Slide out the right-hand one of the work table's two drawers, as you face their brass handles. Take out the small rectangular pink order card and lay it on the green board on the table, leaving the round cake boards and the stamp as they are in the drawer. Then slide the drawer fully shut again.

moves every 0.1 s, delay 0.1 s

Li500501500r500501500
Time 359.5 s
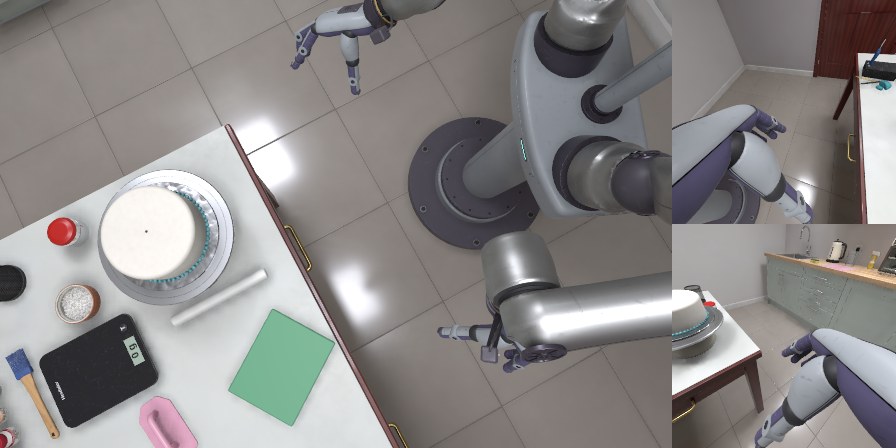C583 R494694345481587454412506548106t516488636i528615637m505616638r482616634 L558677222464589472411476539106t517512636i528385637m505384638r482384634

L496504503498502499500t500494501i499506501m500506500r501506500
L490510507495505496500t500489501i499511501m500512500r501512500
L481520514490510493500t500488501i499513500m500512500r501512500
L473528520486515490500t500488500i499511500m500512500r501512500
L467534525483518489500t500489500i499510500m500512500r501512500
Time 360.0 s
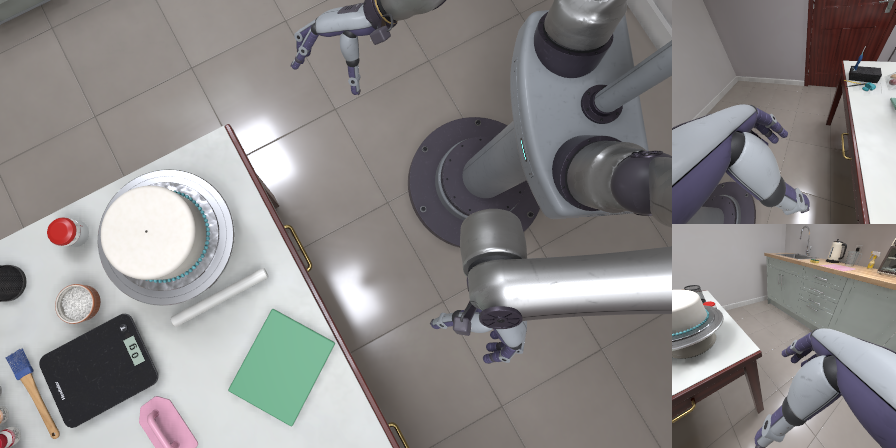C583 R494694345481587455412506548106t516488636i528615637m505616638r482616634 L552683226467588467414487550086t517500637i527399638m506397638r484397634

L466536526482518489500t500489500i499511500m500512500r501512500
L466538527481519489500t500489500i499511500m500512500r501512500
L467538526481519489500t500490500i499511500m500512500r501512500
L469538526481520489500t500491500i499511500m500511500r501510500
L470537526481520490500t500491500i499506500m500505500r500505500
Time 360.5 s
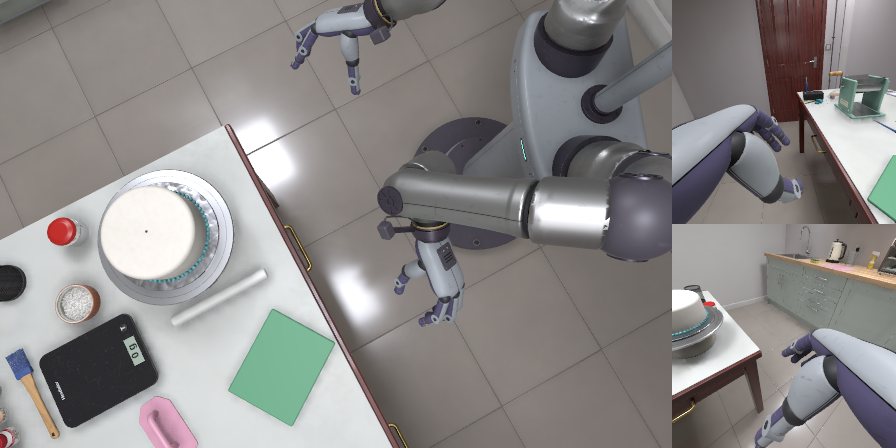C583 R494694345481587455412506548106t516488636i528615637m506616638r482616634 L534702239471580448438526574051t517483637i525416638m506416638r485416634

L470538526481520491500t500497500i500504500m500503500r500503500
L470538525481520491500t500497500
L471538525481520491500t500498499i500503499m500502499
L472539526481521492500t500498500i500501500m500501500
L474538525481521493500
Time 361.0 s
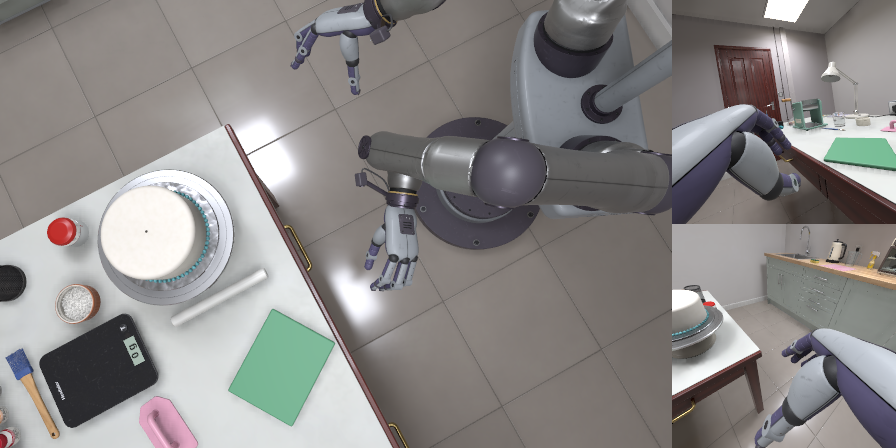C583 R494694345481587455412506548106t516488636i528615637m505616638r482616634 L517721252461564434475562575038t517476637i525422638m506421637r486421634

L474538524481521493500i500499500
L473539524482521493500
L473539523482521493500
L471539522481522493500
L469538519481522494500
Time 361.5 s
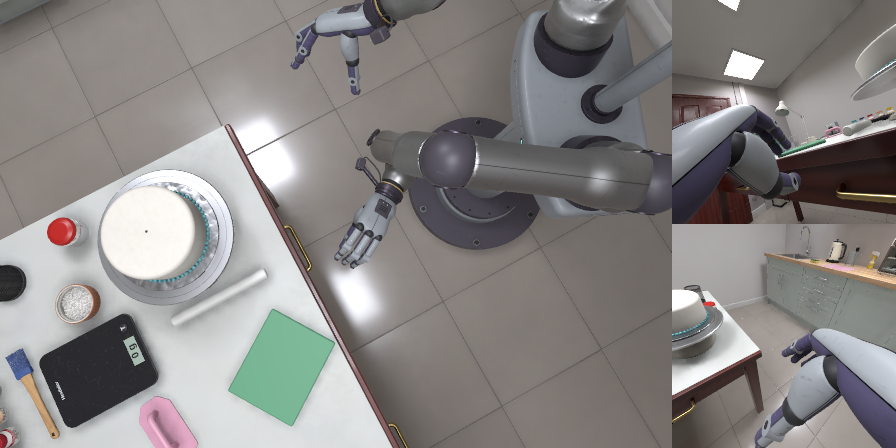C583 R494694345481587455412506548106t516488636i528615637m506616638r482616634 L501742266442547433511585551038t517476637i525422638m506422638r486421634

L469536516482520495500
L472530511485517497500
L478521507488514498500
L485514503492509498500
L492506500496504499500
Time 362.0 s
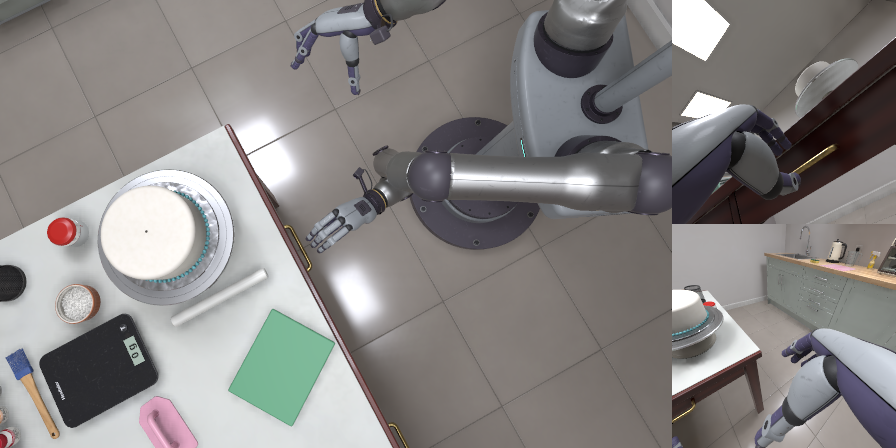C583 R494694345481587455412506548106t516488636i528615637m506616638r482616634 L486757274426534442529594518038t517476637i525422638m506422638r486421634

L497501499499502500500
hold
hold
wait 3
L499500499
hold
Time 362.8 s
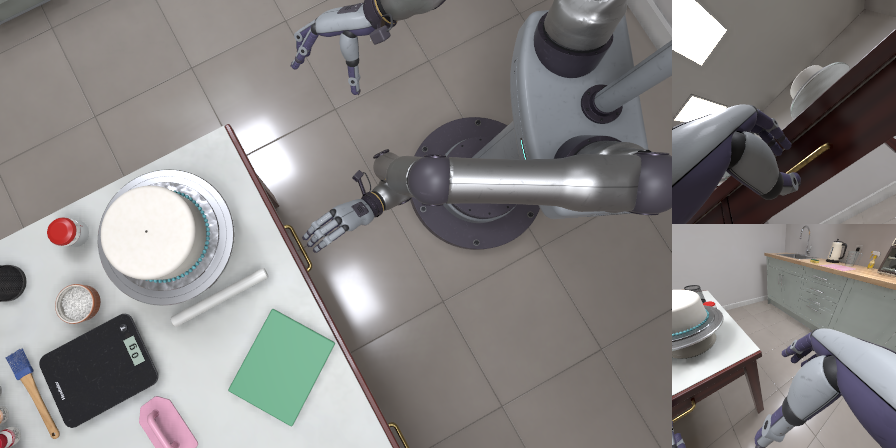C583 R494694345481587455412506548106t516488636i528615637m505616638r482616634 L485758274424533443529594516038t517476637i525422638m506422638r486421634

hold
L499501499t500498500m500501500r500501500
L495502497t500494500i500505500m500505500r500505500
L490504494m500505500r500505500
L484506491t500494500i500505500m500505500r500505500
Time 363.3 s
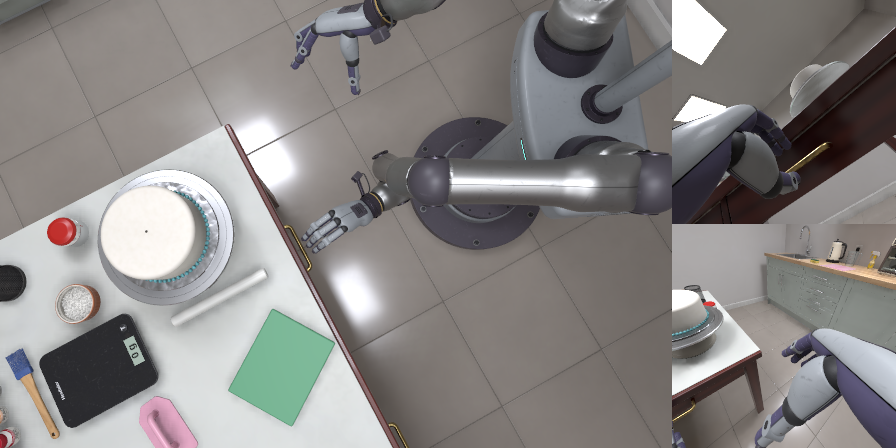C583 R494694345481587455412506548106t516488636i528615637m506616638r482616634 L484758273425533443529594516034t517473637i525423638m506423638r486422634

L482507490t500495500i500505500m500505500r500505500
L484506492t500495500i500505500m500505500r500505500
L489504494t499495500i500505500m500505500r500505500
L494502497t499495500i500505500m500505500r500505500
Lt500495500i500505500m500505500r500505500
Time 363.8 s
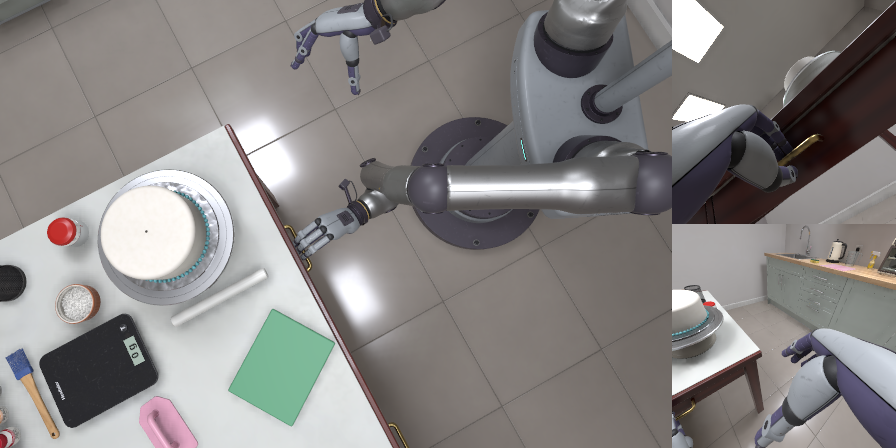C583 R494694345481587455412506548106t516488636i528615637m505616638r482616634 L476761269425533443529594516017t517465637i524431638m505432638r487431634

Lt500494500i500505500m500505500r500505500
Lt500494500i500505500m500505500r500505500
Lt500494500i500505500m500505500r500505500
L500500500t500499499i500505500m500505500r500506500
Lt500497499m500502500r500501499
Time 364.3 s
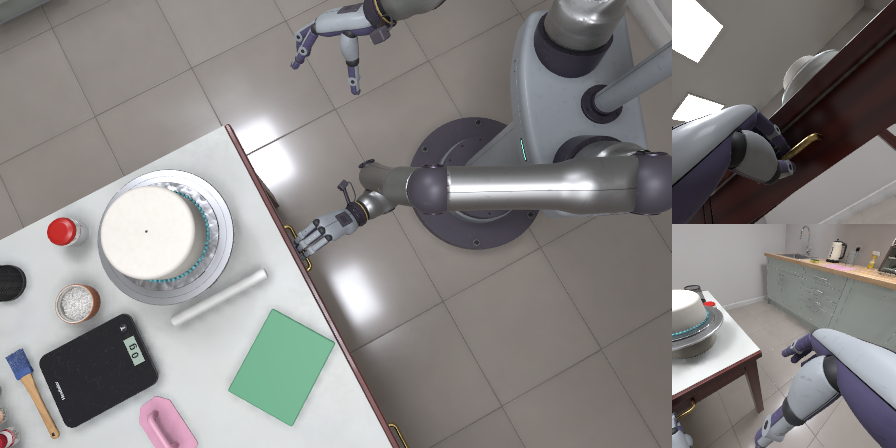C583 R494694345481587455412506548106t516488636i528615637m505616638r482616634 L475761268425533443529594516002t516458638i523439638m506440638r487438634

Lt501490497i500503499m500501499r500503499
Lt502483494i500505497m500502498r500504498
L504500503501500498500t502479492i499508496m500504497
L509499505502500497500t502481493
L516498509503500495500i499509496m500505497r500505498
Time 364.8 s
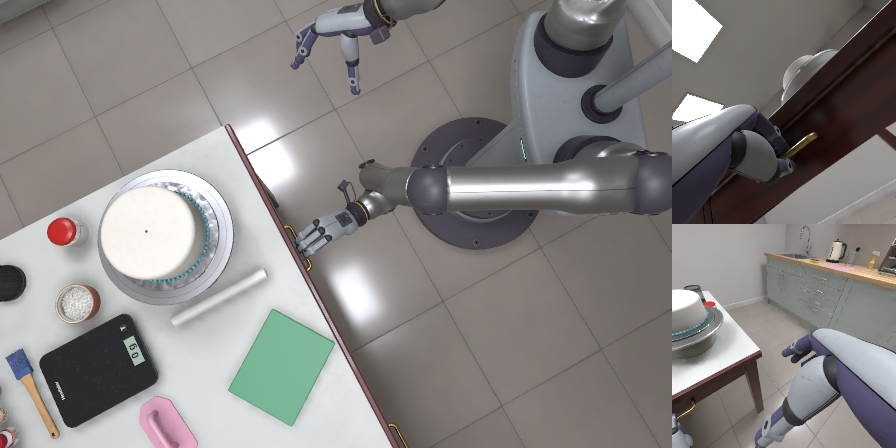C583 R494694345481587455412506548106t516488636i528615637m505616638r482616634 L475762268425534444531594516000t517455637i523442637m505442637r487438635

L520498511504500494500
L522498512504500493500m500504498r500506498
L522499512504499492500i499508497
L522499512504499492500
L522498512504499493500
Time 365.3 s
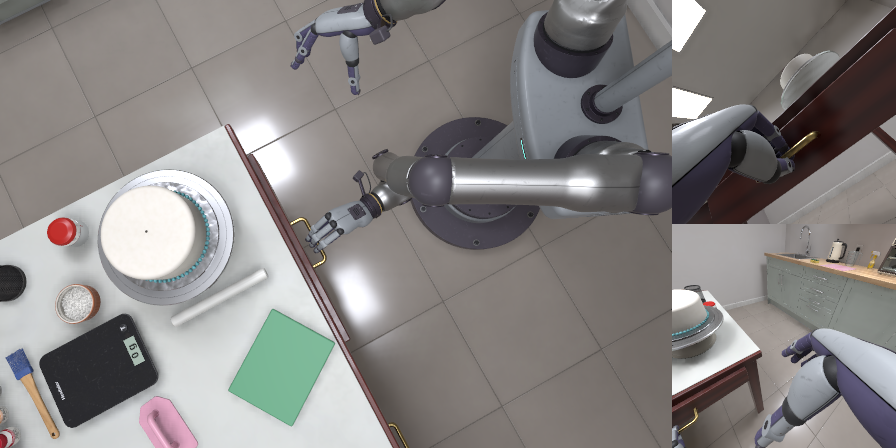C583 R494694345481587454412506548106t516488636i528615637m505616638r482616634 L485762274429546446541588522000t517455637i523442637m505442637r487439635

L522498512504500493500
L522498512504500493500
L522499512504499493500
L522498512504499494500
L522498512504499494500
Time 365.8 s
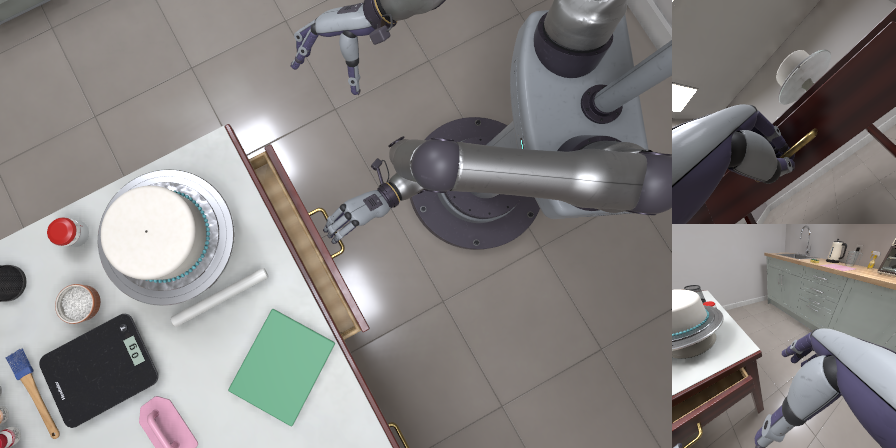C583 R494694345481587455412506548106t516488636i528615637m505616638r482616634 L496762280436558450552581528000t517454636i523442637m505442637r487439635

L522498512504499494500
L522498512503500493500t501484494r501507497
L522498512503500494500
L522498512503499494500
L522498512503499494500
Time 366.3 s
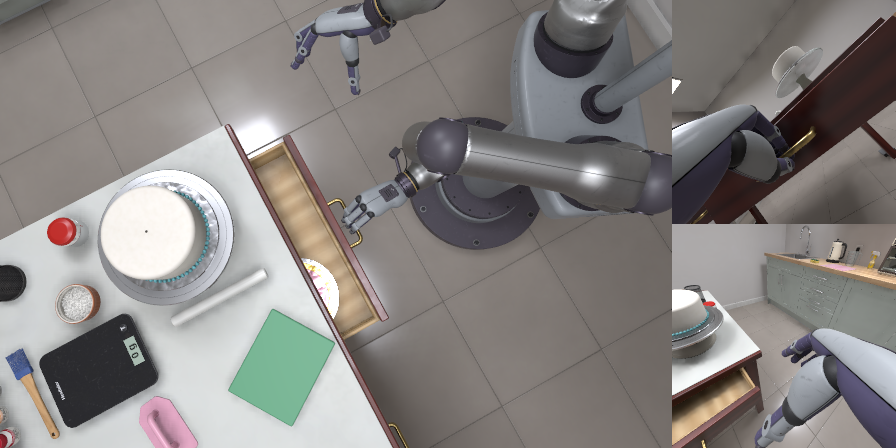C583 R494694345481587455412506548106t516488636i528615637m506616638r482616634 L507763286443568454561572532000t517454636i523442637m506442637r487439634

L522498512503499495500
L522498512503499495500
L522498512503500495500
L522498512503500495500
L522498512503499495500
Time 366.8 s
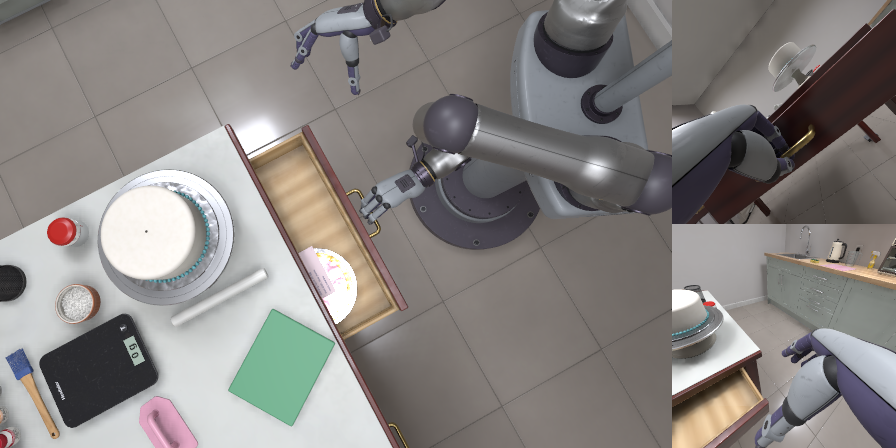C583 R494694345481587455412506548106t516488636i528615637m505616638r482616634 L518763292450576458567565536000t517454636i523442637m506443637r487439634

L522498512502499495500
L522498512502499496500
L522498512502499496500
L522498512502500496500
L522498511502500497500
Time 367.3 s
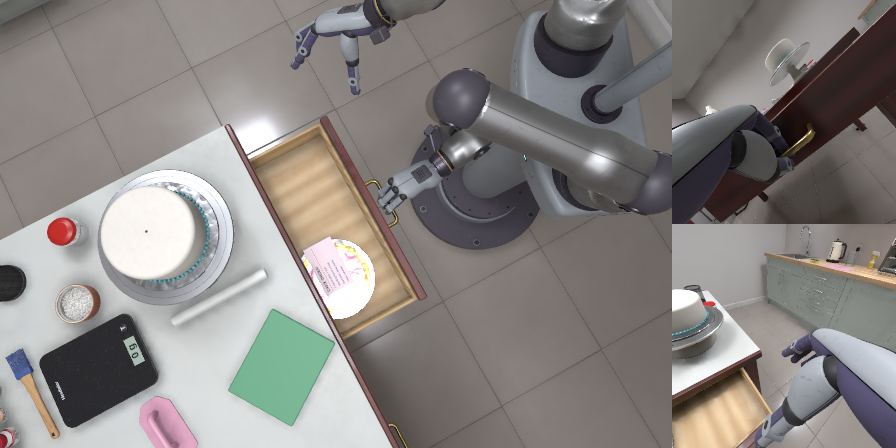C583 R494694345481587455412506548106t516488636i528615637m505616638r482616634 L530763298457581461572557539000t517454636i523442637m505443637r487440634

L520498511501499498500
L517498509501499498500
L513498506
L509498505
L505498502500499499500
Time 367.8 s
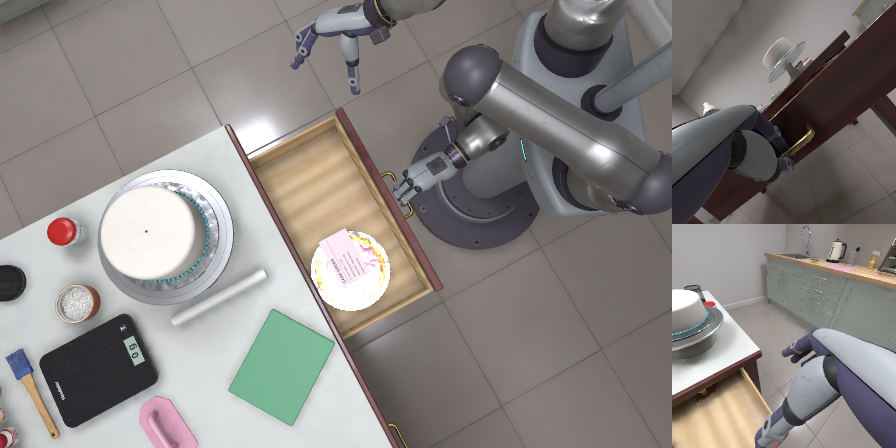C583 R494694345481587455412506548106t516488636i528615637m505616638r482616634 L538763303460584463574554540000t517454636i523442637m506443637r487440634

L503498501
Lt501485494m500502499r501507497
hold
L500500500500500500500
hold
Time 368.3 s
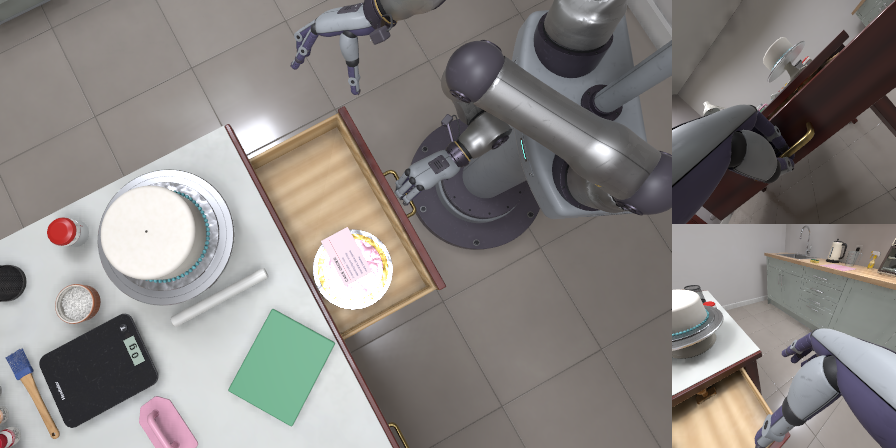C583 R494694345481587455412506548106t516488636i528615637m506616638r482616634 L539763303461584463575553540000t517453636i523442637m506443637r487440634

Lm500503499
hold
Rt500501501i500499501m500498500r500498500 Lt501488496i499507497
R499501500500499501500t500507501i499493501m500493500r501493500 L501498500t500495498i500503499m500501499r500502499
R497503500499497501500t500512501i499488501m500488500r501488500 L502497501t500501500i500499500m500499500r500499500
R494507499499494502500t500514501i499488500m500488500r501488500 L502496501m500498500r500499500
R492510498499491503500t500512500i499490499m500488500r501489500 L502497501t500501500i500498500m500498500r500499500
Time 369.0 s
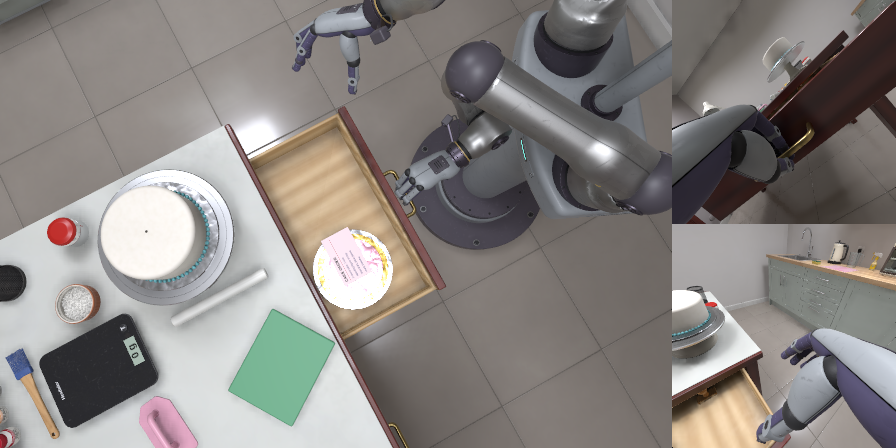C583 R494694345482587454411506546096t517495637i528607639m505609638r483608634 L540763303460584463575553540000t516454636i523442637m505443637r487439634

R491513493499489505500t500511500i499490500m500488500r501489500 L502498501t500501500i500498500m500498500r500499499
R491516490500487506500t500512500i499489500m500488500r501489500 L502498501t500504500i500496500m500496500r500496499
R493519484501485506500t500512500i499488500m500488500r501488500 L502496502501500498500t500512500i501489500m500491500r499490499
R496521479503485506500t500510500i499489500m500488500r501488500 L504493504502500496500t500517500i501484500m500483500r499485499
R499521475504486505500t500509500i499488500m500488500r501488500 L508484507505500491500t500513500i501489500r499490500
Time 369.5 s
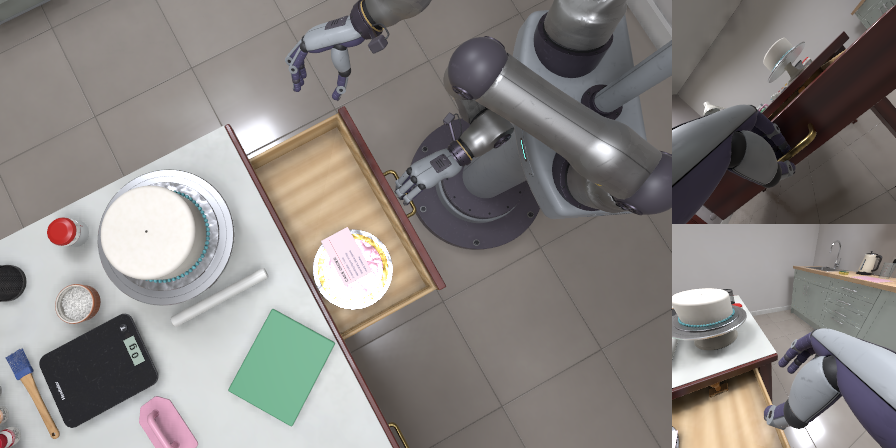C583 R489702340485585450403497525058t517515637i526589638m506589638r485590634 L540762304461585464575552540010t516461637i524435638m506435638r487432634

R501520472505486505500t500509500i499494500m500495500r500495500 L511474510508501485500t500506500m500494500r500496500
R502518472506488505500t500503500i499494500m500495500r500495500 L505461506507506486500
R502517471507488505500t500503500i500497500 L496449498505512491500r500501500
R502517471507489506500t500504499i500496499m500497499 L481450487506518495500m500501500
R503517471507489506500t500502500i500499500m500499500 L468460477507521496500
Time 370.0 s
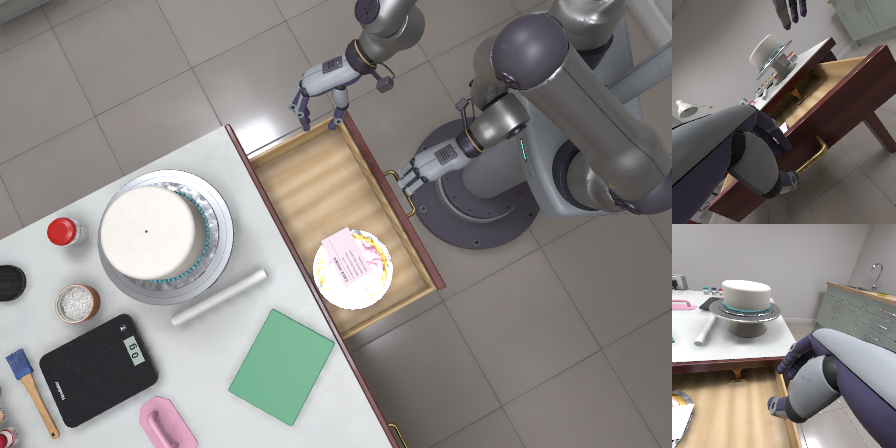C583 R490713326489589456401487499036t517525637i525577638m505577638r486578634 L543745307476594475587532537033t516473637i525424638m505423638r486423634

R504517470506489506500 L463476469507522498500
R504518472506489506500i500501500m500501500 L463489466507523500500
R505519471506489507500 L468499463507522501500
R505519472506489507500 L475504464506521503500
R505518472505489507500 L482506467506519504500
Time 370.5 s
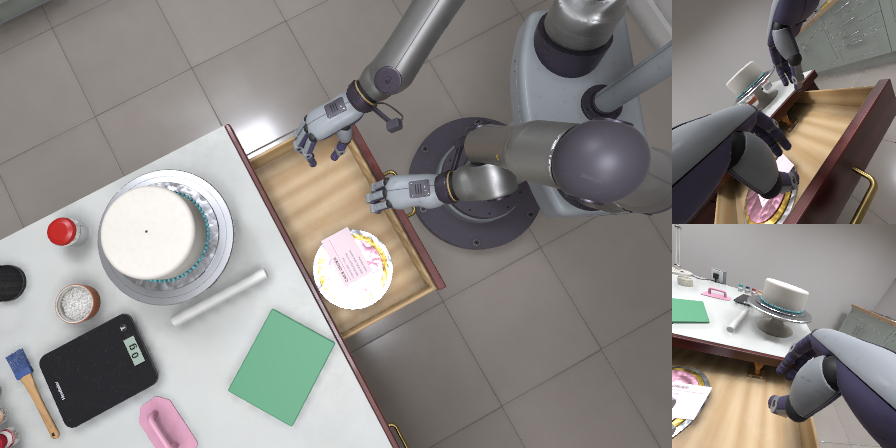C583 R492723311487592464405478476033t517527637i525576638m506576638r486577634 L526734292474597497597526502033t516473637i525424638m505424638r486423634

R505519472504489507500 L486507468506518504500
R506519473503489507500 L489508471505517504500
R506520473503488507500 L491508473505516505500
R506520472503487508500 L493508474505516506500
R505520473502487508500 L495509474505516506500
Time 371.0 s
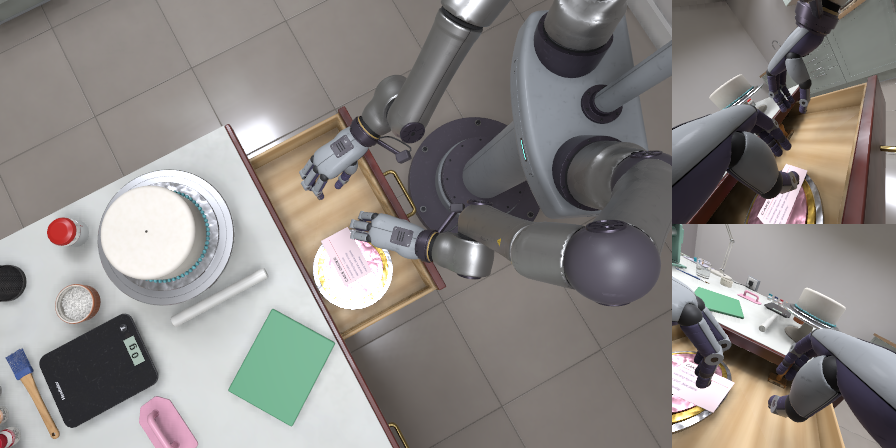C583 R495733296483593468416469455034t517527637i525576638m505577638r486577634 L519737277470594514590533472033t516473637i525424638m505424638r486423634

R505520473501488507500 L495510474504516506500
R504520473501488507500 L495511474504516507500
R503520473500487507500 L496511473504517507500
R502520475500487507500 L497511473504517507500
R500517478499489506500 L496511472503518507500
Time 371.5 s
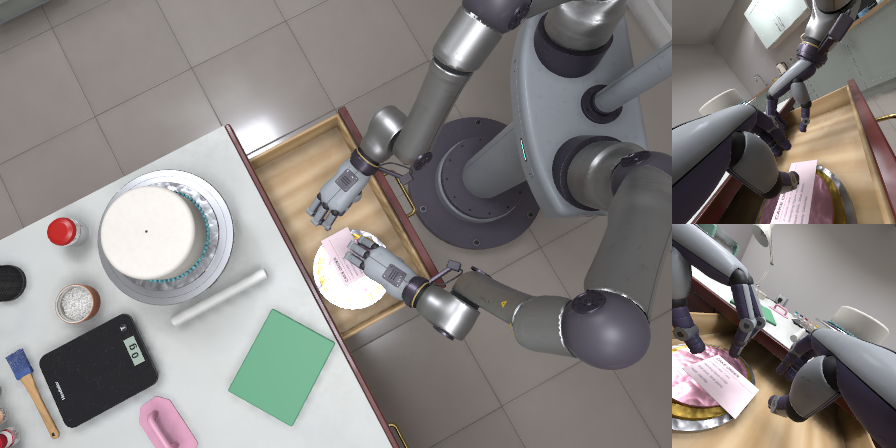C583 R498744281478591466435460436034t517527637i525576638m505577638r486577634 L516742263466589530573545449033t516473637i525424638m506424638r486423634

R499515480499490506500 L495513471503520506500
R499513484499492505500 L495514473502521505500
R498509488499495503500 L496513477501519504500
R498506492499497502500 L497510484501514503500
R499504494500497502500 L499507490501509501500
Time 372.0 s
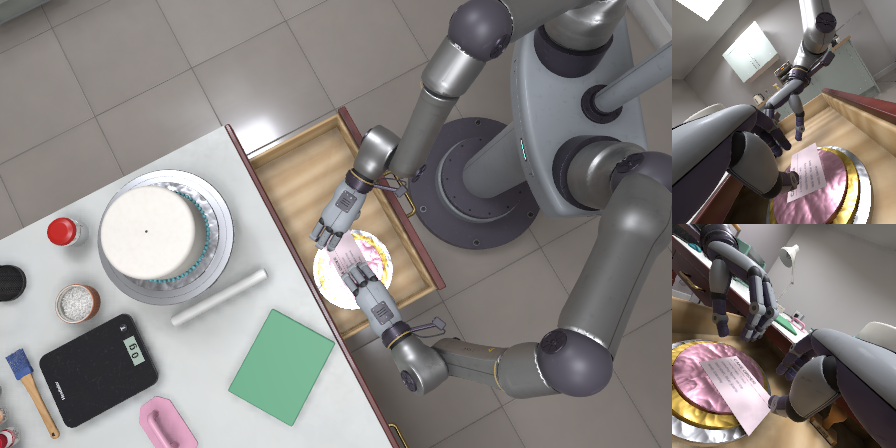C583 R497752271475589461450454426034t517527637i525576638m506577638r486577634 L514748249471585544546553429033t516473637i525424638m505424638r486423634

R499502497 L499503496500504501500
hold
R500500500 L500500500
hold
hold
hold
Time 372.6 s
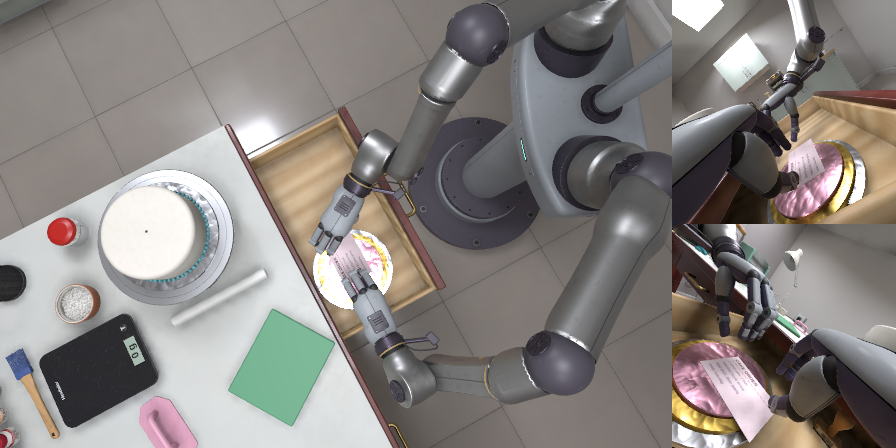C583 R497753269475588461453453425034t517527637i525576638m506577638r486577634 L514750247474584547540554426033t516473637i525424638m505424638r486423634

hold
L500500501
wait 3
R500501500
R500503500
R501504500
R501505500
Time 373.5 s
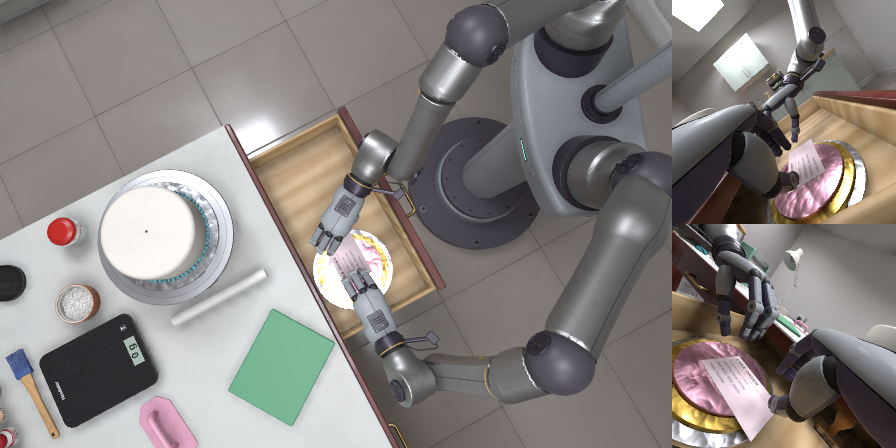C583 R497753269475588461453453425034t517527637i525576638m505577638r486577634 L514750247474584547540554426033t516473637i525424638m505424638r486423634

R502506500
R501505500
R501505500
R501505499500499500500
R501505499
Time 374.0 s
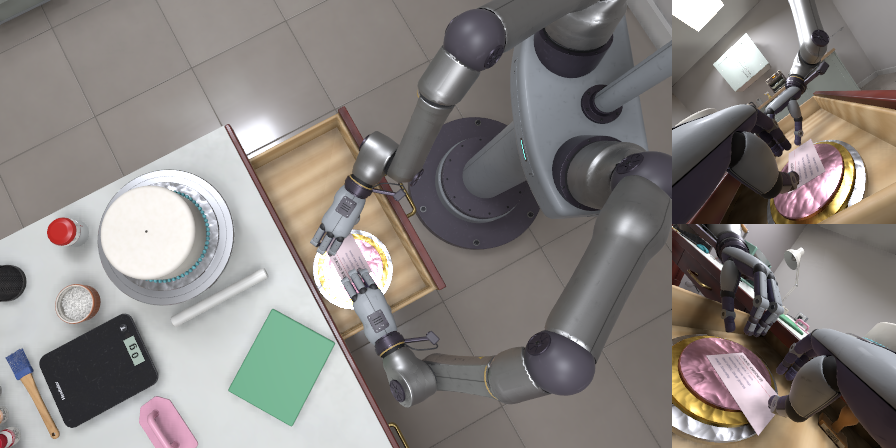C583 R498756269475588461453453425034t517527637i525576638m505577638r486577634 L514750247474584547540554426033t516473637i525424638m506424638r486423634

R500504500
R500505500
R500505500
R500504500
R500503500
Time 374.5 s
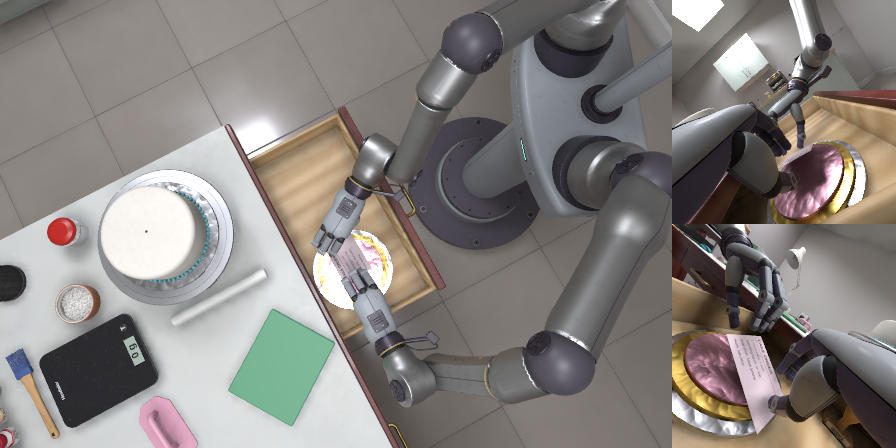C583 R498759269475588461454453425033t517527637i525576638m505577638r486577634 L514750247474584547540554426033t516473637i525424638m506424638r486423634

R500500500
hold
Rt500499500
hold
hold
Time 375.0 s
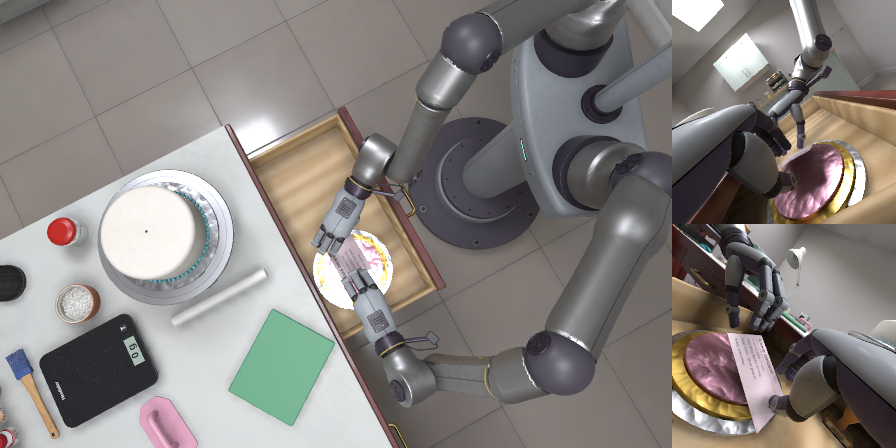C583 R498759269475588461454453425034t516527637i525576638m505577638r486577634 L514750247474584547540554426033t516473637i525424638m505424638r486423634

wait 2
L498502505499501502500t500496500i500503500m500504500r500504500
L495504510499501503500t500495500i500504500m500505500r500505500
L493506513499501503500t500495500m500505500r500505500
L493506512499501503500t500496500i500504500m500505500r500505500
L495505510t500496500i500504500m500505500r500505500
L496504507t500496500i500504500m500505500r500505500
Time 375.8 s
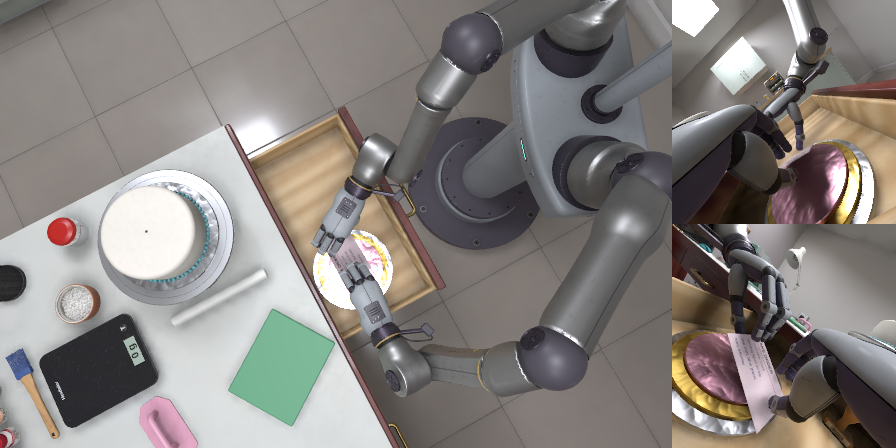C583 R498759269475588461453453425034t516527637i525576638m506577638r486577634 L511752252471584546536554424022t516468637i524428638m506430638r486429634

L498502504t500496500i500504500m500505500r500505500
Lt500496500i500504500m500505500r500505500
Lt500495500i500504500m500505500r500505500
L500500500t500495500i500504500m500505500r500505500
Lt500495500i500504500m500505500r500505500
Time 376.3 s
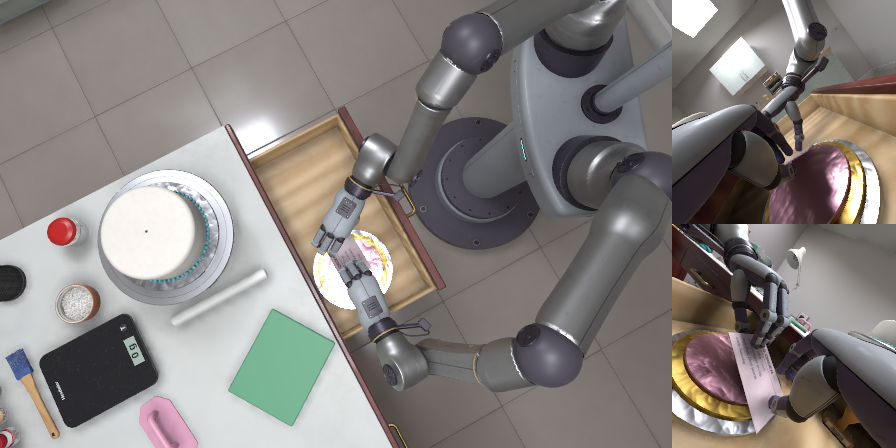C583 R498759269475588461454453425034t516526637i525576638m505577638r486577634 L510753254470584546536554424008t517461637i524435638m506438638r487438634

Lt500499500i500504500m500502500r500504500
Rt501500500 Lt500501500i500504501m500499500
Li500504500
R500499501 Lt500495499i500500499m500502499r500503500
R497489506 L500497501501500501500t501490497i500501498m500504498
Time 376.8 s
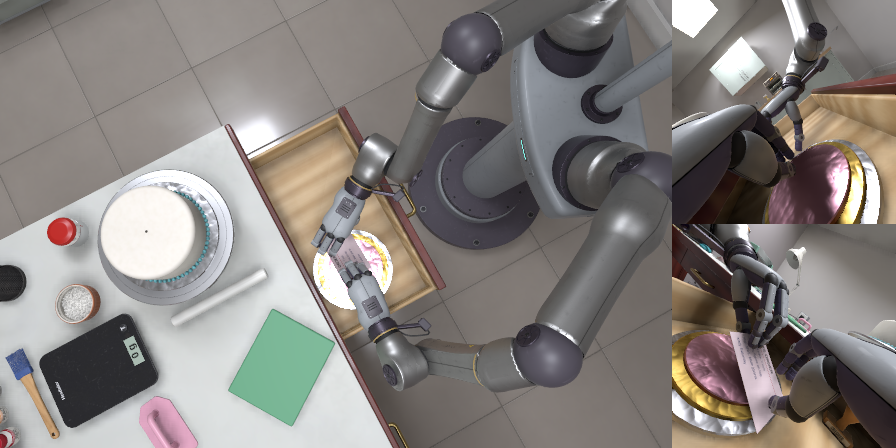C583 R498759269475588461454453425033t516527637i525576638m506577638r486577634 L510753254470584546536554424004t516461637i523440639m506440638r488443634

R495478513499500500500 L499493502503500502500t501487496i500503498m500504498
R501470523497500500500 L498485504505500503500i499506498m500504499
R511469532494499499500 L497479505507501504500m500504499r500502499
R522471539491498499500 L498470504508501504500t500493498
R530474542489497499500 L500463501509500504500
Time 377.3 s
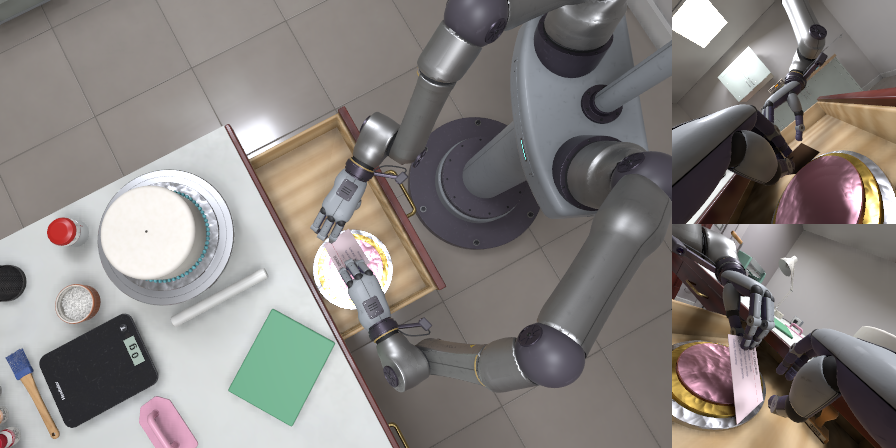C583 R499747278475587456454450427034t517527637i525576638m506577638r486577634 L509747256467579552533561428000t517455636i523440637m505442638r488446634

R535476544488496499500 L504456496507498504500i500506498r500502499
R536478545488496498500 L506453492506495503500
R537483545487497498500 L502450487506487504500
R538490546486497498500 L498450483507478505500
R538502545486498498500 L493460479506473504500
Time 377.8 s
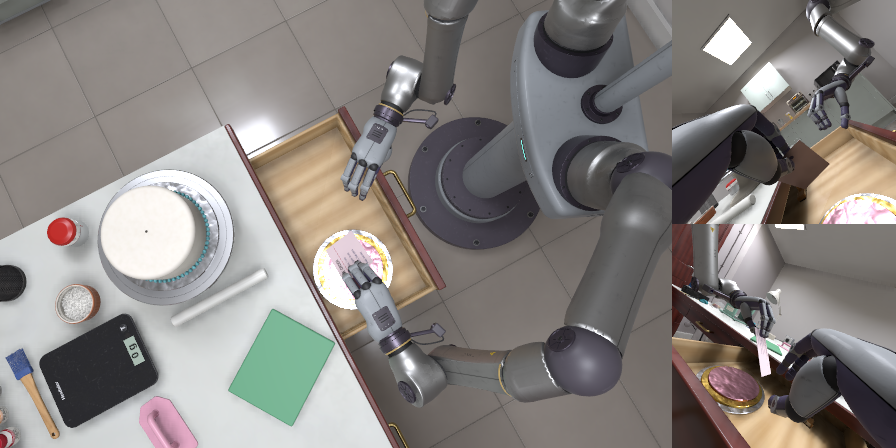C583 R517734301479575438456436437034t517527637i525576638m505577638r486577634 L510722253456569558534572440000t517455636i523440637m506443638r488446633

R538513545486499498500 L487470476504471503500
R535526543486500498500 L481481474502470501500
R529536539486501498500 L477490473501469499500
R518547532486502498500 L475496472500470498500
R507554525486503498500 L474498473500470498500
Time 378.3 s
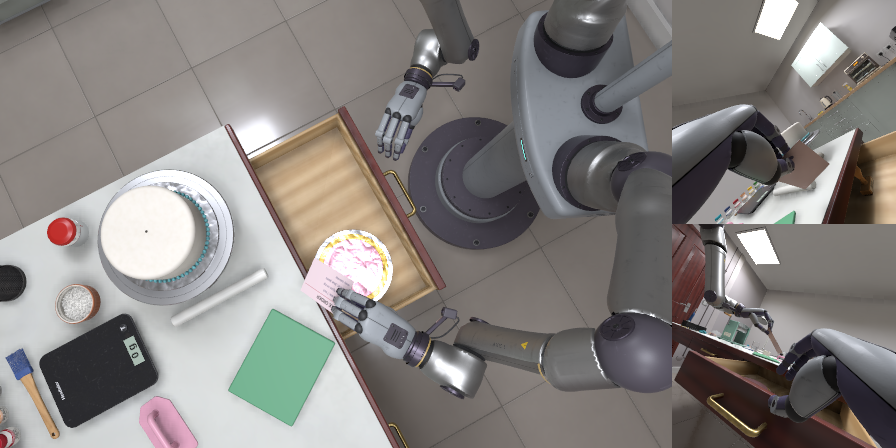C583 R535742324481559421455423454034t517527637i525576638m505577638r486577634 L501707239429563531555578470000t517455636i523440637m506443638r488446633

R495552515488503498500 L474498474500471498500
R488545509490503498500 L475498475500471498500
R488531503494502499500 L475498476500471498500
R491519501497501500500 L475497477499471499500
R495508500 L475498477500472499500
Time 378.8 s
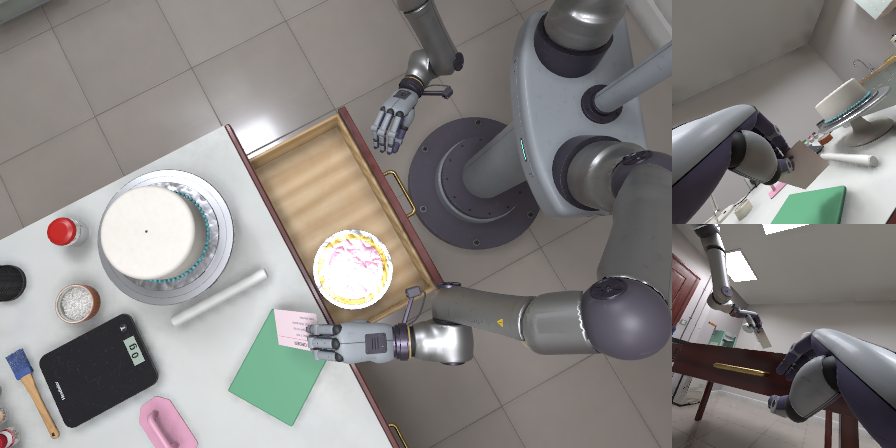C583 R533766331478542412451417473034t517527637i525576638m505577638r486577634 L488706222425565492565576505000t517455636i523440637m505443638r488446633

L474499477501472498500
R500500500 L475500478501471498500
L475503479502472498500
L478507482502476497500
L482509485502480497500
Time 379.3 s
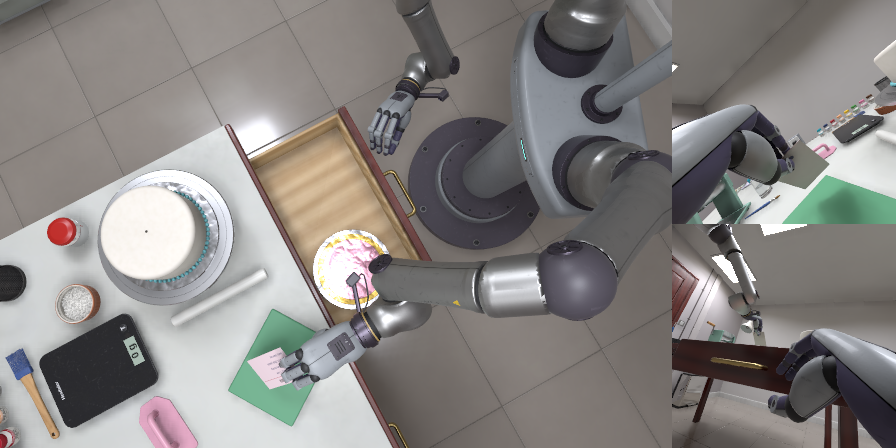C583 R531768331478541412451417474034t517527637i525576638m505577638r486577634 L476706208440568458556573539000t517455636i523440637m505443638r488446633

L487508490502486498500
L492506494502491499500
L497502497
hold
hold
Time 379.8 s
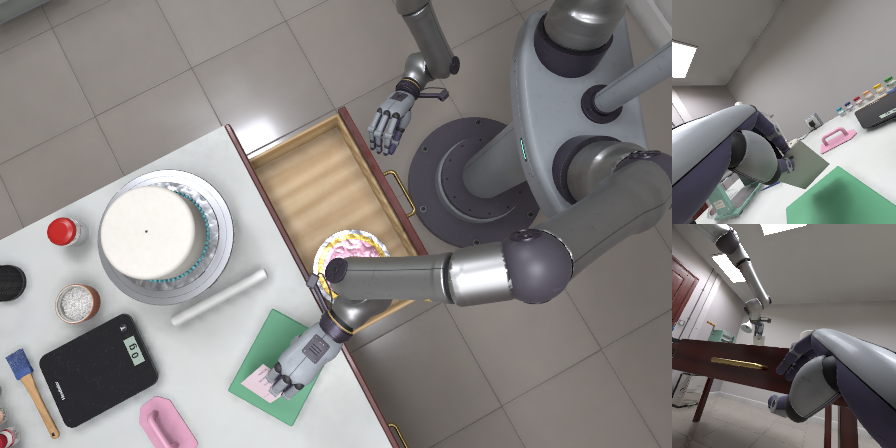C583 R531768331478541412451417474034t517527637i525576638m505577638r486577634 L471710202454572448547569554000t517455636i523440637m506443638r488446633

L499500500
hold
L500501500t499495498i500505498m500503498
L501506501t499496499i500504499m500503499r500501500
L502513502t499497499i500503499m500502499
L506519507t500497499
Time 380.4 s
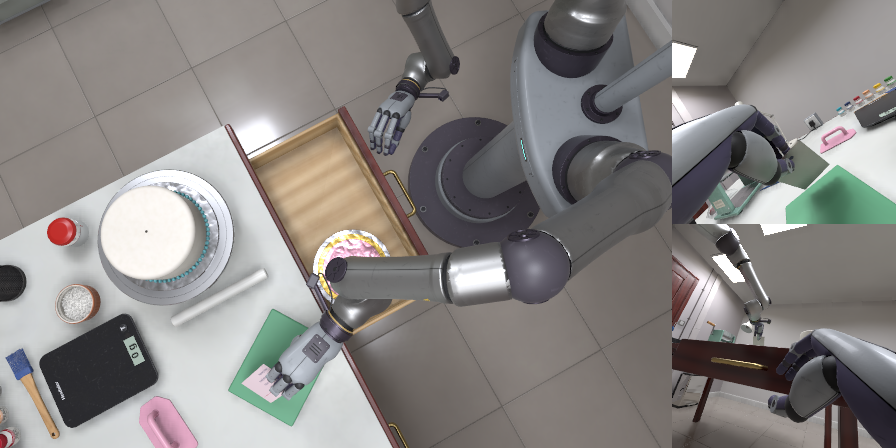C583 R531768331478541412451417474034t517527637i525576638m505577638r486577634 L471711203454572448547570554000t516455636i523440638m505443637r488447633

L510523511t500497499m500501499
L511525513
L510524512t500498499
L508523510
L506520507i500502499
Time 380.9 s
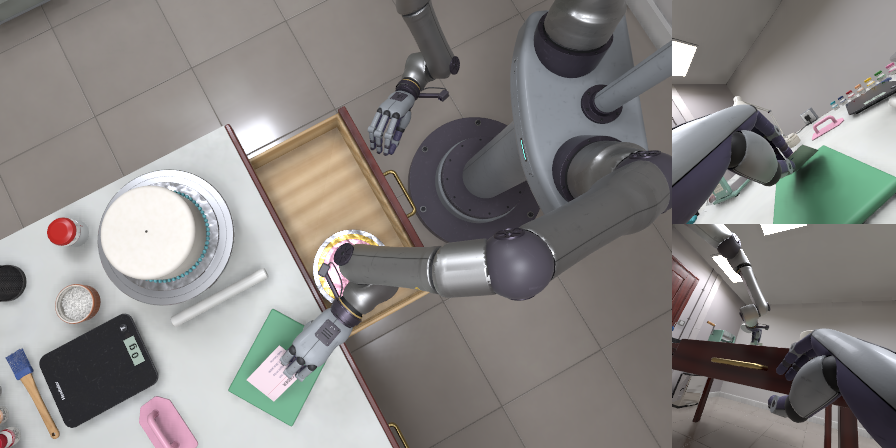C583 R531768331478541412451417474034t517527637i525576638m505577638r486577634 L476724208453572448547570554000t517457637i523441637m506443637r488447634

L505517504m500501500r500500499
L503512503i500501500
L501507502
Lr500499500
Lt500494499
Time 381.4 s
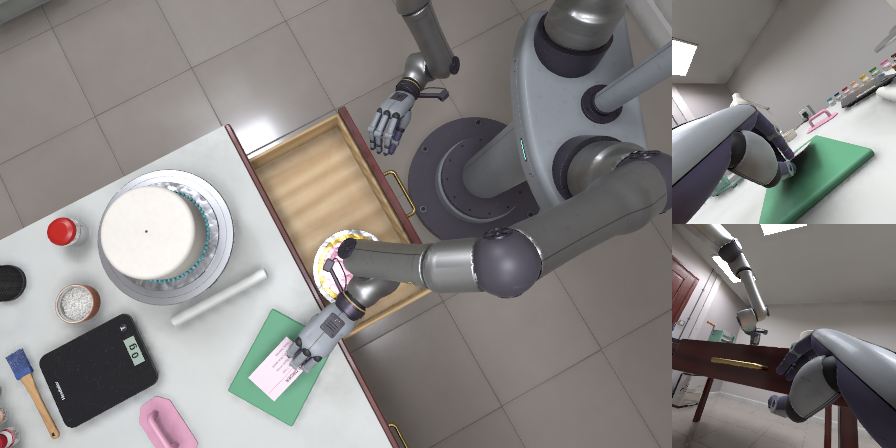C583 R531768331478541412451417474034t517527637i525576638m505577638r486577634 L478730210453571448547570554002t517460637i523440638m505442638r488446633

hold
Lt500495499m500501499
L500500499502500498500t500498499i500501500m500501500
L500499499503500497500t500500499i500499500m500499500
L500499500505500496500t500501500i500498500m500499500r500499500
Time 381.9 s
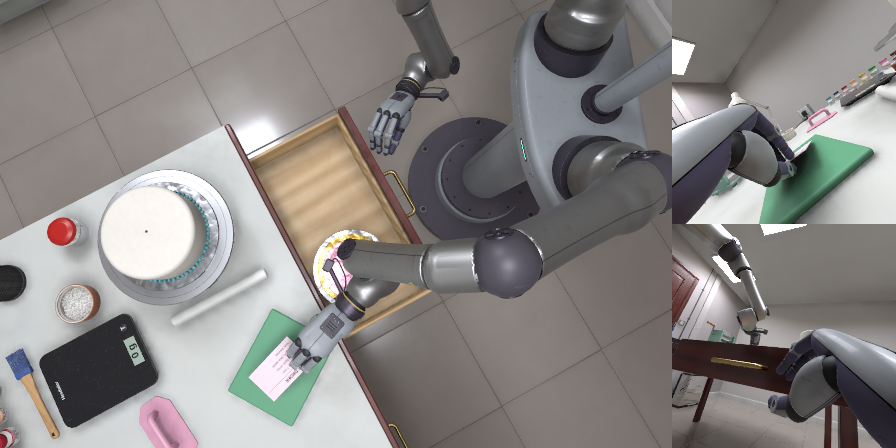C583 R531768331478541412451417474034t517527637i525576638m505577638r486577634 L478730210455573449548568555004t516461637i523440638m506441638r488445633

L501499501505500495500t500501500i500498500m500498500r500498500
R498500499 L502498502505500495500t500502500i500497500m500498500r500497500
R496500498 L503498504506500496500t500505499i501495500m500493500r499492500
R494500497 L505497506506500496500t500510499i501489500m500487499r499486500
R493500496 L506495508505500496500t500513499i501485500m500485499r498483500
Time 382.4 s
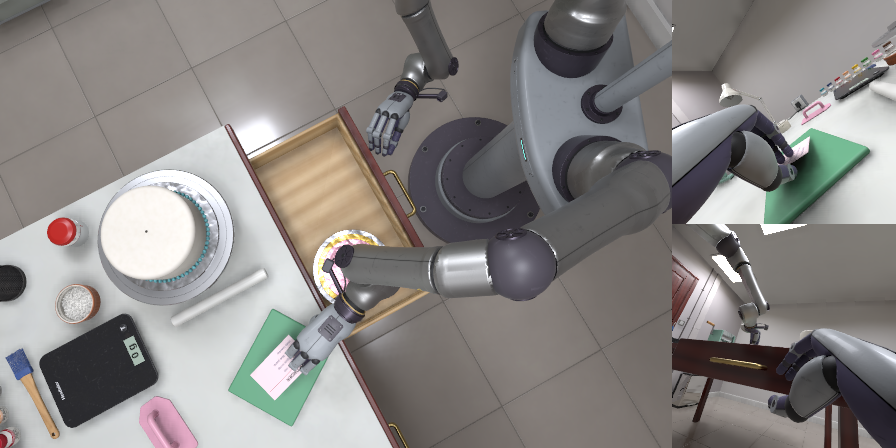C583 R530768331478541412451417474034t517527637i525576638m505577638r486577634 L479730211461581456553559561014t516465637i524435638m505435638r487438633

R491500495500501500500 L508492510504500496500t500515500i502483500m500484500r498482500
R488500493500502501500 L510486512504500496500t500516500i502483500m500485500r498481500
R480500489501503502500 L512477513504500497500t500517500i502483500m500483500r499486501
R470501484502505503500 L511471513503500497500t500518500i502483500m500482500r498483501
R461501478503507504500r500505501 L510466512503500497500t500518500i502483500m500482500r498482500
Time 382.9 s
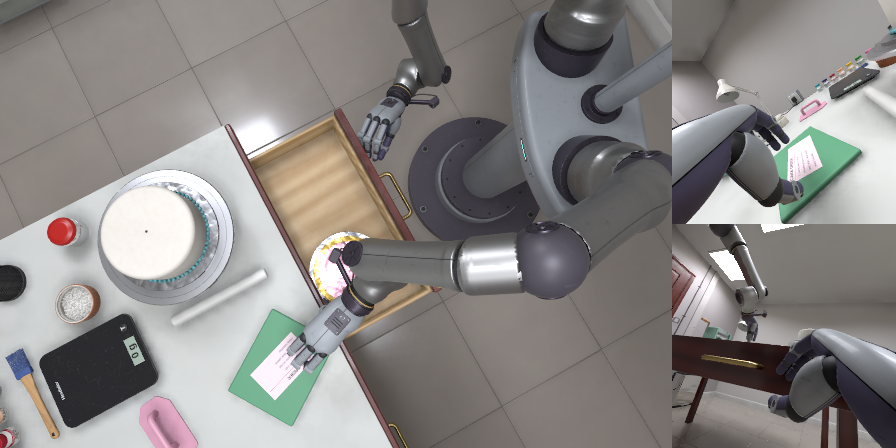C583 R525768327475541412451417474034t517527637i525576638m506577638r486573633 L484724217466586462557551565060t516487637i526410638m506412638r485412634

R455501475503509505500r499506501 L510465511504500496500t501517500i502484500m500482500r498483499
R452500474503510506500r499507502 L509466511504500497500t501513499i501488500m500485500r499485499
R452499474503510506500r499509502 L508469510503500497500r499489500
R452499474503509505500r499510502 L506478507502500498500t500503499i500496499
R453500474503509505500r499511502 L504486505
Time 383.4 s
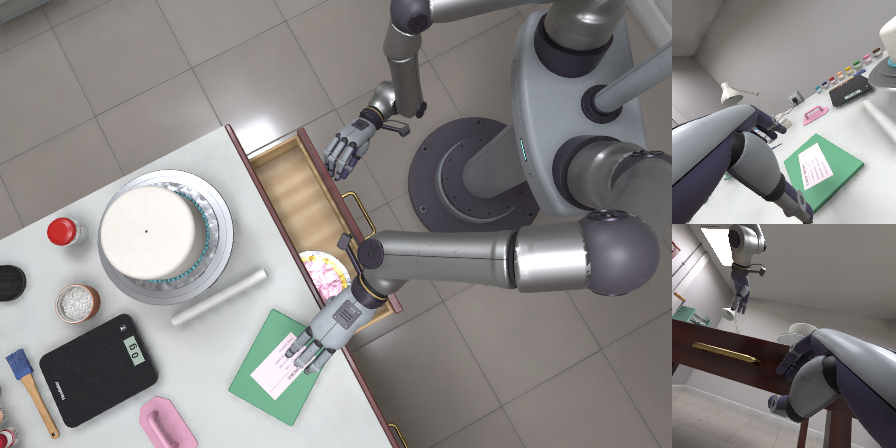C583 R498768313457542420456413478033t517527637i525576638m506577638r486572632 L490705224471590467559544568106t517511636i528387638m506385638r482385634

R453500474504509506500r499511503 L502494502501500499500
R453500473504509506500r499510503
R455499475503509505500r499510503
R458499477503509505500r499510502
R467499482503507504500
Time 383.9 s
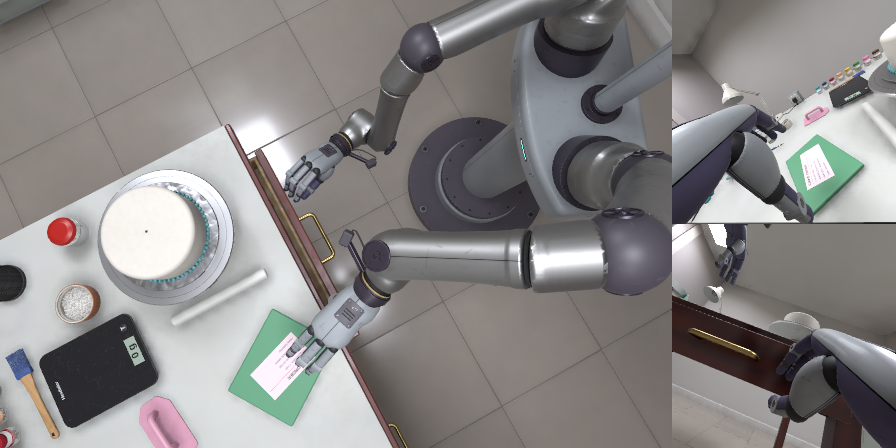C583 R473768299442542430460410480033t517527637i525576638m505577638r486577634 L491702225472591468560542568106t517513636i528385637m505385638r482384634

R476499487502505503500
R484499492501503502500r499506501
R490499495
R494499497r500505501
R495500497
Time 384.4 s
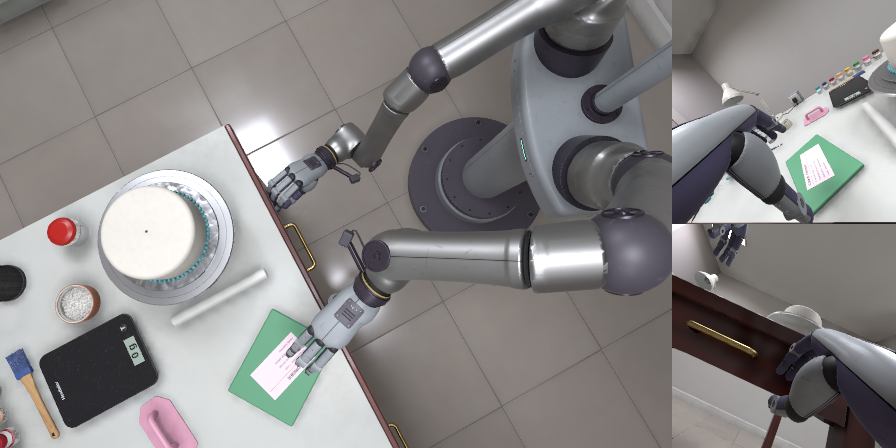C583 R463768294436541435462410480033t517527637i525576638m505577638r486579634 L491702225472591468560542568106t517513636i528385637m506385638r482384634

R495500498r500505501
R496500498r500504501
R497500499
R497500499r500504500
R497500499500500500500r500504500
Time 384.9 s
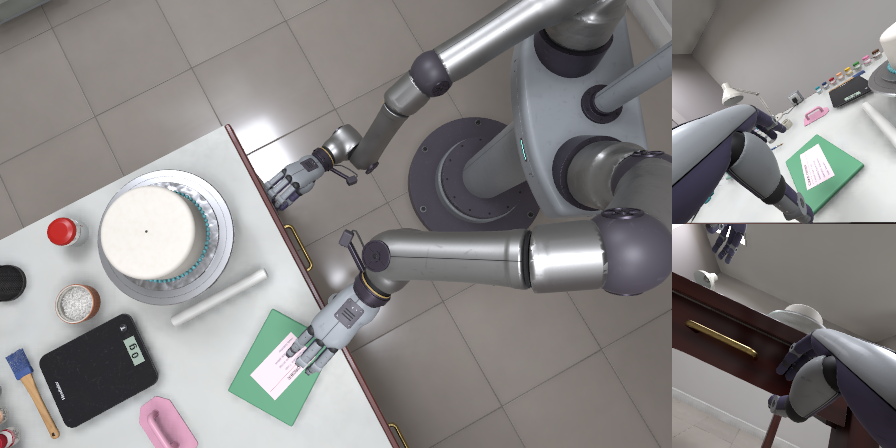C583 R462768293435541435462409481033t517527637i525576638m505577638r486578634 L491702225472591468560542568106t517513636i528385637m505385638r482384634

Rr500504501
R499501500r500504501
R499501500
hold
hold
R503501502t500494500i501506500m500506500r499510501
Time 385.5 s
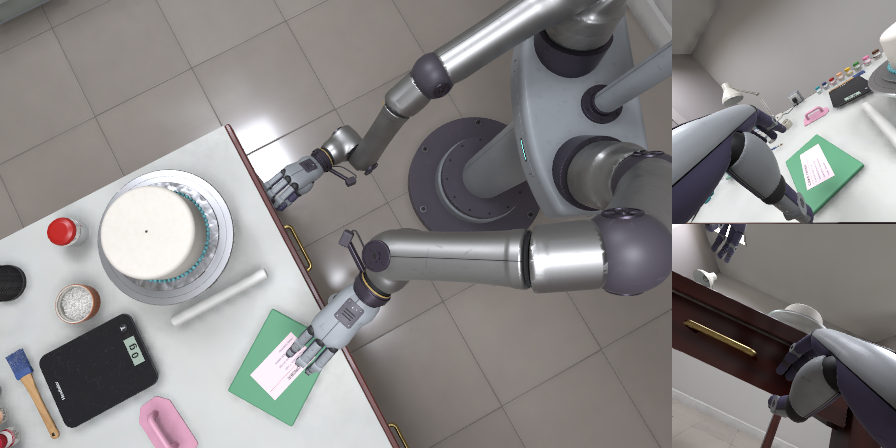C583 R461768293435540436463409481033t517527637i525576638m506577638r486577633 L491702225472591468560542568106t517513636i528385637m505385638r482384634

R508500505t500489500i501511500m500511500r498517501
R517498509t500484500i501515500m500515500r498517500
R525496513t500487500i501512500m500512500r499511499
R531495517r500503499
R535495518r500499500
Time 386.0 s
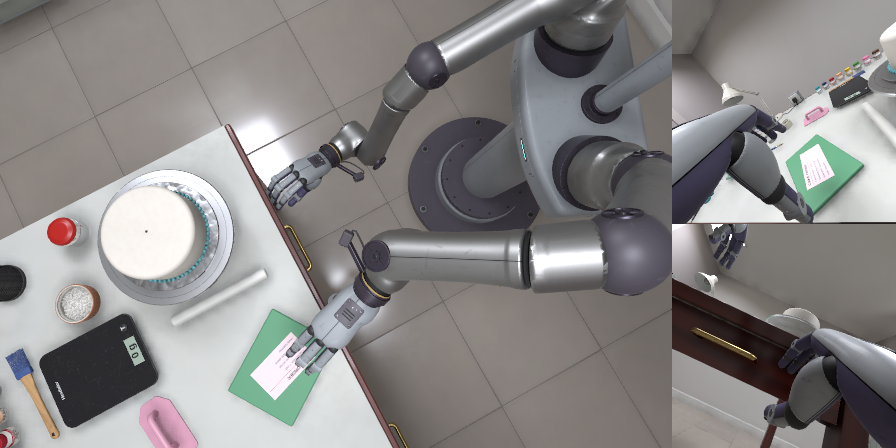C583 R468767296435541436463409481064t517511637i526591638m505592638r484596634 L491702225472591468560542568106t517513636i528385637m506385638r482384634

R534495518i500501500
R530496516
R521497511
R514498506
R507499503
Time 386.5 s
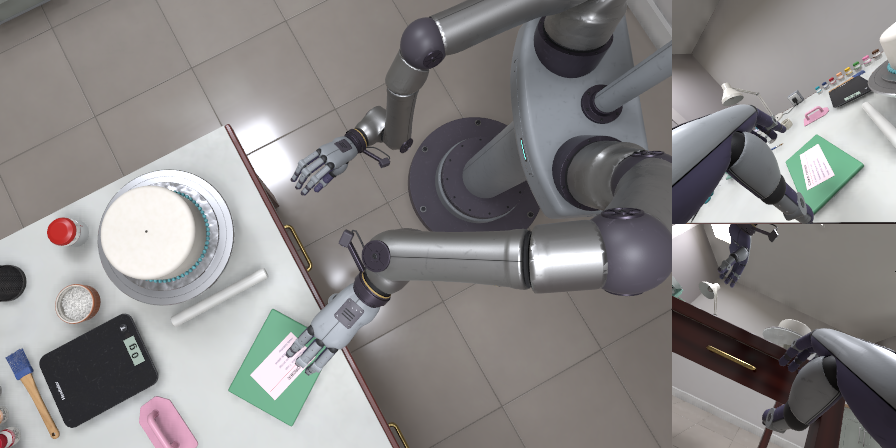C583 R483764305435541436462409481070t517508637i526594638m506594638r484596634 L491702225472591468560542568106t517513636i528385637m505385638r482384634

hold
hold
hold
hold
hold
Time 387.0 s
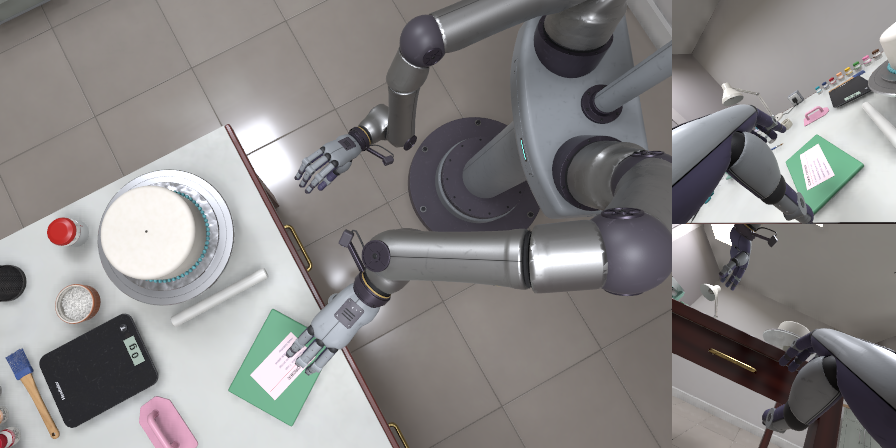C583 R485764306435541436462409480070t517508637i526594638m506594638r484596634 L491702225472591468560542568106t517513636i528385637m506385638r482384634

hold
hold
hold
hold
hold
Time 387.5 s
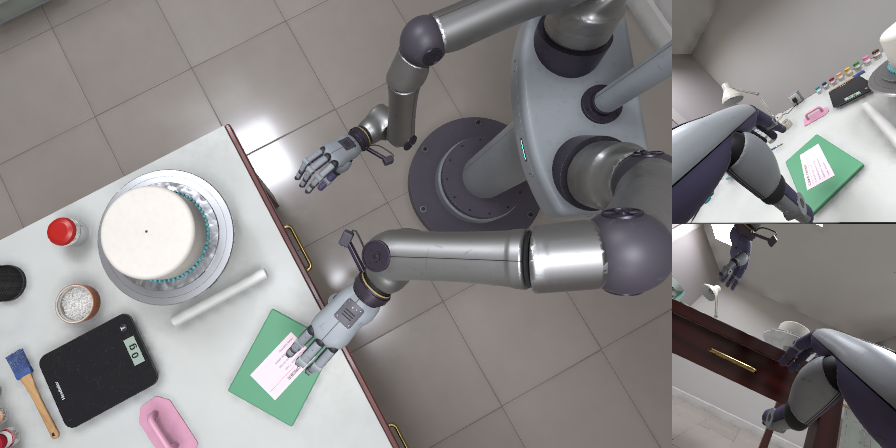C583 R485764306435541435462409480070t517508637i526594638m506594638r484596634 L491702225472591468560542568106t517513636i528385637m506385638r482384634

done
